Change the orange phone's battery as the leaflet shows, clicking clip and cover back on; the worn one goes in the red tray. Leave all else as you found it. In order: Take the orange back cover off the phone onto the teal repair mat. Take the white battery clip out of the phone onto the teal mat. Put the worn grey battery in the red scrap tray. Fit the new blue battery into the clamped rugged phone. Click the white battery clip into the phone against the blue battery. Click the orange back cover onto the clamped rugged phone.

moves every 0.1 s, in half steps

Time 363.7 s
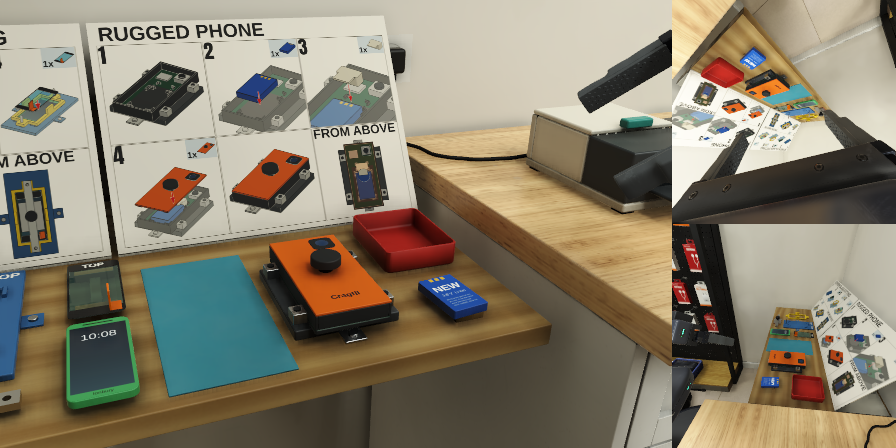C525 R553537371426563523494529404110e603473278

R500500500500500500460
R493502505503492493460
R482502513509480482460
R470506524517466470500
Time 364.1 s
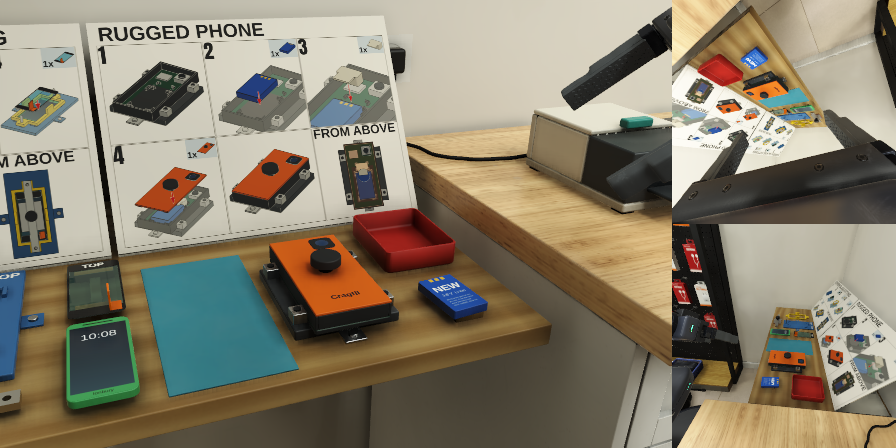C525 R551538373430568519507533406108e604472281

R459508532522454463500
R454512537526448463460
R452514537528448462460
R450516538528448464466
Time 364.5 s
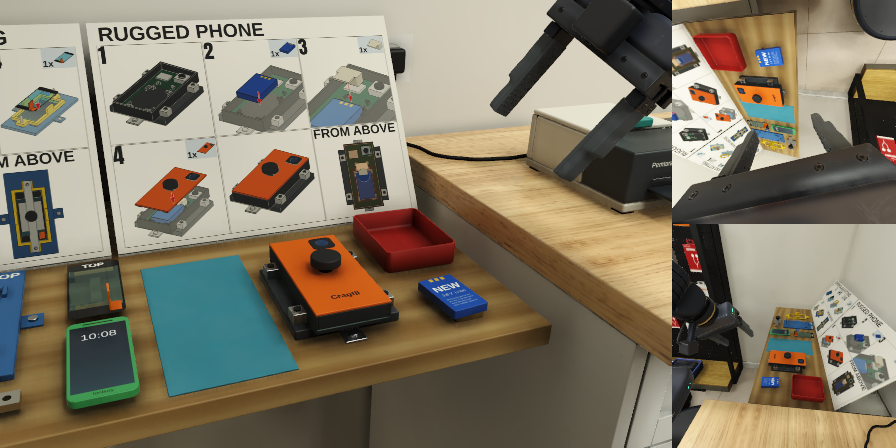C525 R541540381447584510551541424072e603469298

R446520538528446464500
R444524539528446466500
R440526539529446468500
R438532538529444468500
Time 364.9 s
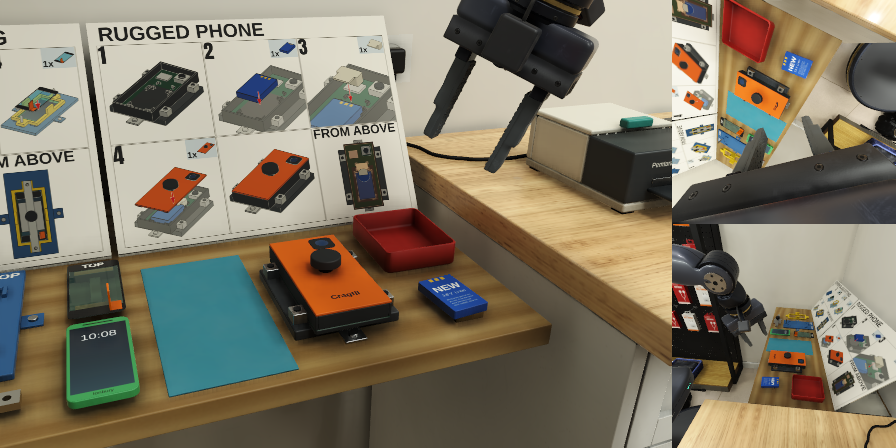C525 R528546389466594510585535461052e594470313

R436536538531444470500
R432540537531444472500
R433544533529446472500
R436544528528450475500
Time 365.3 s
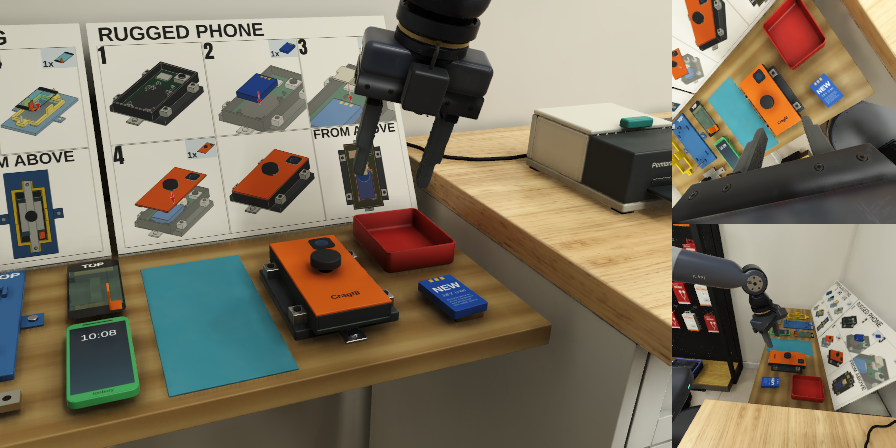C525 R513555397482596521598517507052e581474325

R445538522523458482500
R454530517518466487500
R463526511514474489500
R473520509513480492500
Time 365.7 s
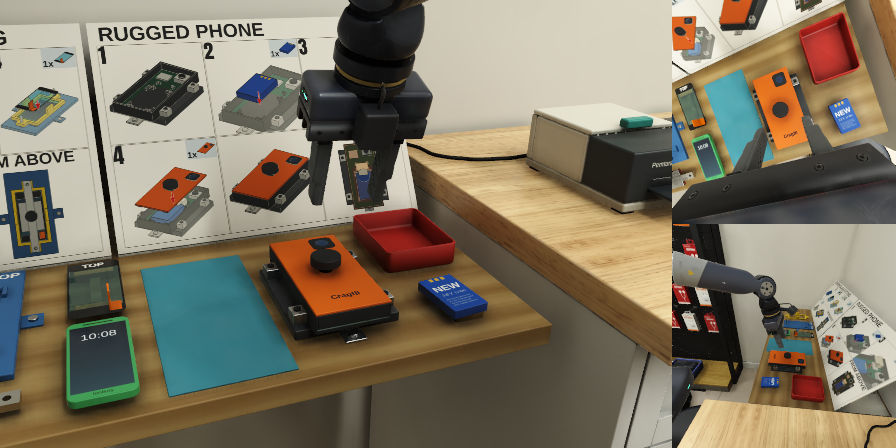C525 R504561401486595528595505529052e571478330

R479516506509486492500
R487510504505490495500
hold
hold
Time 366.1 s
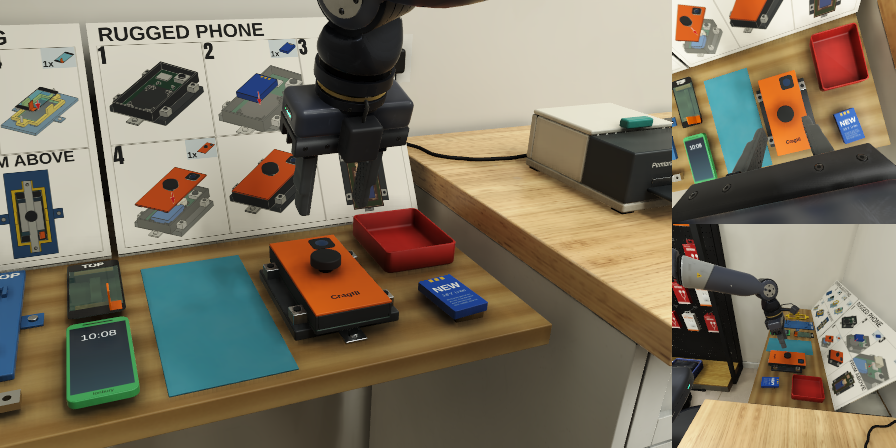C525 R501564402488594532593500537052e568480332

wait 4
R504498499
hold
R504498499
hold
hold
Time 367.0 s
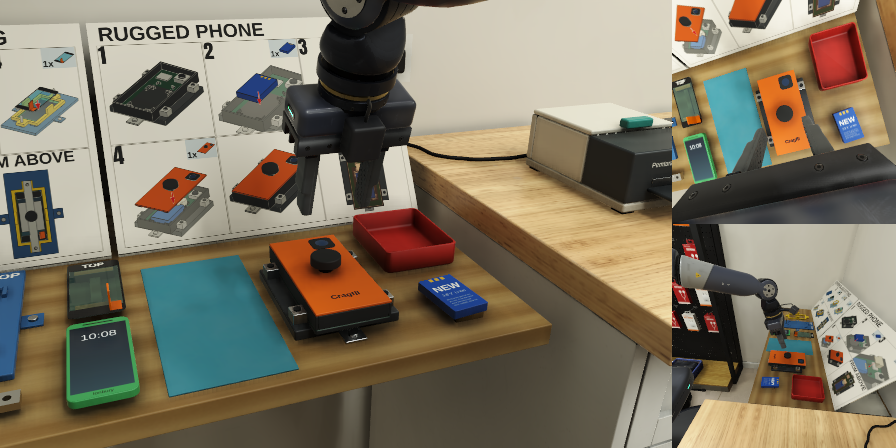C525 R501564402488594532593500537052e568480331

R502500500500500502494
R498512511
R496530521500502500500
R492554524
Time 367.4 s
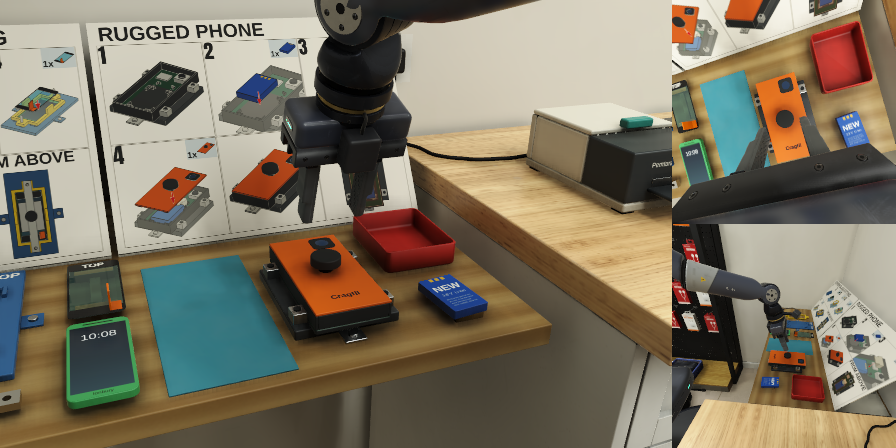C525 R500569405488594532593500536046e567481334

R493566520
R498562511
R501546504
R502532500
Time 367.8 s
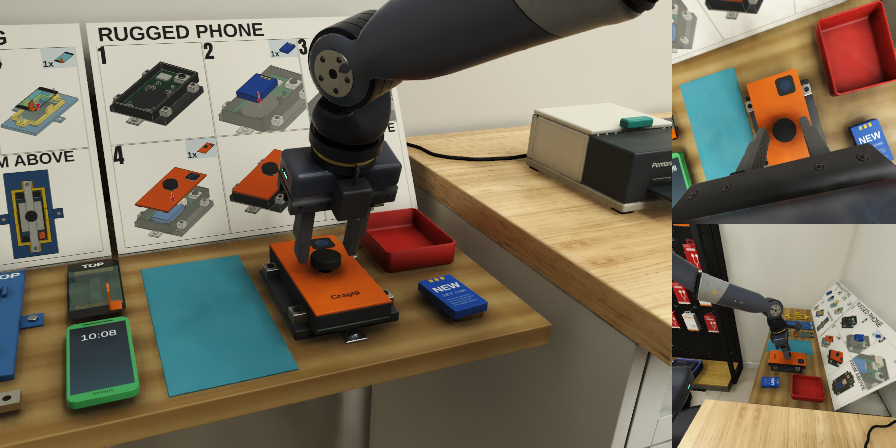C525 R499581407488594532593500536046e562486338

R502520500
hold
hold
hold
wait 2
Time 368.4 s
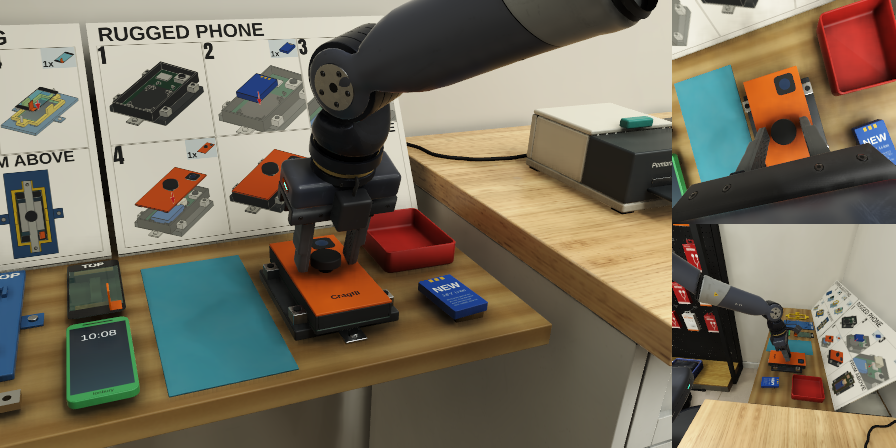C525 R499583407487594532593500536046e561486339

R502500500500500500460
R502500500500500500460
R502498500500500500460
R504498499500500500465
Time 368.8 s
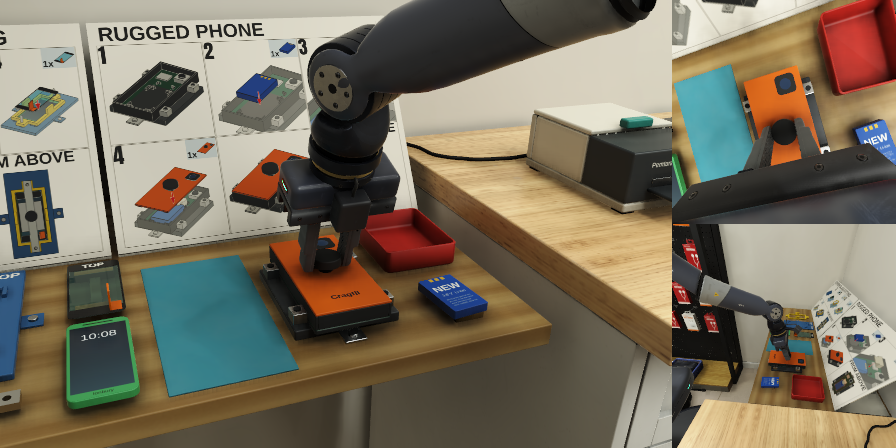C525 R499583407487594532593500536032e561487339

R504498499
hold
R504492499
R504484499
R504472499
R504460499
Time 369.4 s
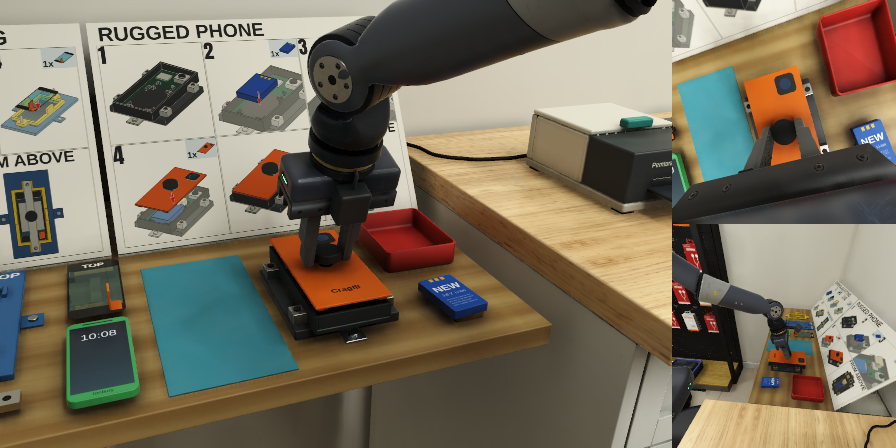C525 R499580407488594532593500536032e562486339

R489462498
R459472497
R432480494
R409490492
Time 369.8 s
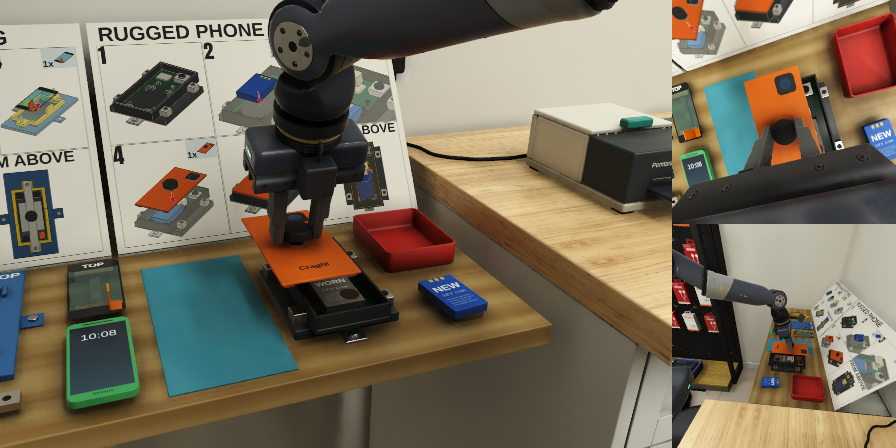C525 R489575406488594532593500536032e558488338

R399504492502500502500
R397516492
R417532493
R444548494
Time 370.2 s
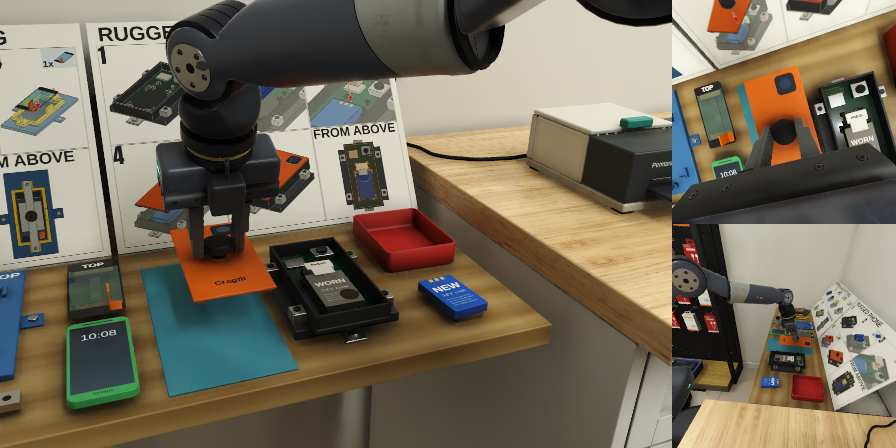C525 R468580405488594532593500536032e545499341

R469550498
R490542500
R502530500
R504520499
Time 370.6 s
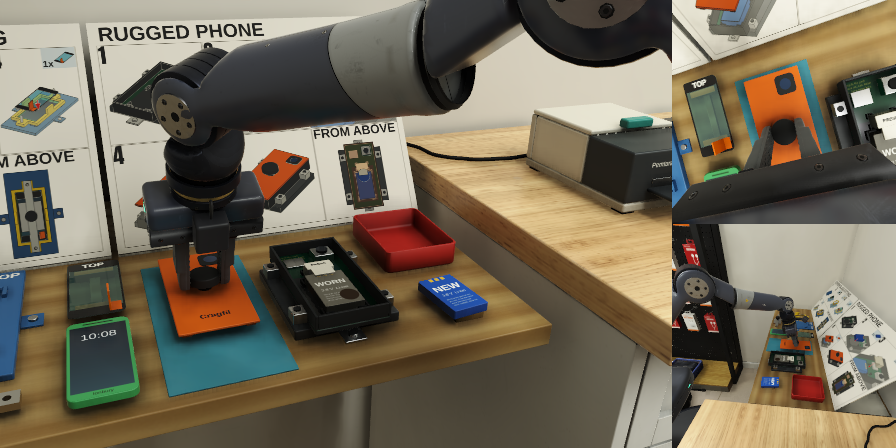C525 R466589405487594532593500536032e540505343

R502510500
R502502500
hold
hold
R504498499500500500511
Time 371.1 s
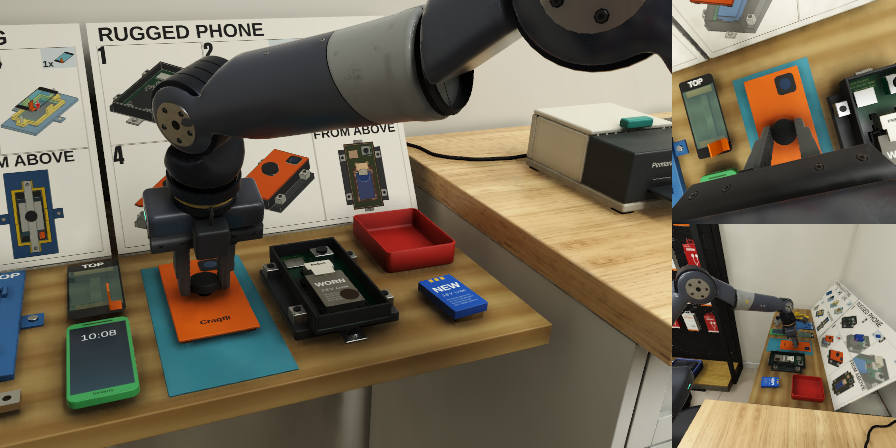C525 R466590405487594532593500536032e540505343

hold
hold
hold
R502486500
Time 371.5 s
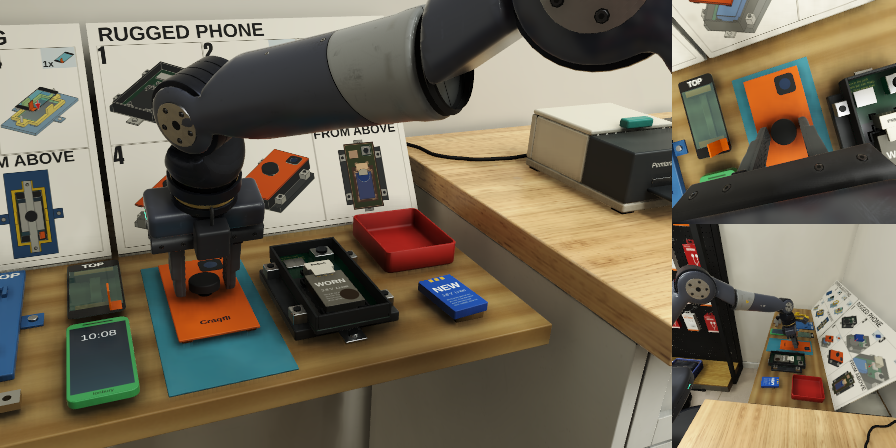C525 R466590405487594532593500536043e540505343

R502468500
R511454502
R527452505
R553460513
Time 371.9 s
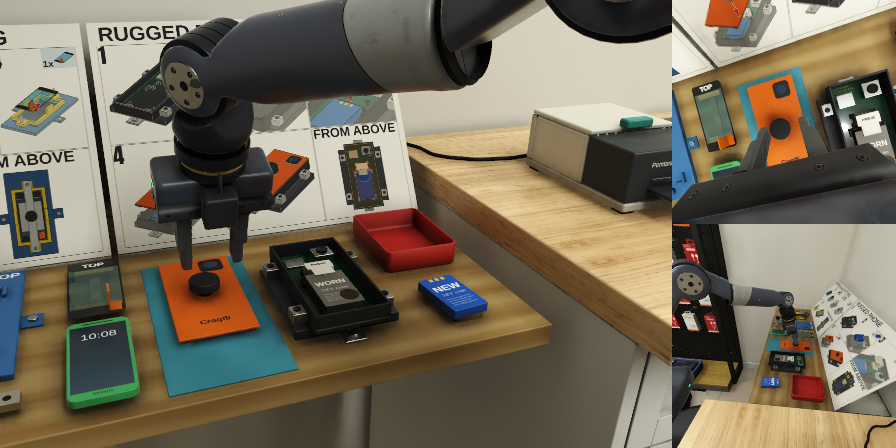C525 R469581406487594532593500536043e543502342

R577470519498500498500
R591482522
R594494524
R589504522498500500500
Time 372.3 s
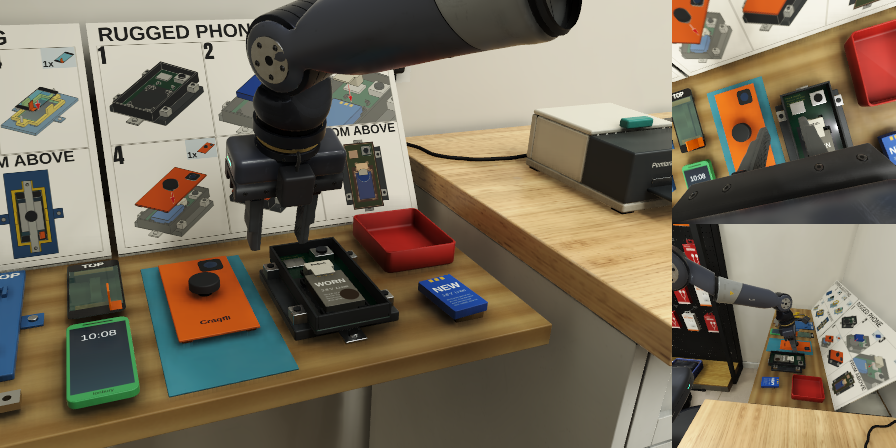C525 R488578411488594531593500536043e554492342

R575512519
R551522513
R525532506500500498500
R506532501
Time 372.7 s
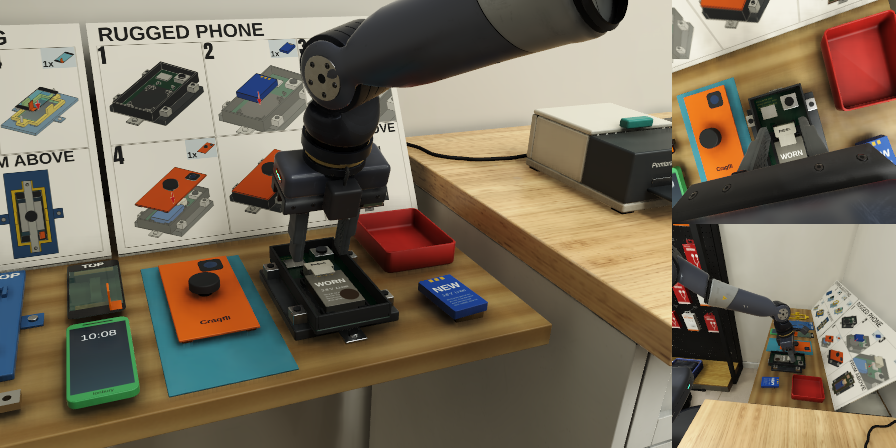C525 R497584413488595530593500536043e559490343

R500526498
R502516498
hold
hold
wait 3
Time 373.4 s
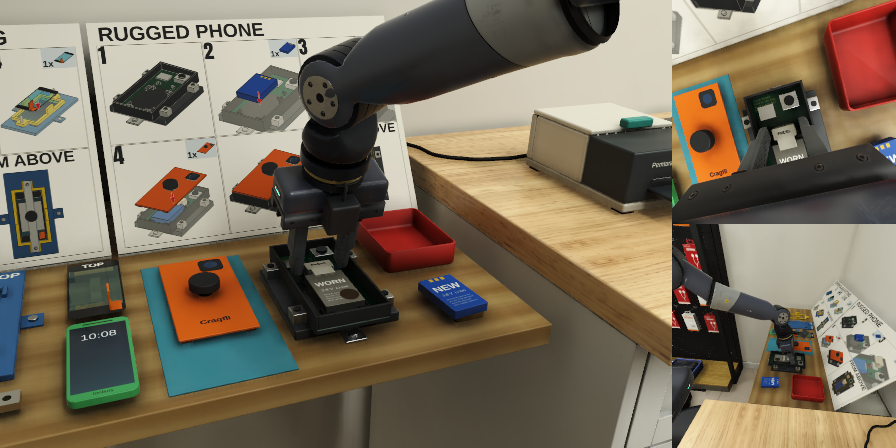C525 R497587413488595531593500536043e558491344

R502498500500500500460
R502498500500500500460
R502498500500500500460
hold
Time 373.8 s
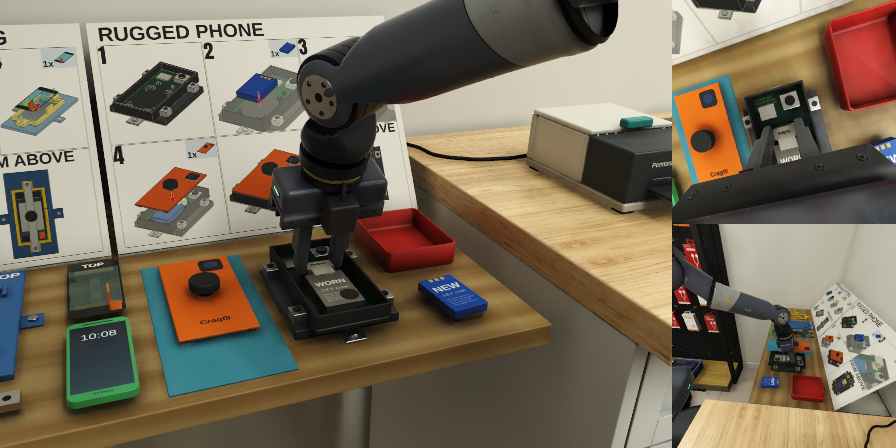C525 R497587413488595530593500536031e558491344

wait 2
R504494499
R504484499
R504474499
R502470500
R497466492
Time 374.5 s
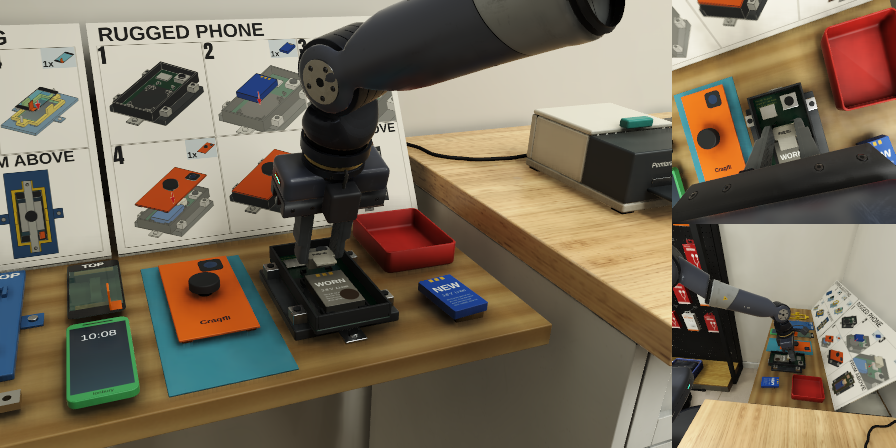C525 R497583413488595530593500536031e559490343

R488464480
R476470458
R461478434
R452490417
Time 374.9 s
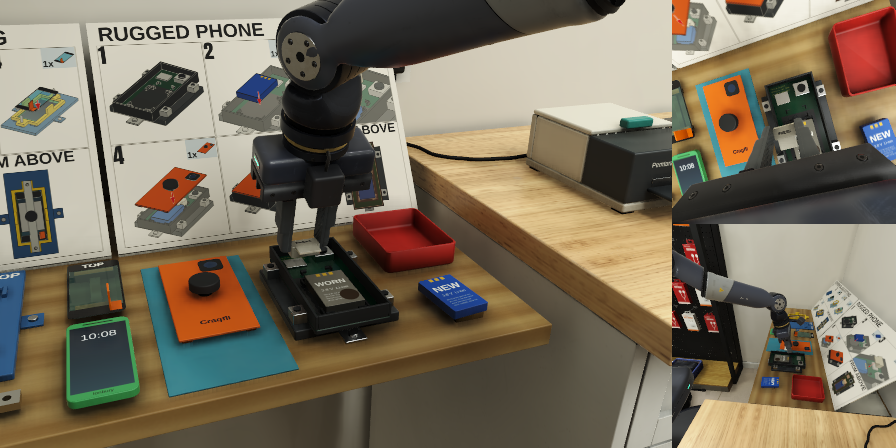C525 R491577404488595531593500536031e558487338

R449498412
R452506413
R452516413
R460530428
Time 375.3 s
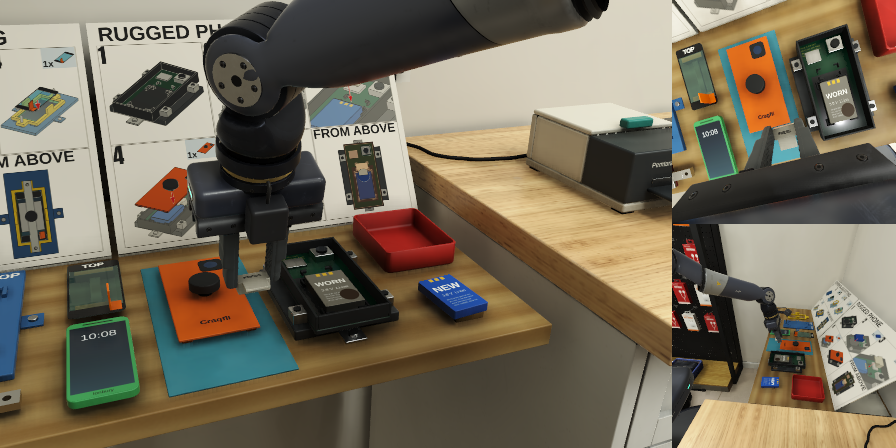C525 R481578388488594531593500536031e553487330

R473544454
R488548480
R497540492
R504528497
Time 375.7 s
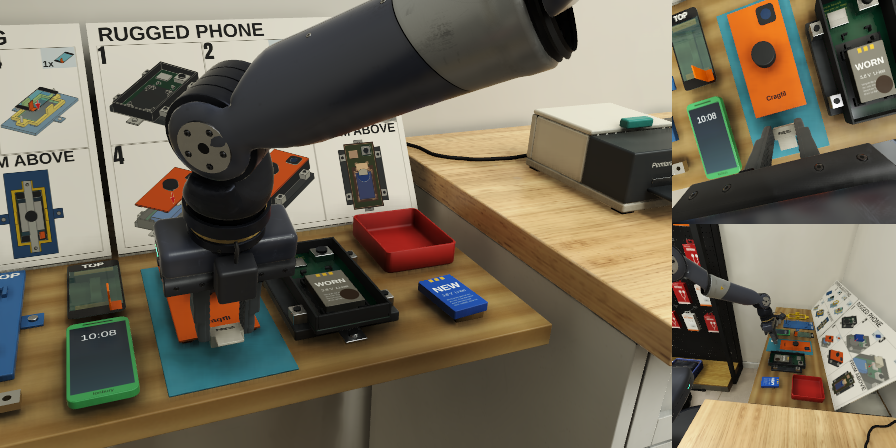C525 R475588379488595530593500536031e548490329

R504518499
R502510502
R502504502
hold
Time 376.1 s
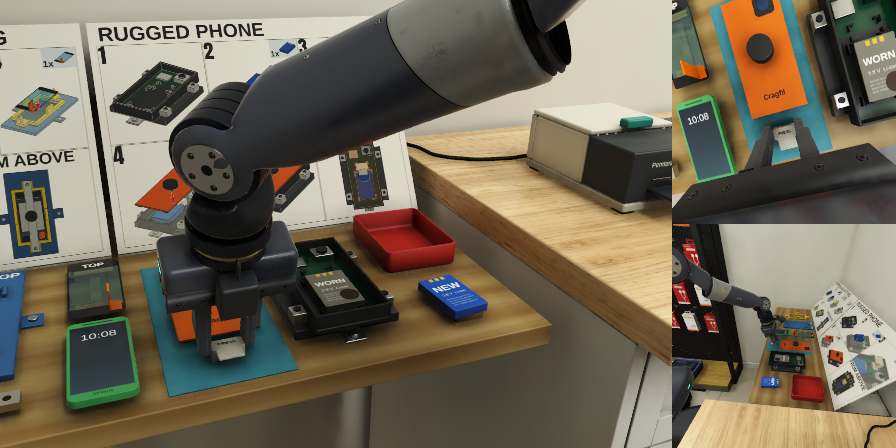C525 R476591379488595530593500536031e547491330

hold
R502498500500500500519
hold
hold
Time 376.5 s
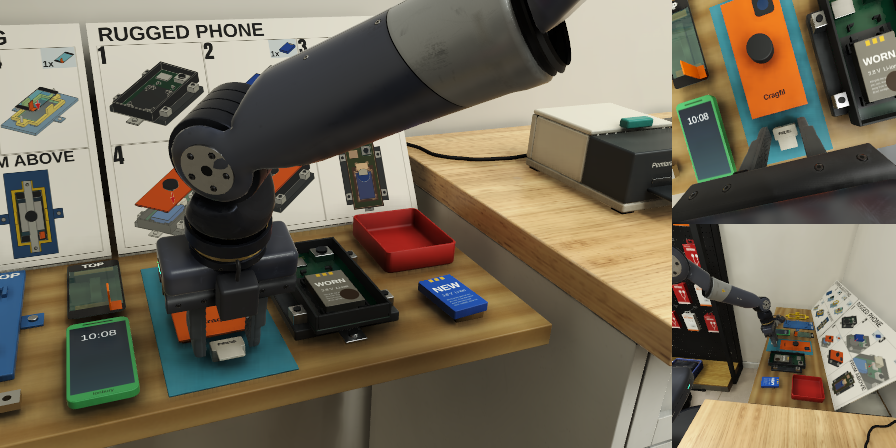C525 R476591379488595530593500536045e547491330

hold
R502494500
R502478500
R504460501
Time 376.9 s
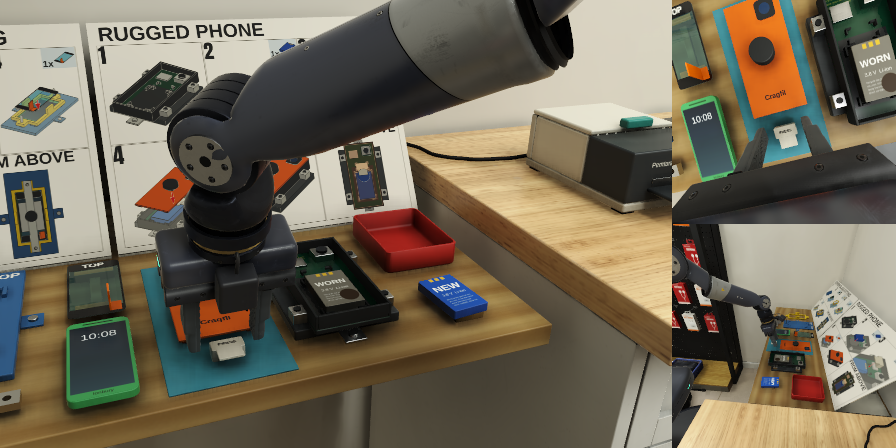C525 R475588379488595530593500536050e548491329

R514450510
R528452521
R548462540
R567476557
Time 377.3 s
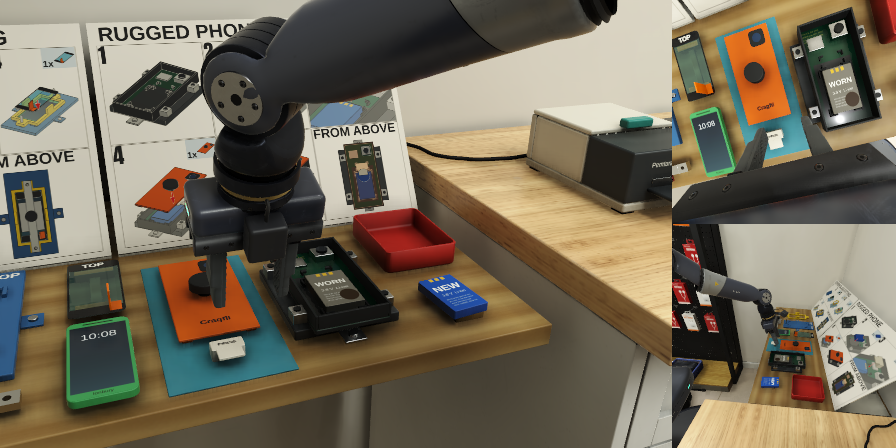C525 R483579385488595530593500536050e554486329

R577488565
R577498565
R568508559
R558516548
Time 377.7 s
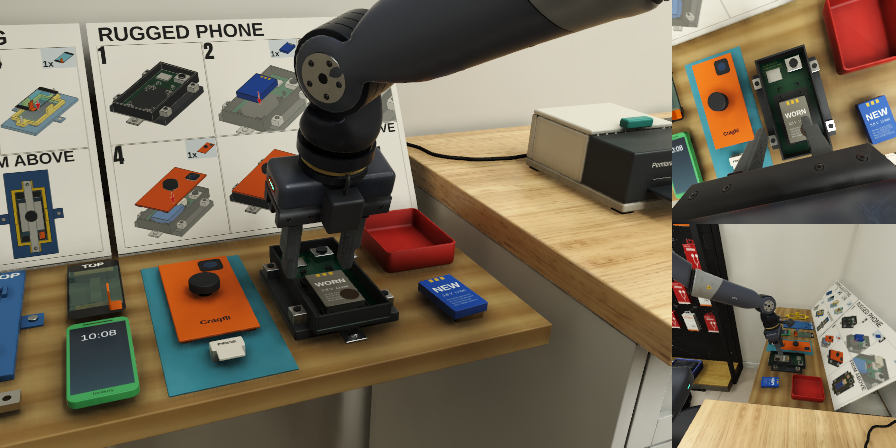C525 R498580399488595530593500536050e562484334

R536528528
R514534512
R504532501
R502522498
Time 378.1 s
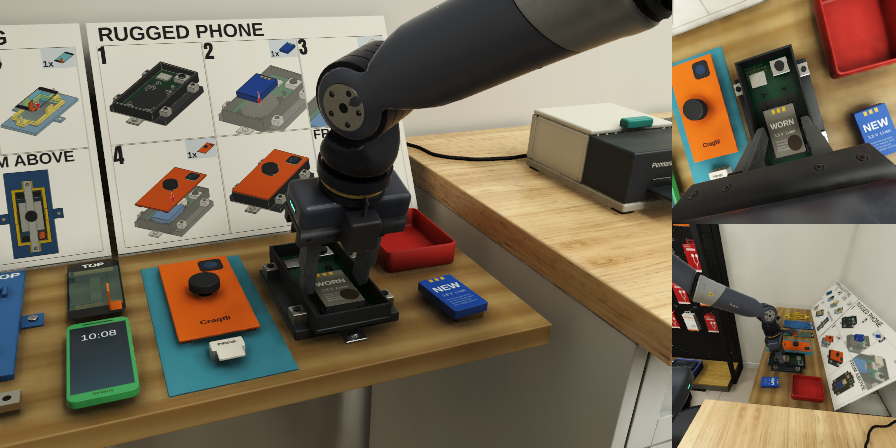C525 R501587401488595530593500536050e562485337

R502510498
hold
R502498500
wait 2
R502498500500502500488
hold
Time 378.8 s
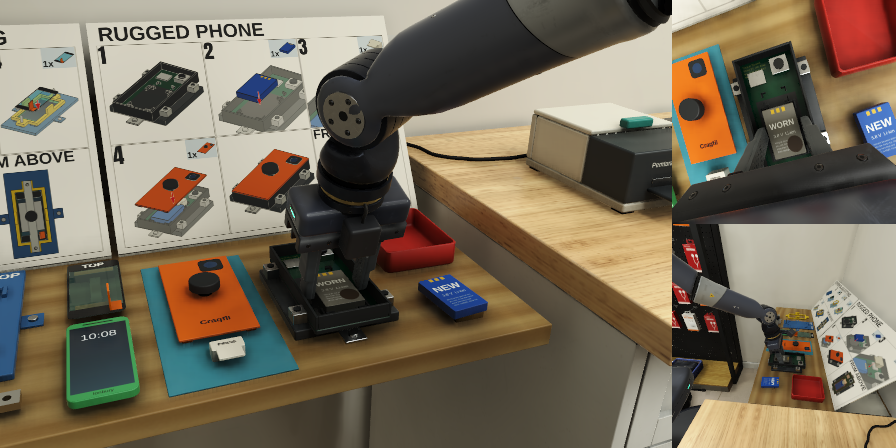C525 R501588401489595531593500536045e561485337

hold
hold
R502490500
R502470500500500500491
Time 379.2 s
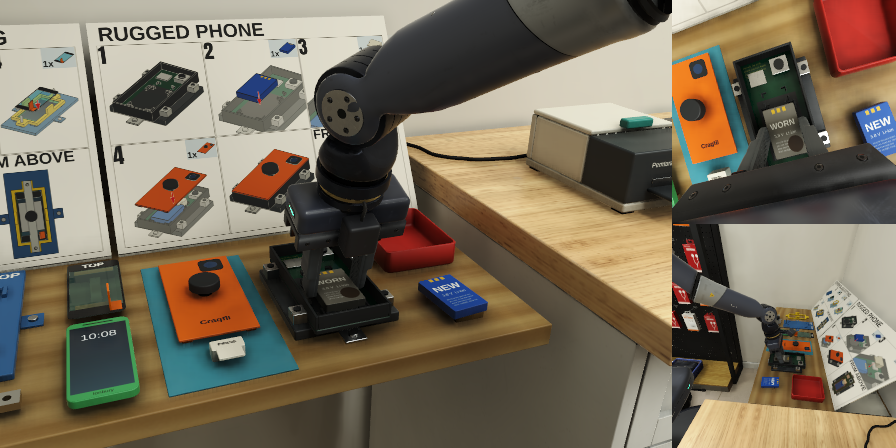C525 R501587401489595530593500536043e562485337

R505458505
R511458516
R521466539
R536474563
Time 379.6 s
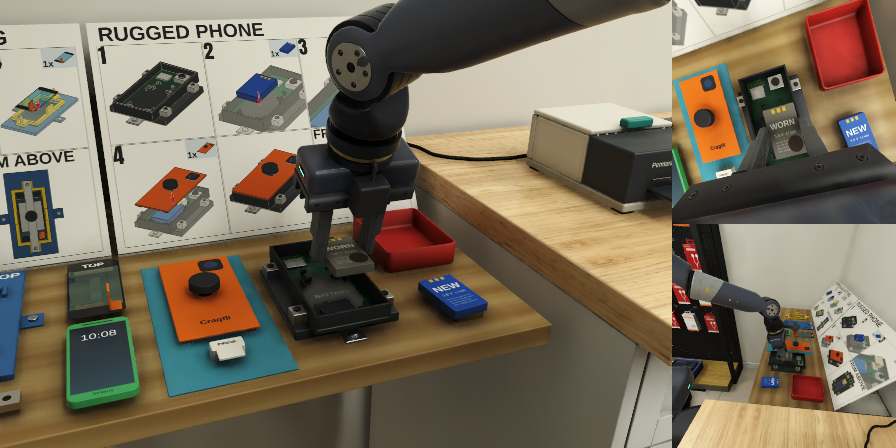C525 R505578407489595531593500536043e565484337

R545486579
R548492585500502502500
R548498587
R550502586
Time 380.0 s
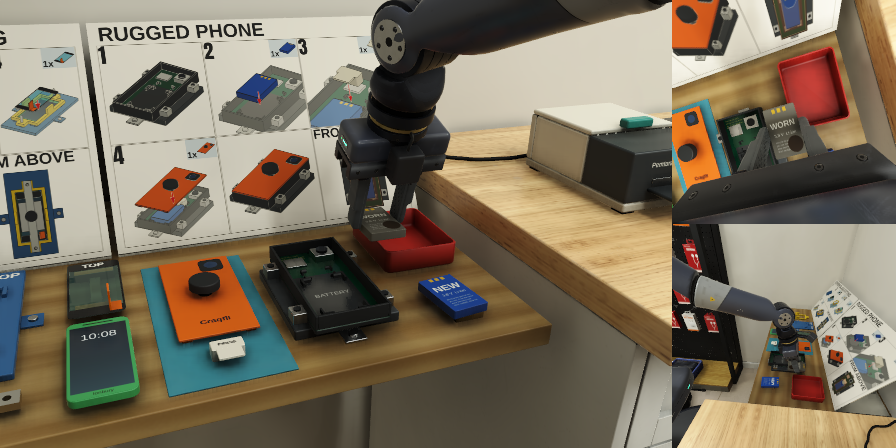C525 R515577425488595530594501535043e568486345

R545506579
R539508570502502500500
R530512551
R520514531
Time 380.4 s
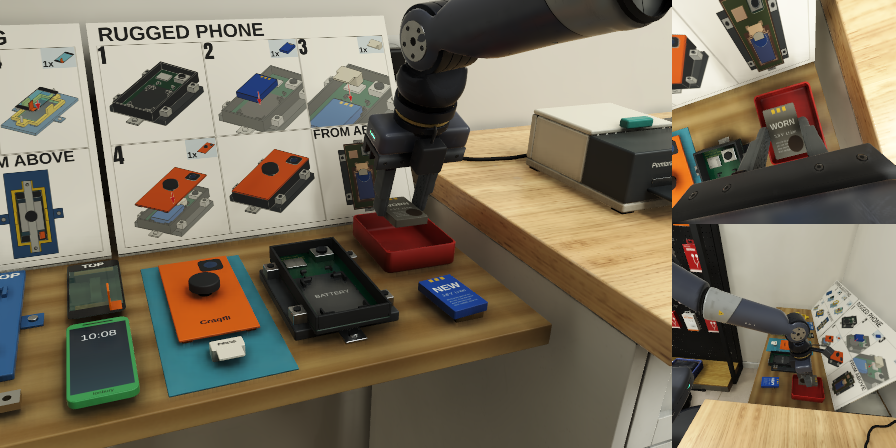C525 R522580439489595531594500534043e570491354

R511512516
hold
hold
hold
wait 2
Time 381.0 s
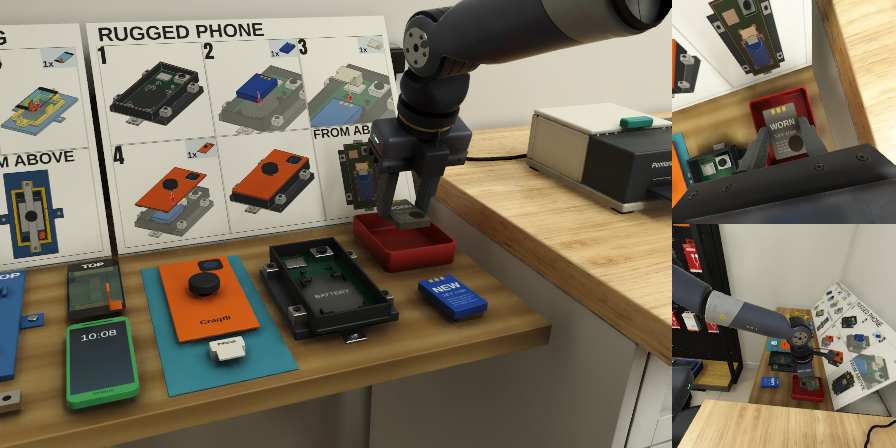C525 R523581440489594531594500534043e570492355

hold
hold
R500496498
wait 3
R502518498
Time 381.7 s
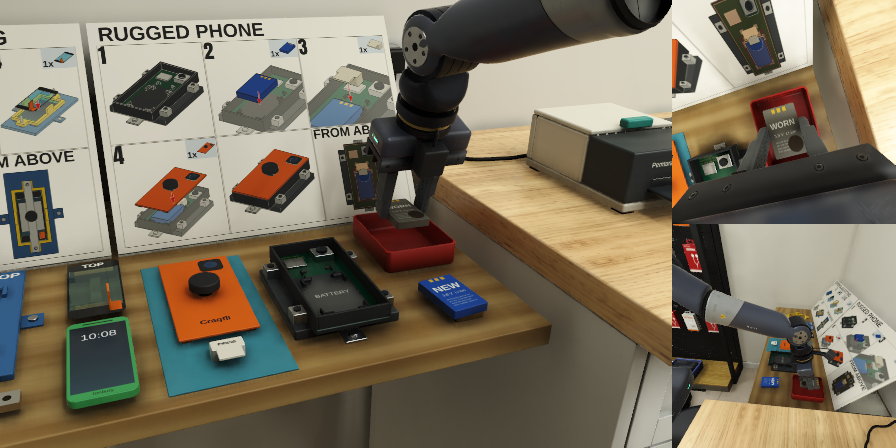C525 R523581440489594531594500534043e570492355

R501536496500502500500
R501540496
R502532498
R504524497
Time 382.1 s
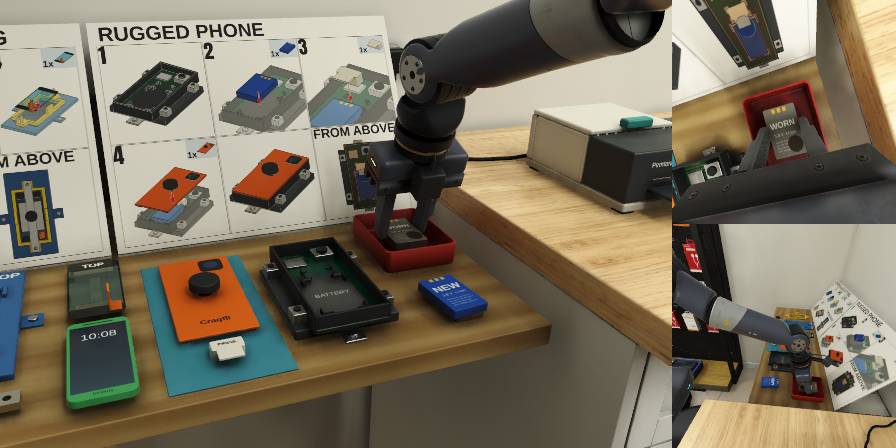C525 R523589440489594531594500533043e568495357

R502516500
hold
R502500498
hold
hold
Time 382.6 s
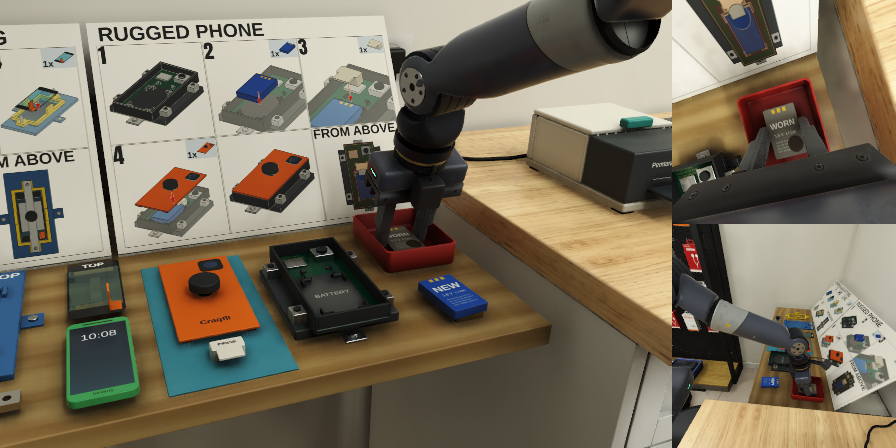C525 R523591440489594531594500533043e568495358

R502500498500500500511
hold
hold
R502498500
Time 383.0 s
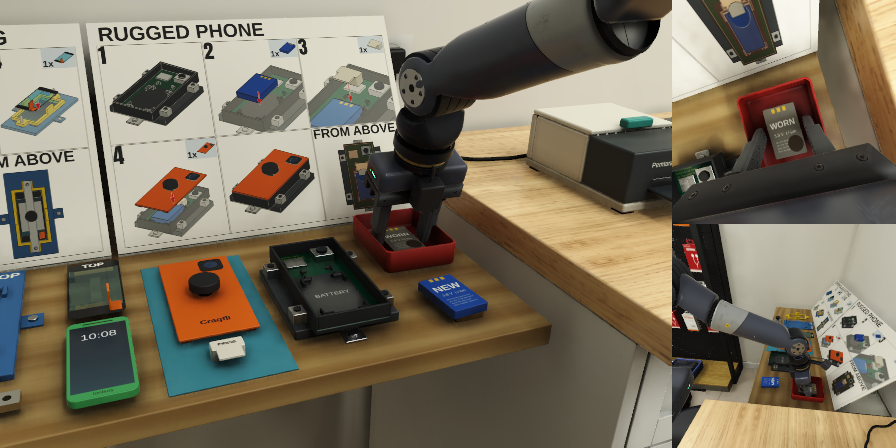C525 R523591439489594531594500533054e568495358

R502486500
R502464500
R503448493
R507442484500498500500
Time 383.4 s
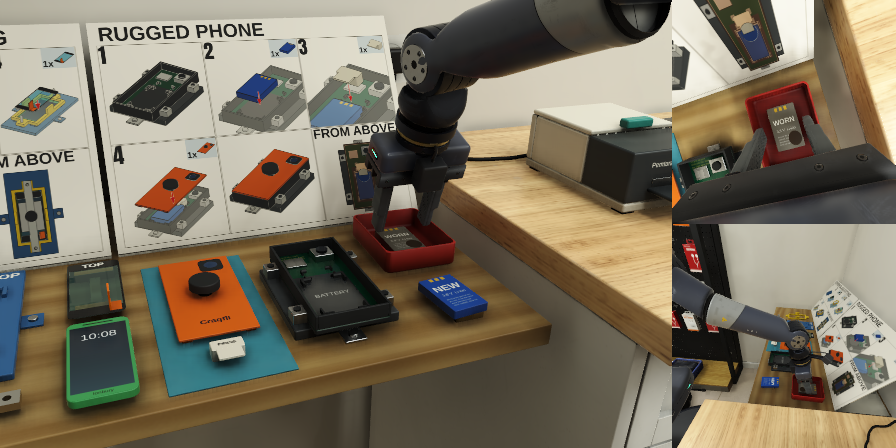C525 R523584439489594531594500533054e569493356

R515452459498496500500
R524466429496494501500
R531480405496490499500
R534490396496488499500
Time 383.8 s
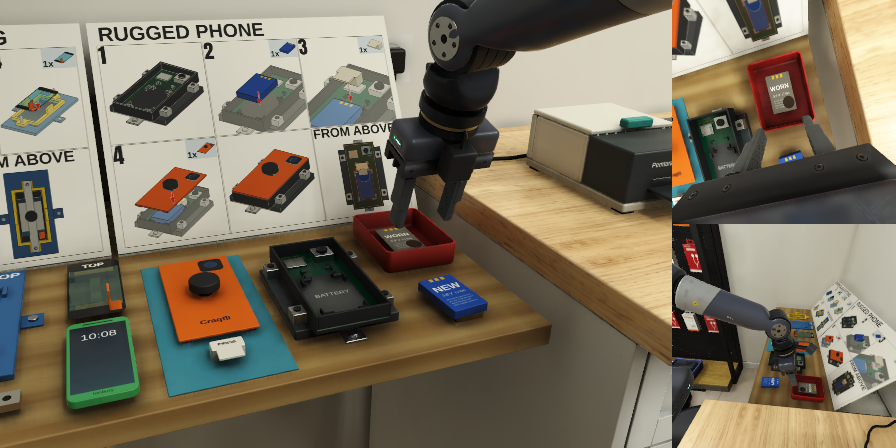C525 R527578425488595529593500538054e575484345

R533500401496490499500
R529508411498492498500
R524512431498494498500
R516516454498496498500
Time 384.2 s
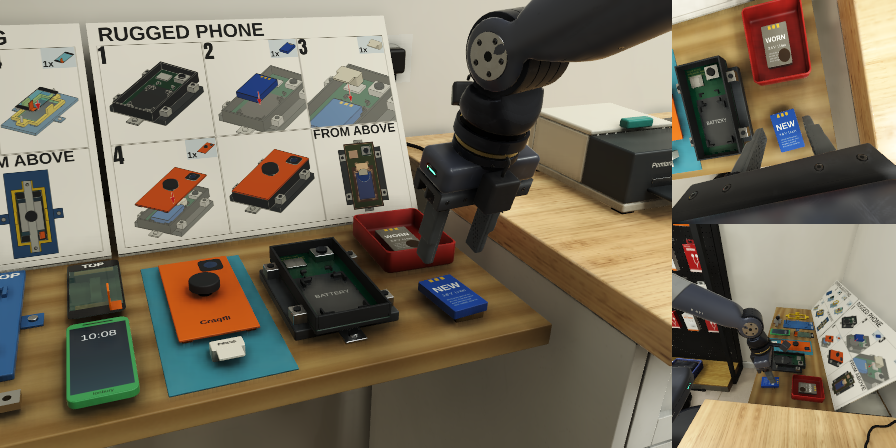C525 R533579405487596526590500544054e580477333

R508514478
hold
hold
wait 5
R502500500
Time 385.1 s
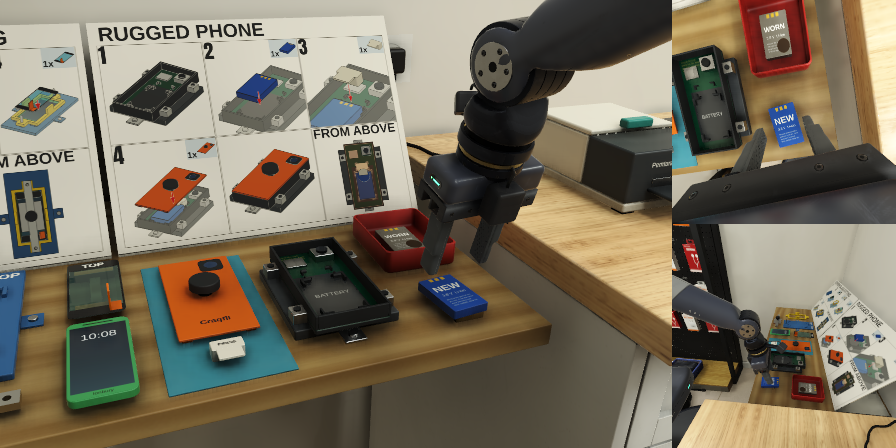C525 R534581404487596526590500544054e581476332

hold
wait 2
R502514500500498500500
R502530498
R502536498498498500500
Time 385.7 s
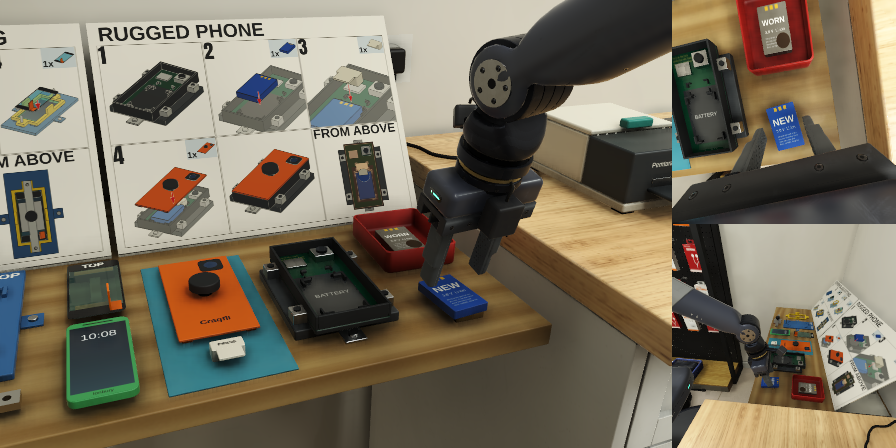C525 R534585404487596525589500545054e580477334

R502532498
R502526500
R502518500
hold
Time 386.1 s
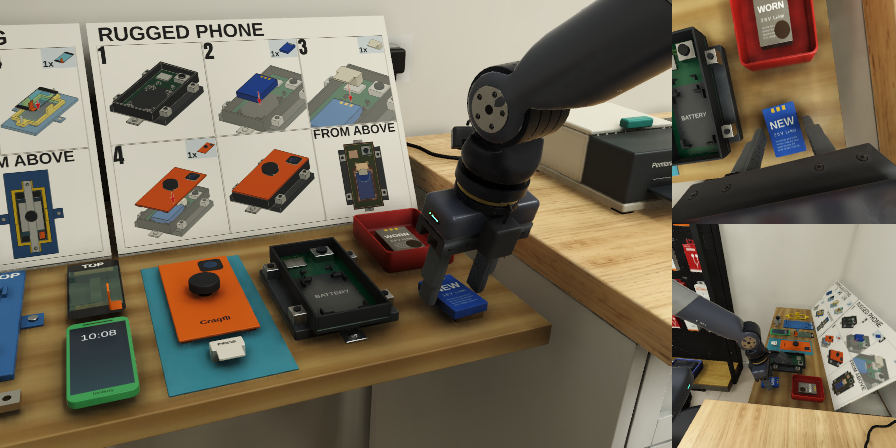C525 R534591404487596525589500546054e578479337

hold
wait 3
R502500500500500500483
hold
hold
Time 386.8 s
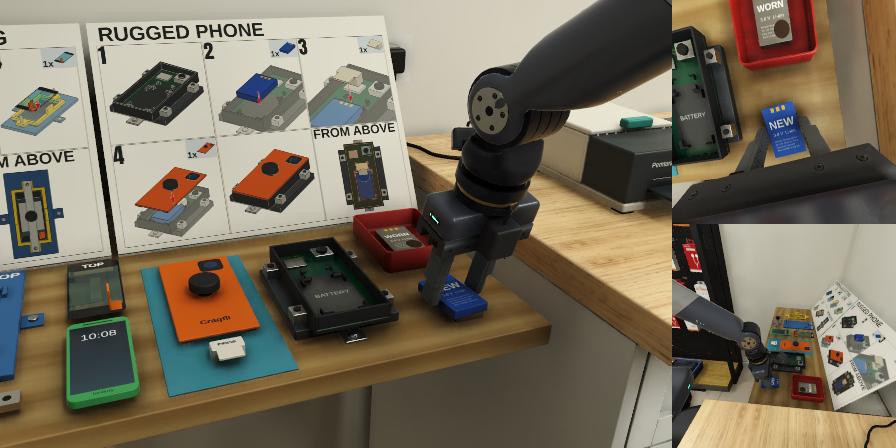C525 R534591404487596525589500546047e578479337

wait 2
R502498498500500500491
R500488498
R500468500
R494454499
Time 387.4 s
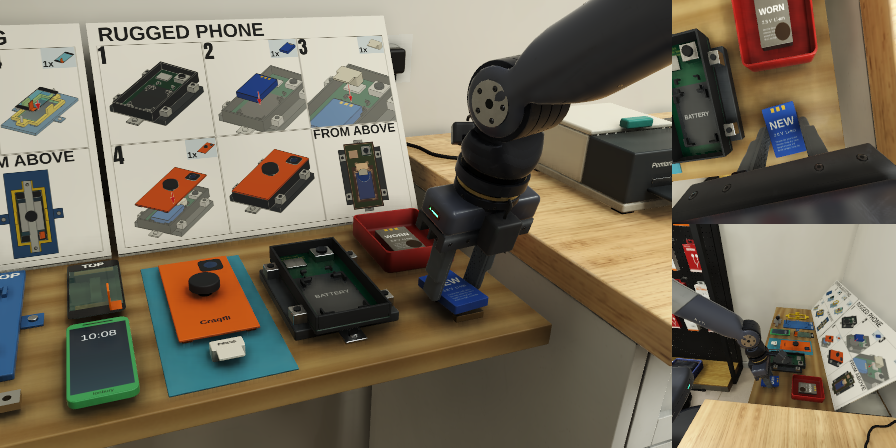C525 R534589403487596524589500546043e579478335

R481452497500502500500
R457462496500504500500
R428474493500508500500
R407486491500510500500
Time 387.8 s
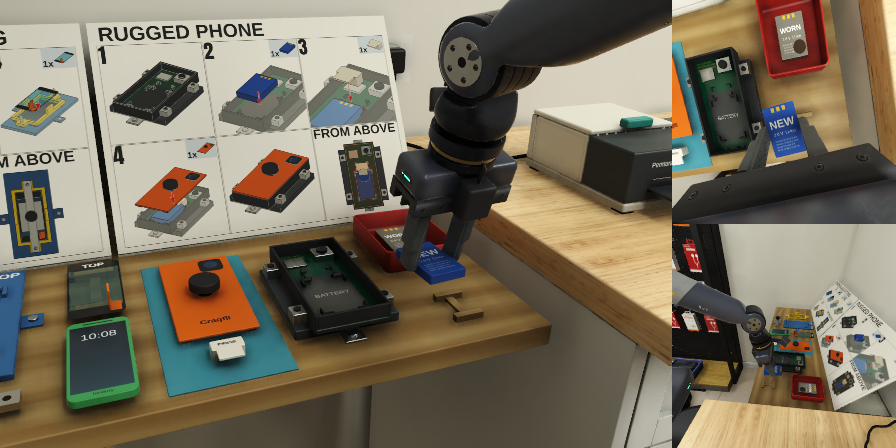C525 R524580403488596525590500543043e576478333

R402494489500510502500
R411502490500508502500
R430508493500506500500
R450512495
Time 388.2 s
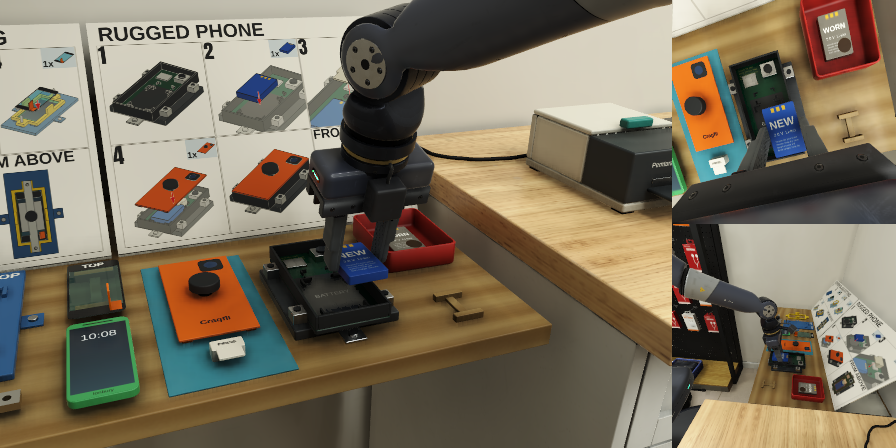C525 R507580401489596526593500537043e566483336

R473514497500502502500
R489512498
hold
hold
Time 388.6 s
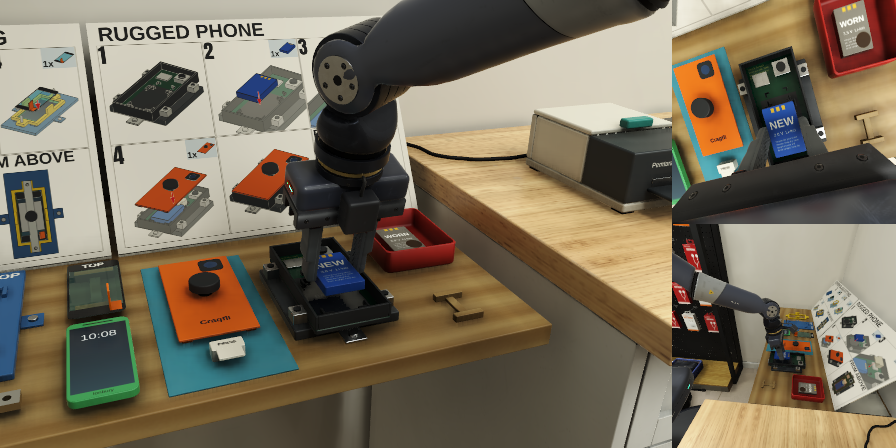C525 R501583401489596526593501536043e563485337

hold
hold
R504500499
R504510499
R504520499
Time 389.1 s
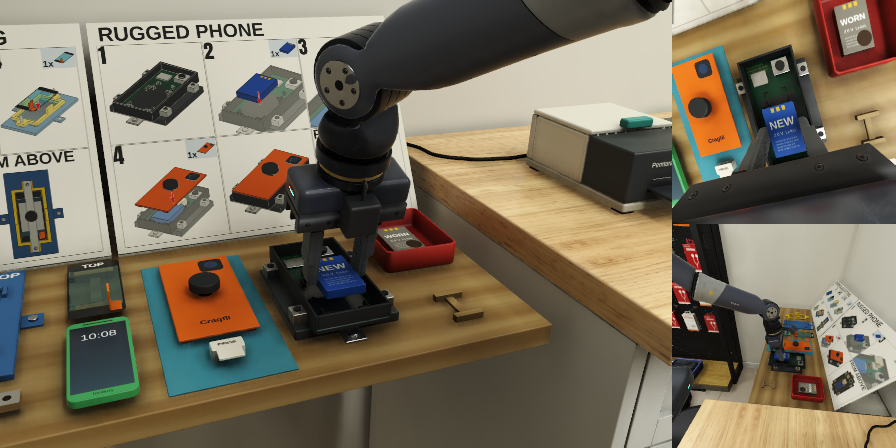C525 R501583401489596526593501536043e563485337

R502522500
R502516500
R502512500
R502508500
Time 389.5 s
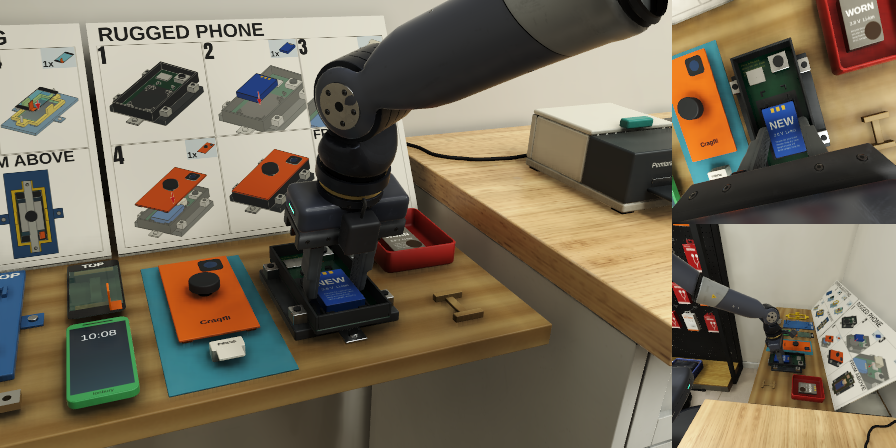C525 R501588401489596526593501536043e561486338

hold
hold
hold
R502502500500500500510
R502502500500500500506
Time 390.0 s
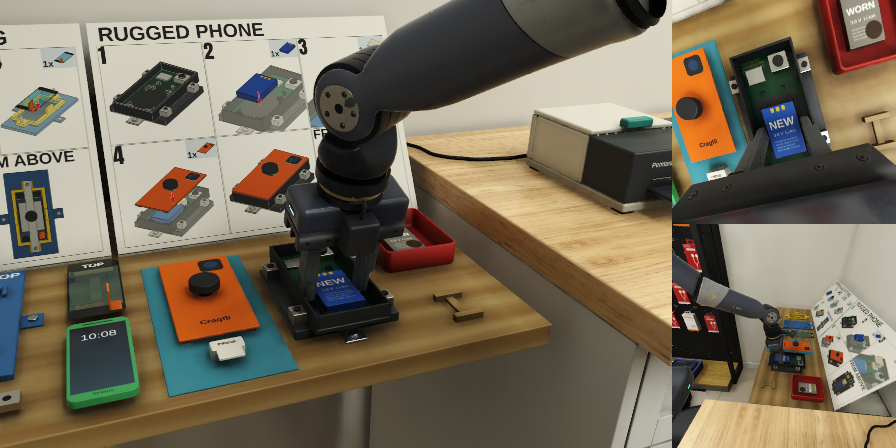C525 R501588401489596526593501536052e561486339

hold
hold
R502488498
R502470498
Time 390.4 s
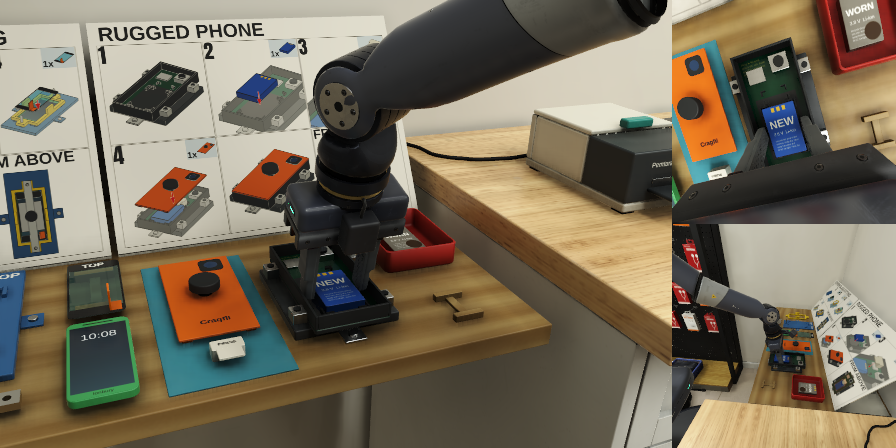C525 R501587400489596526593501536049e561486338

R497458494
R488456488502500500500
R468464471
R449476452502500500500
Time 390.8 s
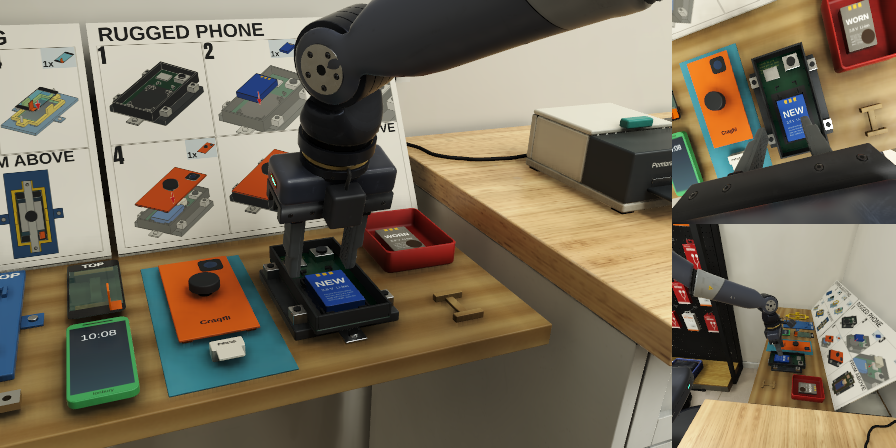C525 R496579396490596527593500536049e562484335

R435486443502500502500
R429496436504500501500
R434502441
R444508449502500502500
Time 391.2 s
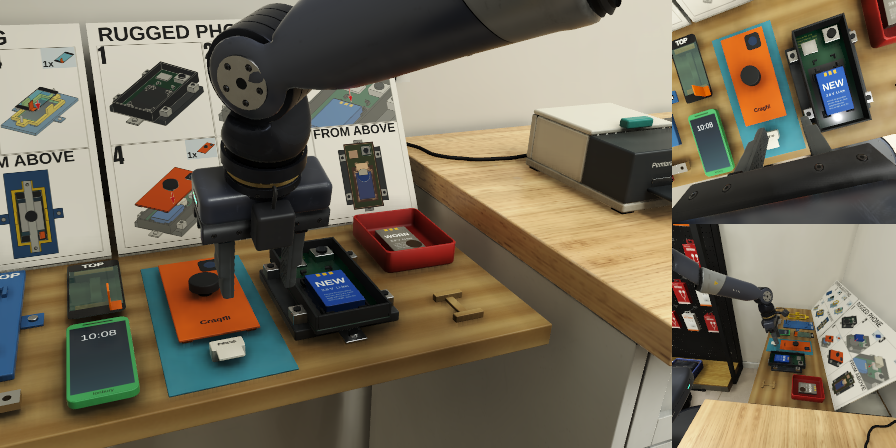C525 R481578384490595529593499536049e555486330

R456510461
R473514474
R487510486
hold
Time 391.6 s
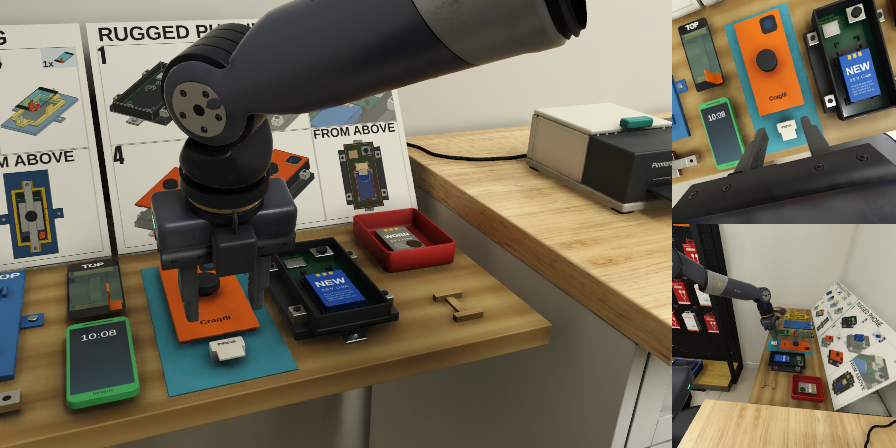C525 R476581379489595530593500536049e551488328

R502500500
hold
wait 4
R504498501
hold
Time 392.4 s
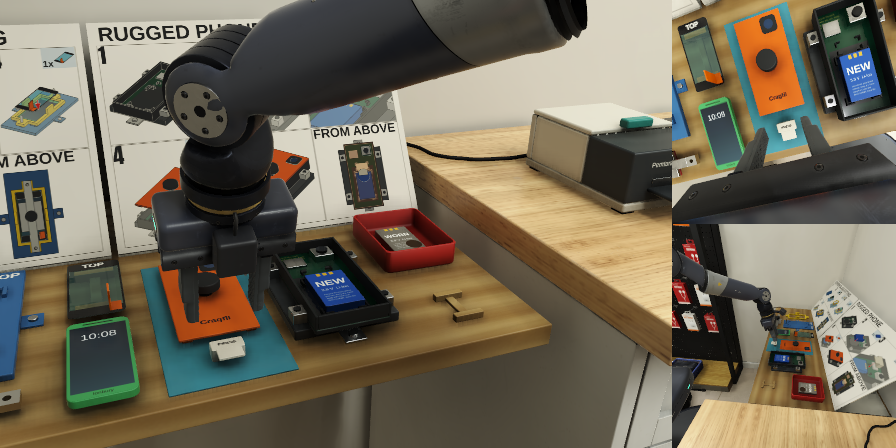C525 R476581379489595529593500536049e551488328

R504496499
hold
hold
R502516500500500500496
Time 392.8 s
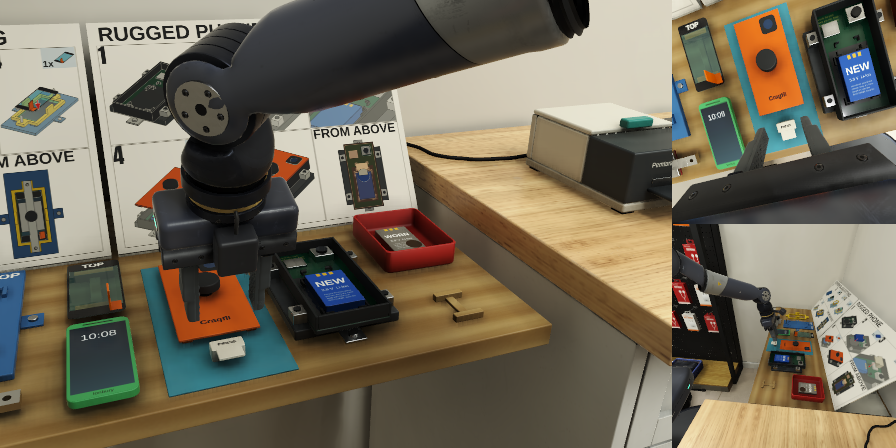C525 R476581379489595530593500536049e551488328

R502532502
R502538502
R502532502
R502526500
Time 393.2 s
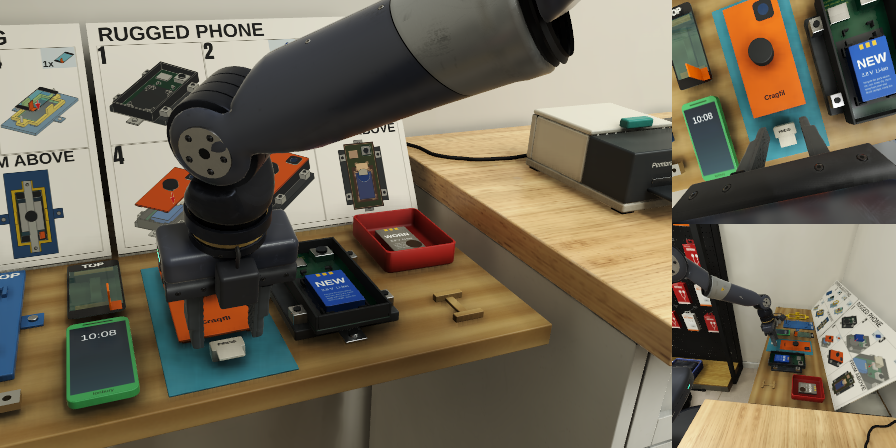C525 R476589379489595529593500536045e548491329

R502516500
R504508499
R504502499
hold
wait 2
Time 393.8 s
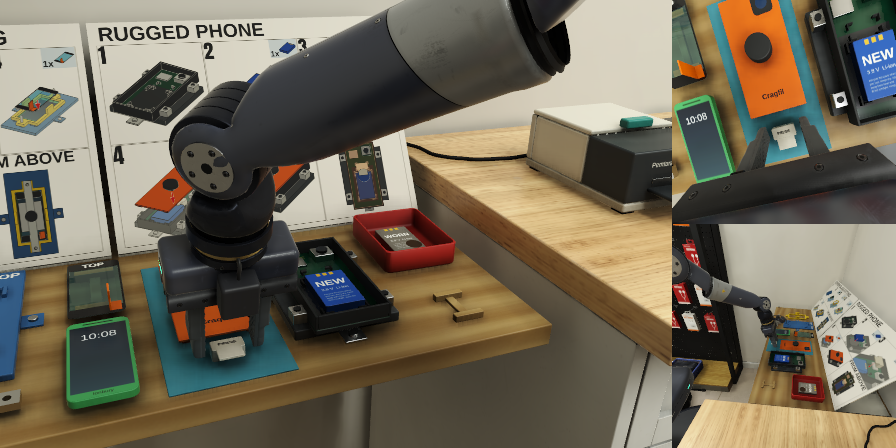C525 R476591379489595530593500536045e547491330

R502498500500500502460
R502498500500500502460
R502498500500500500460
R502498500500500500466
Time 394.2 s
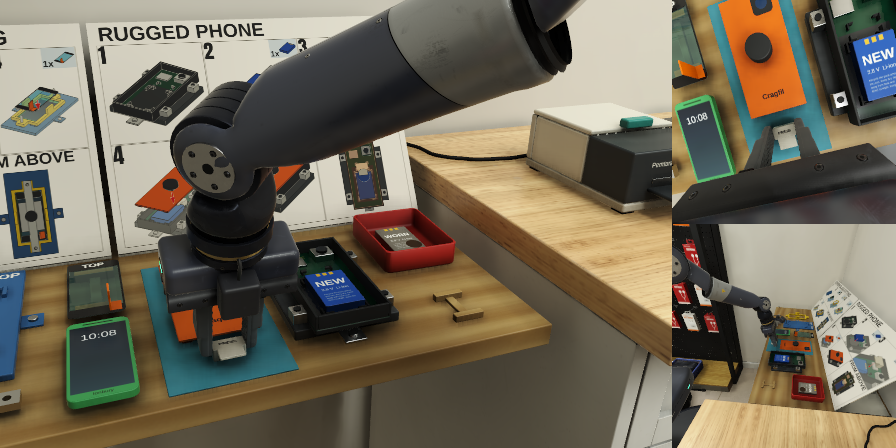C525 R476591379489595530593500536031e547491330

hold
hold
R502486500
R502466500
R505452505
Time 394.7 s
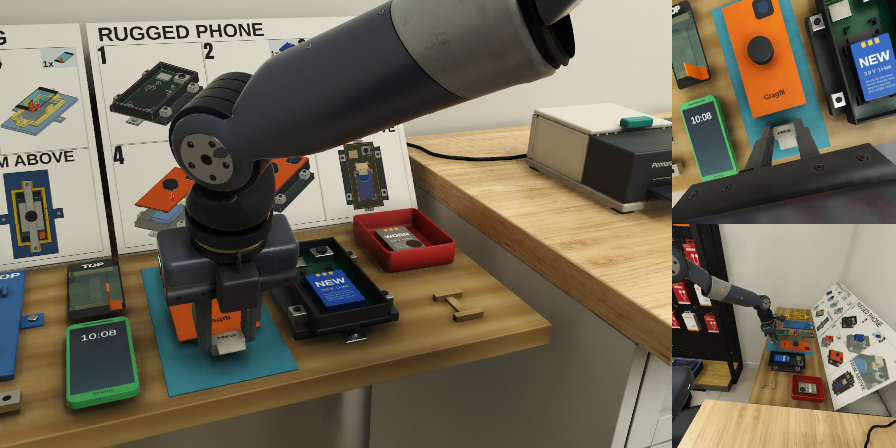C525 R476589379488595530593500536031e548490329

R510448512
R522456531
R535466559
R547482579
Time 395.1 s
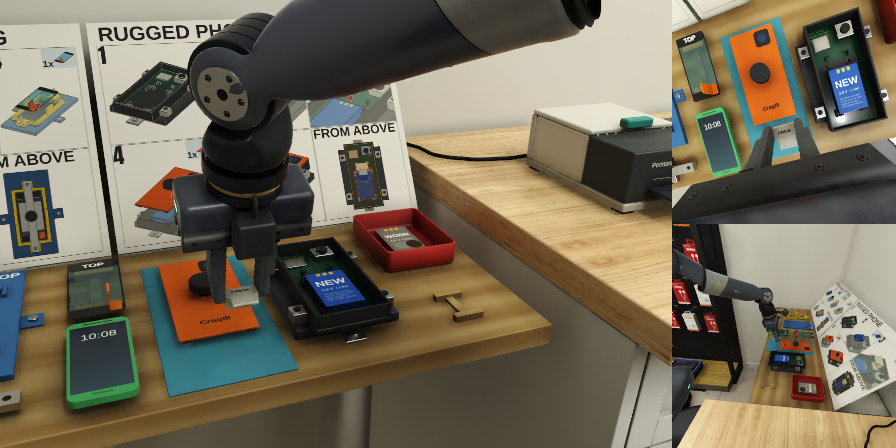C525 R480579386488595530593500536031e553487331

R553490588
R554498586
R554504586
R546512575
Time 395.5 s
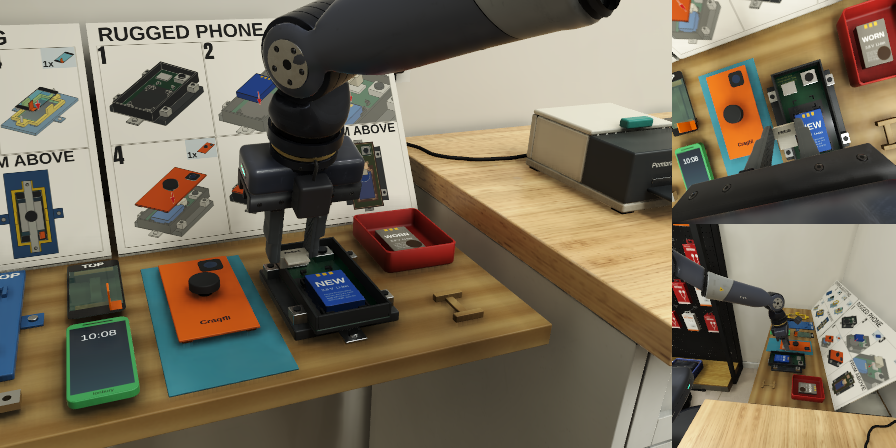C525 R490578402488595529593500536031e558488339

R535520559
R522524533
R511524514
R504518501
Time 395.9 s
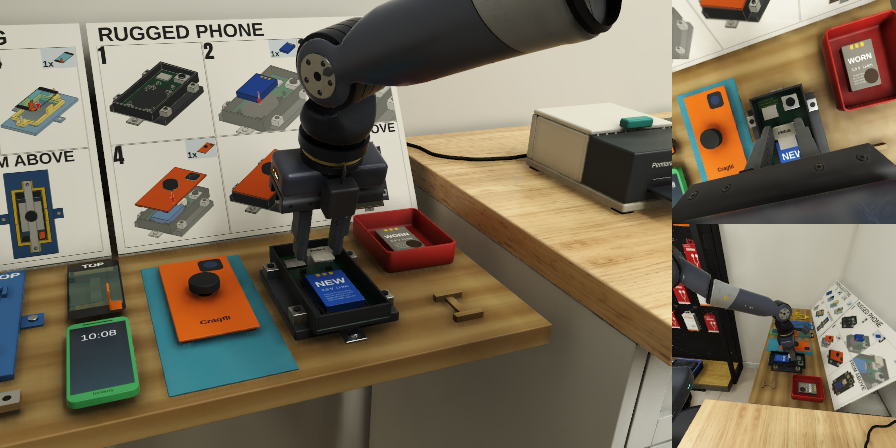C525 R497584413488595530593500536031e558491344

R502508498
R502500498
hold
hold
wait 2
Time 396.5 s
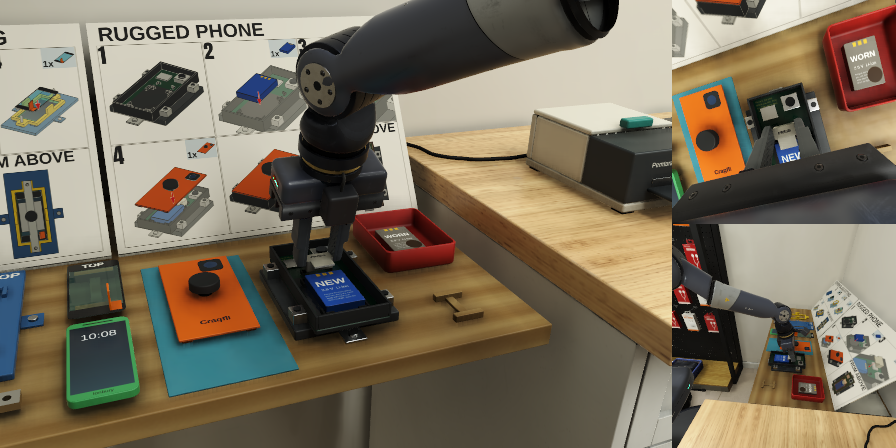C525 R497585413489595530593500536031e558491344

R502502498
R504508497
R504510497
R502508500
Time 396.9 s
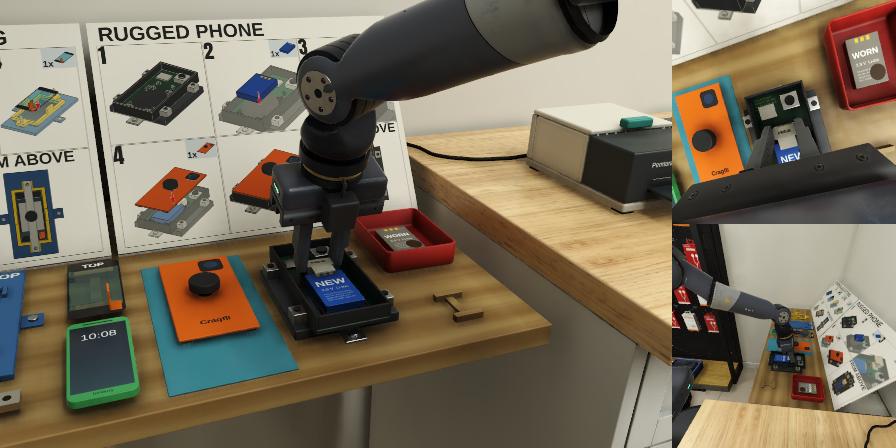C525 R497587413489595530593500536031e558491344

R502510500
R502512502
R502516502500498498500
R502520502
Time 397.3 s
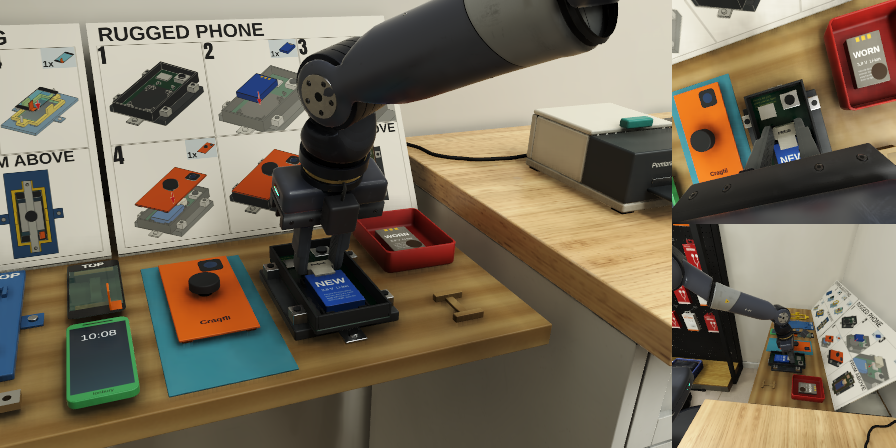C525 R497587413488595530593500536031e557491344

R502524502
R502528502
R502532502
R500500502500500500500
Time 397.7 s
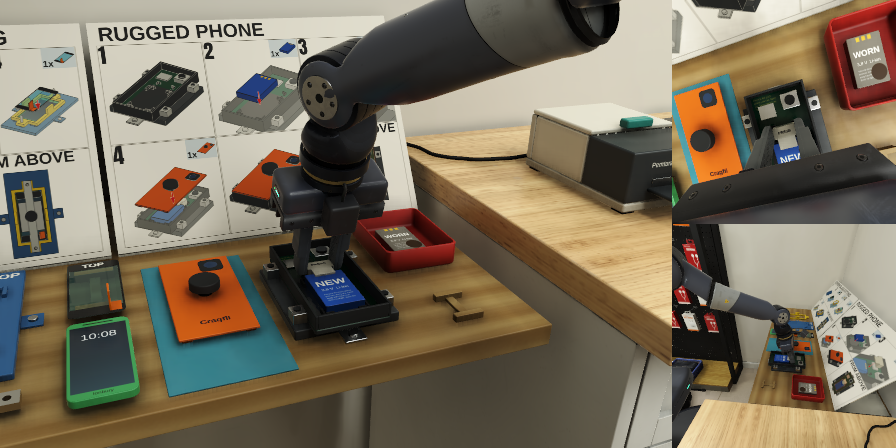C525 R497587413488595531593500536031e557491344

hold
hold
hold
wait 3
R500498502498500500500
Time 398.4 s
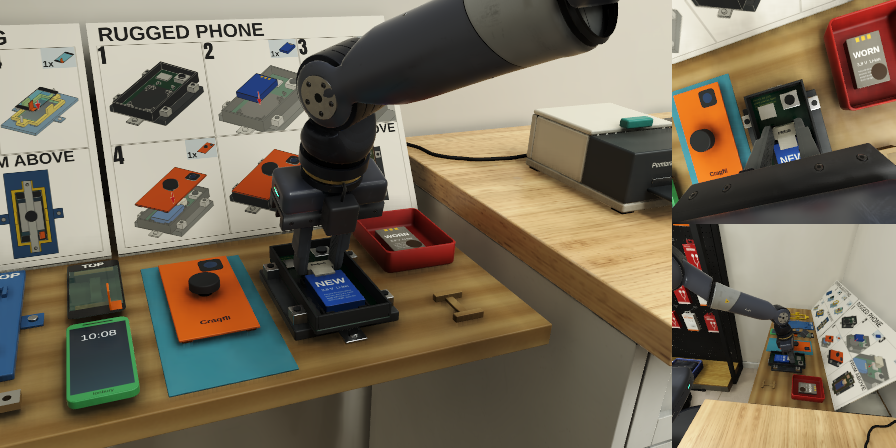C525 R497587413489595530593500536031e558491344

hold
R502496502500500500500
hold
hold
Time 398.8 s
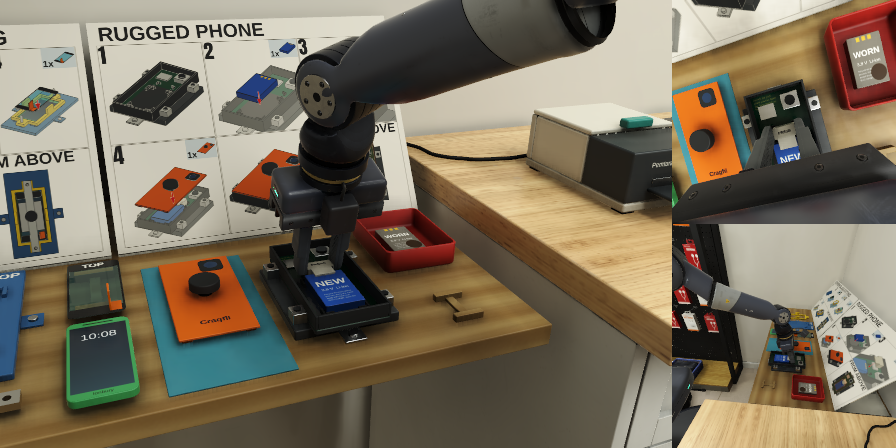C525 R497587413489595530593499536031e557491344

R500496502500500500515
hold
R502498500
hold
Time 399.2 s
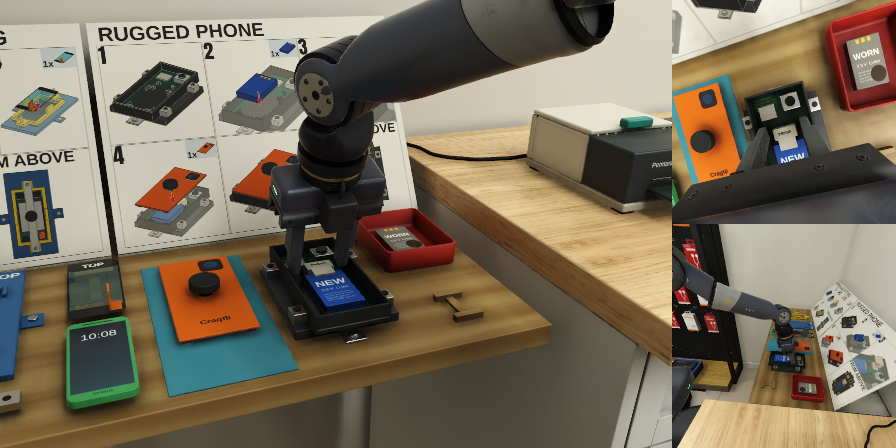C525 R497587413489595530593499536046e557492344

R502496500
R502478500
R498460498
R474456491500500502500
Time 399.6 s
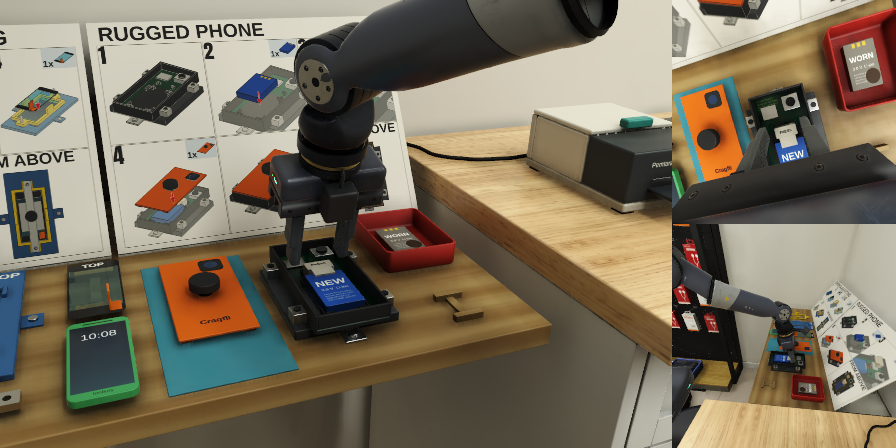C525 R496584413489595530593499536046e558490343

R444466484
R418480476502500502500
R404490473504500501500
R406500473504500501500
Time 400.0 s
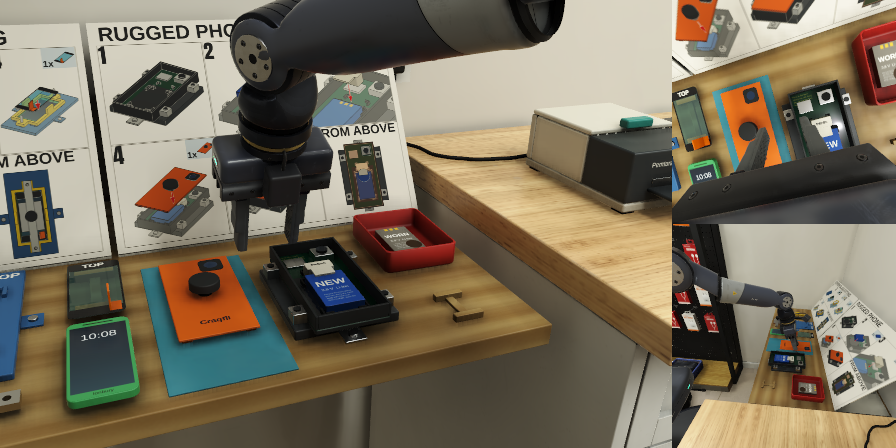C525 R480578408488594531593500536046e550495342

R418508476
R442514482502500502500
R466514490
R487508496
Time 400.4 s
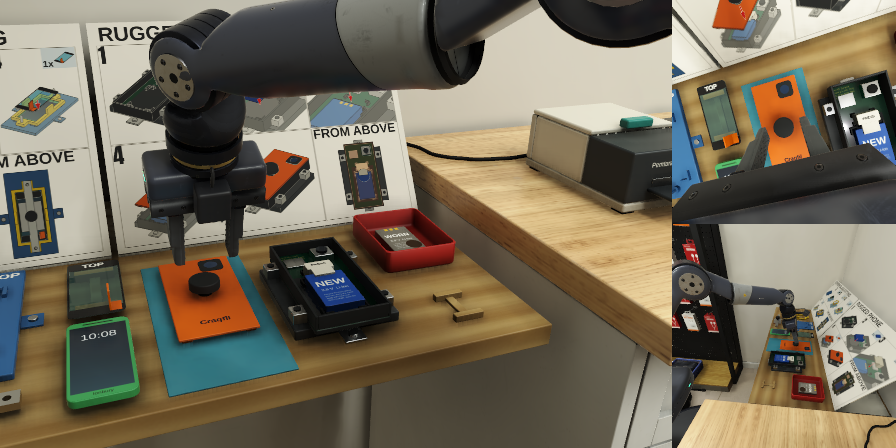C525 R467580405488594533593499536046e542503342

hold
hold
hold
hold
R504512499500500502500
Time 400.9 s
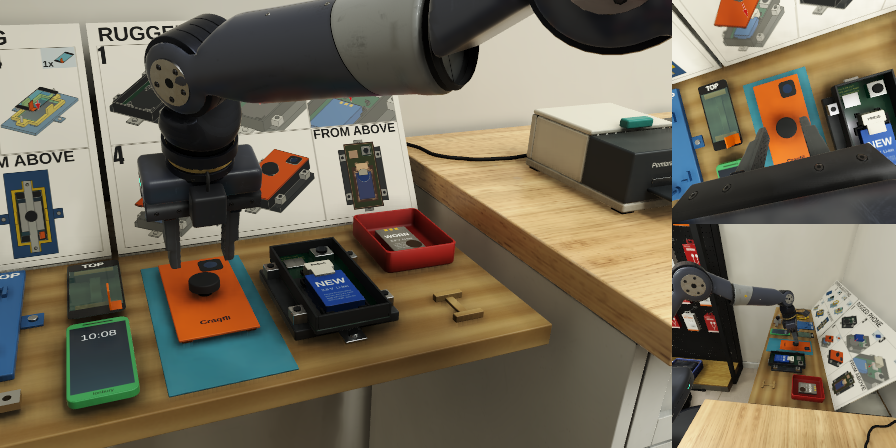C525 R466581405488594533593499536046e541503342

R504526499
R504534499
R502530500
R502522500
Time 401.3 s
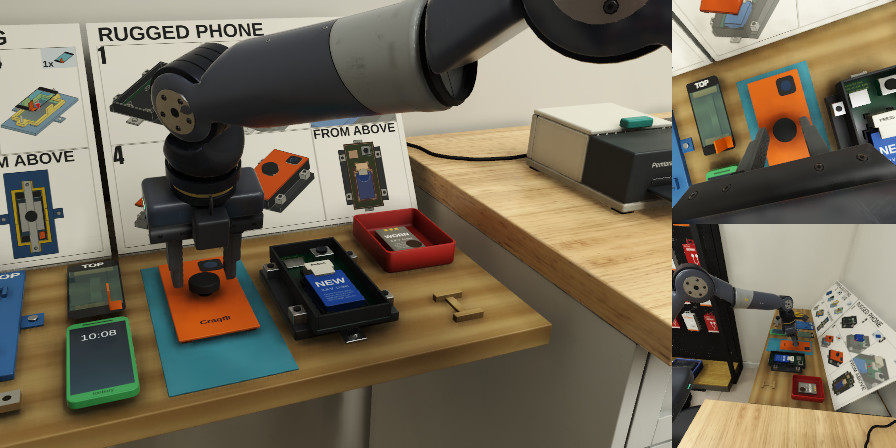C525 R466588405487594533593500536046e540505342

R502516500
hold
hold
R504498497
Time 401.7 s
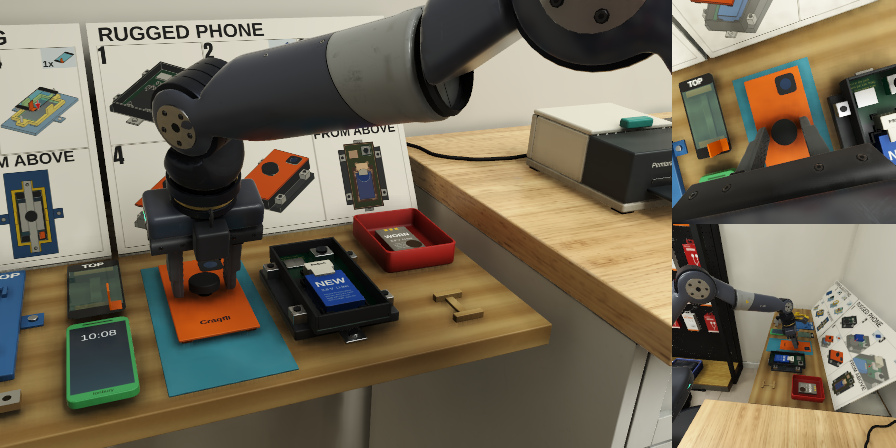C525 R465590405487594533593500536046e540505343

hold
hold
hold
R502496500500500500480
hold
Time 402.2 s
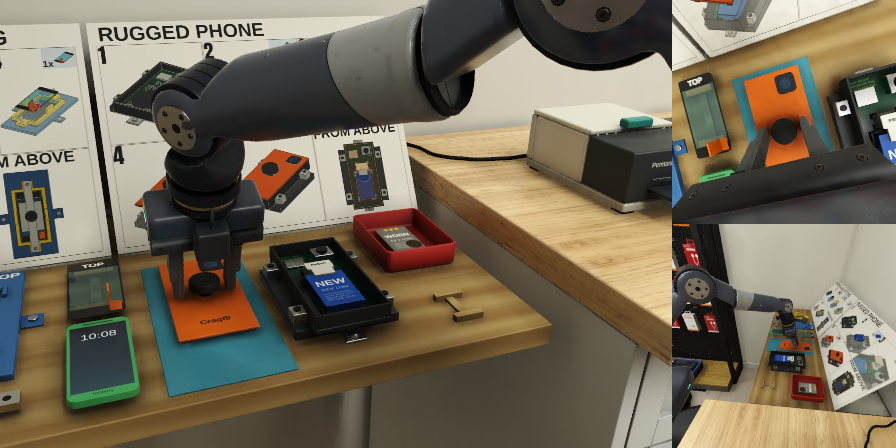C525 R466590405487594533593500536045e540505343

hold
hold
hold
hold
R502486500500500500493
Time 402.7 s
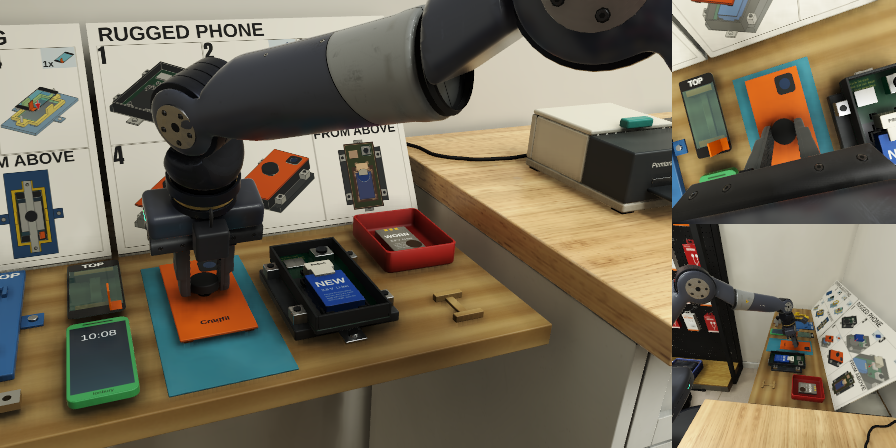C525 R466590405487594533593500536031e540505343

R502466500500500500504
R508450501
R518446501
R543456502
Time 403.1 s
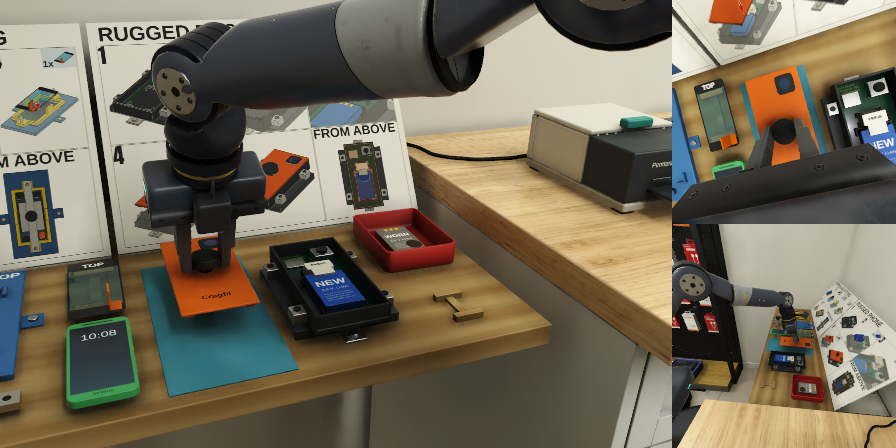C525 R467582405487594533593500536031e542502341

R576468506
R599482508
R607494509
R597502507
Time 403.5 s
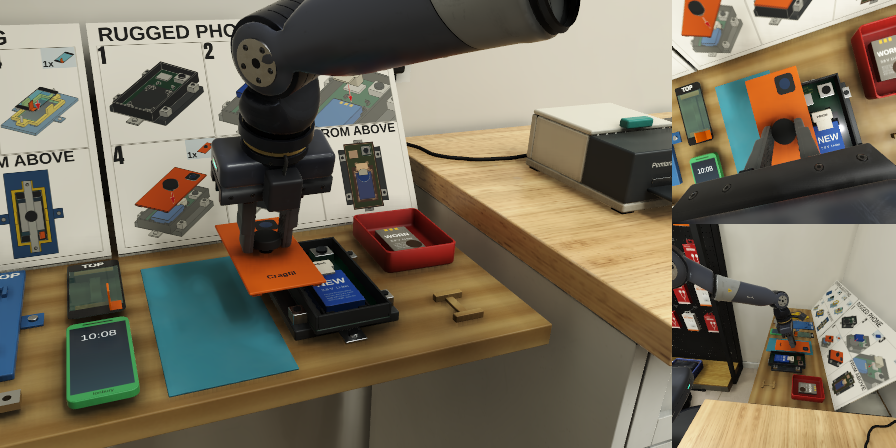C525 R483577406487593533593500536031e555490339

R582508505
R558512504
R535516502500500500500
R518514499
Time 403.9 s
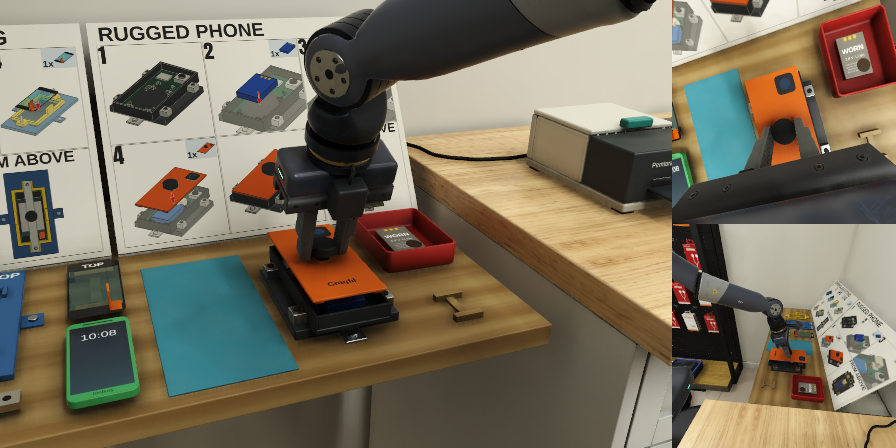C525 R498580407487594533593500536031e562486338

hold
hold
hold
R502500500500500500490
R502506500
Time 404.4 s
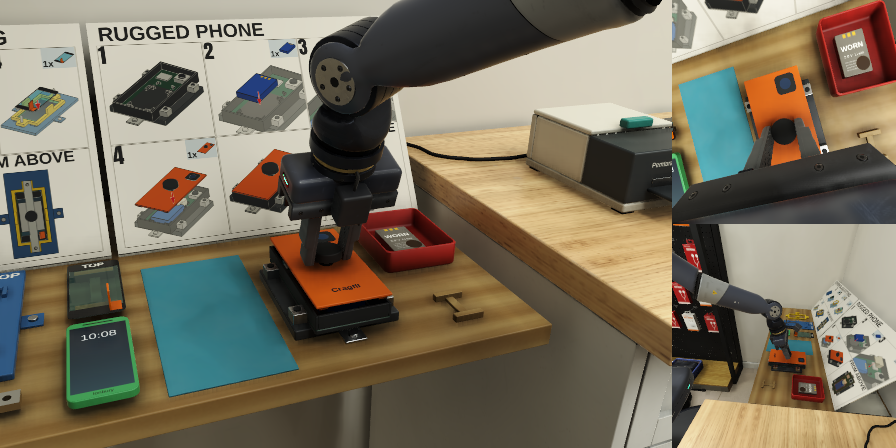C525 R499581407487594533593500536032e562486338

R502510500
R502510500
R502508500
R502510500
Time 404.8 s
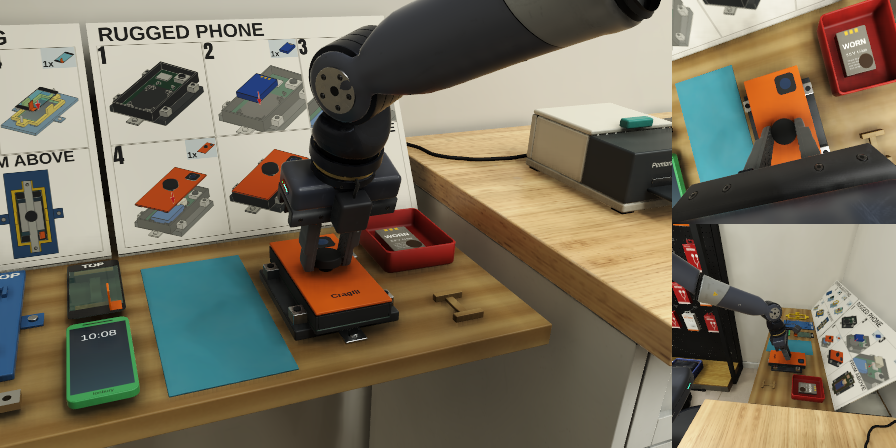C525 R499583407487593533593500536032e561486339

R502514500
R502520500
R502524500498500500500
R502528500
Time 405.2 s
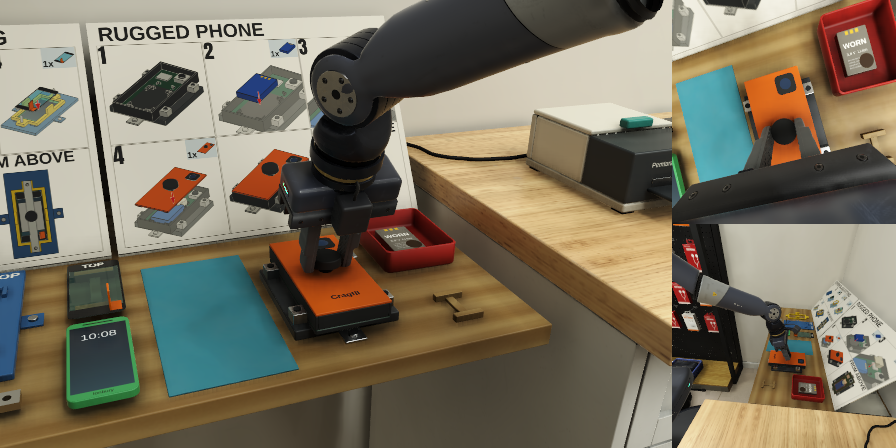C525 R499583407487593534593500536032e561486339

R502532502
R500500502500500500500
R500500502498500498500
hold
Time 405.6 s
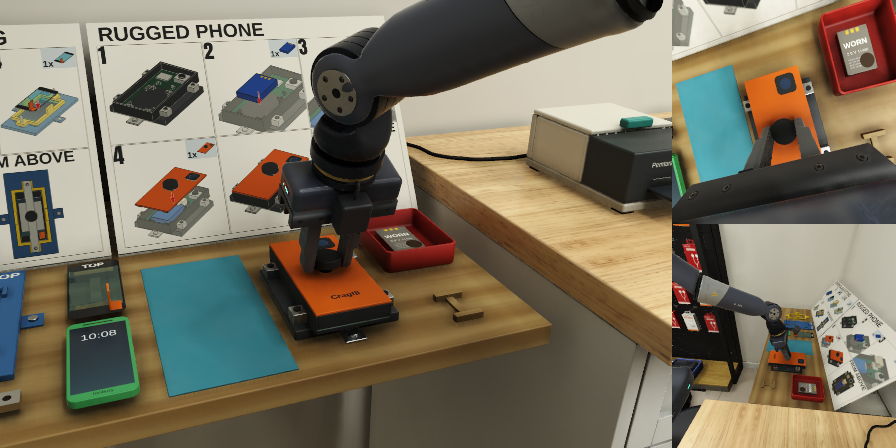C525 R499583407486593533593501537032e561486339

hold
hold
hold
R502500502
R502498502
R502496502
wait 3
R502498502500500500540
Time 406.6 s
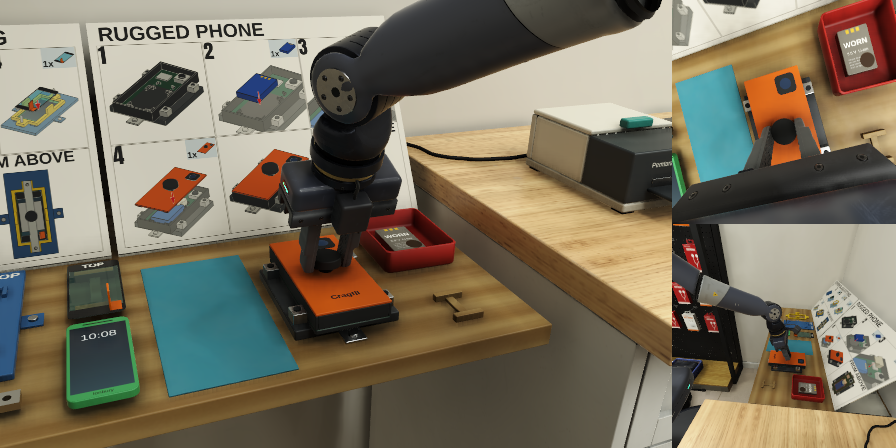C525 R499583407486593533593501537032e561486339

R502498502500500500540
R502500500500500500540
R502496500500500500540
R502478500500500500540
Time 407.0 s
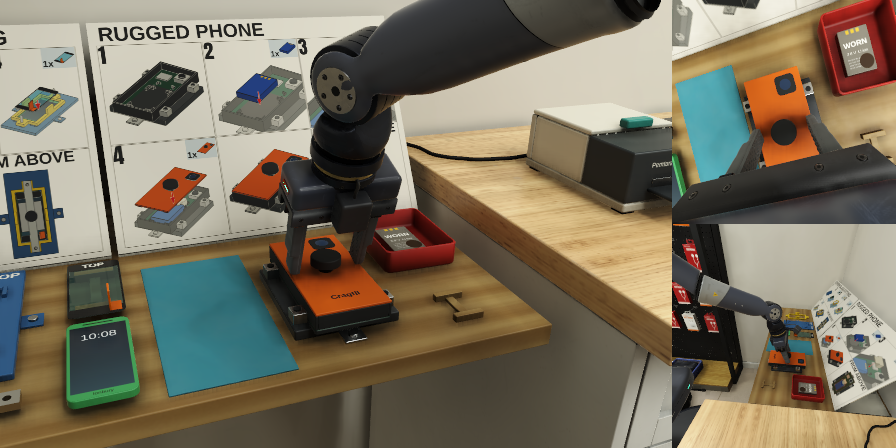C525 R499583407487594533593501536068e561486339

R502458498500500500540
R503434493498500498538
R508416488496500499500
R513410473496500499500
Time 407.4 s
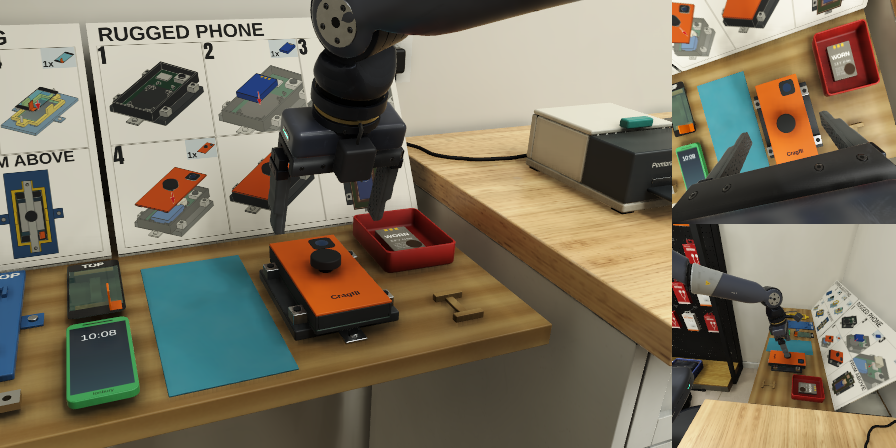C525 R500568405487594531593501536104e565483335

R519420458493500497500
R523444447
R524466443496502499500
R522484451496502499500
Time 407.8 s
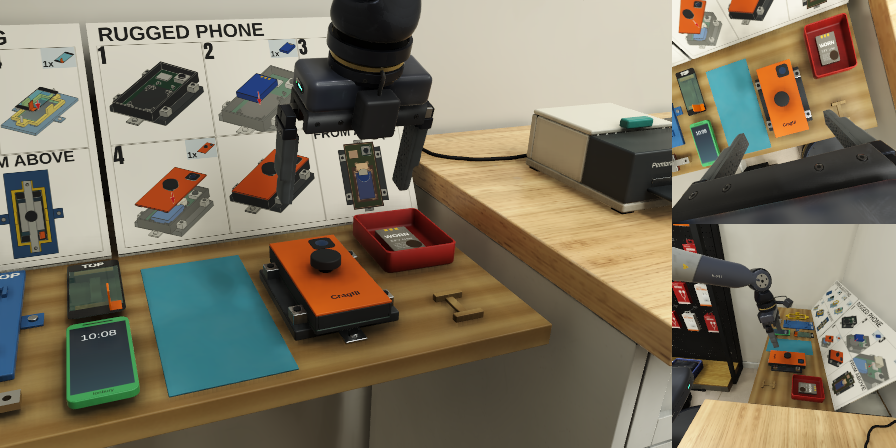C525 R504557394489595528593501536110e572477327

R516494465498500498500
R511500480
hold
hold
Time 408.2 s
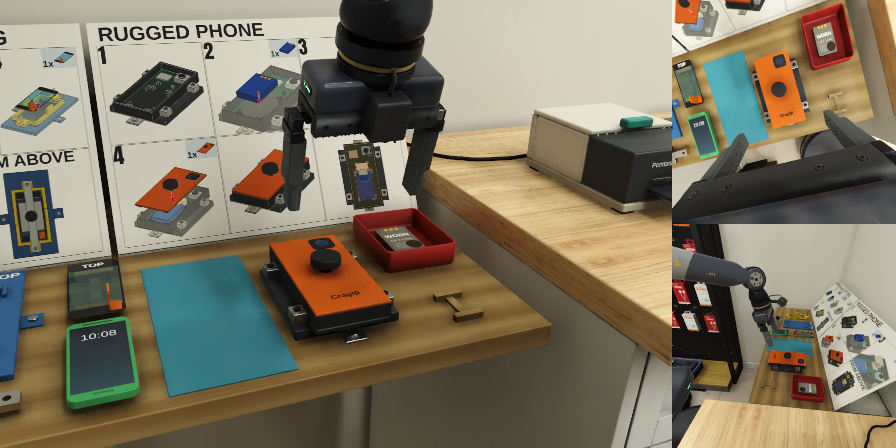C525 R506557390489596527593500536110e575475324

hold
hold
hold
hold
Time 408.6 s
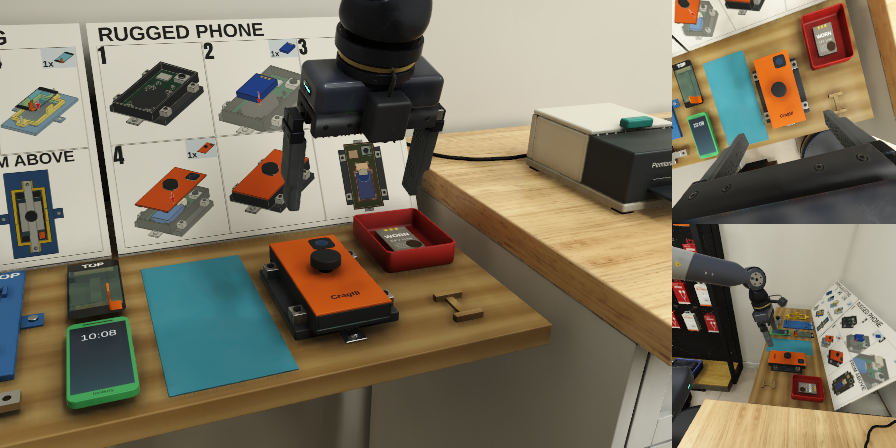C525 R506557390489596527593500536110e575475324

hold
hold
hold
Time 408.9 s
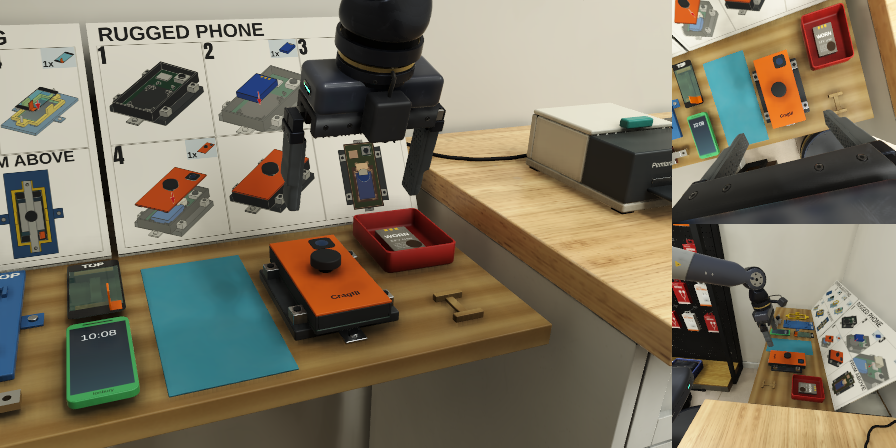C525 R506557390489596527593500536110e575475324

R502498500
done
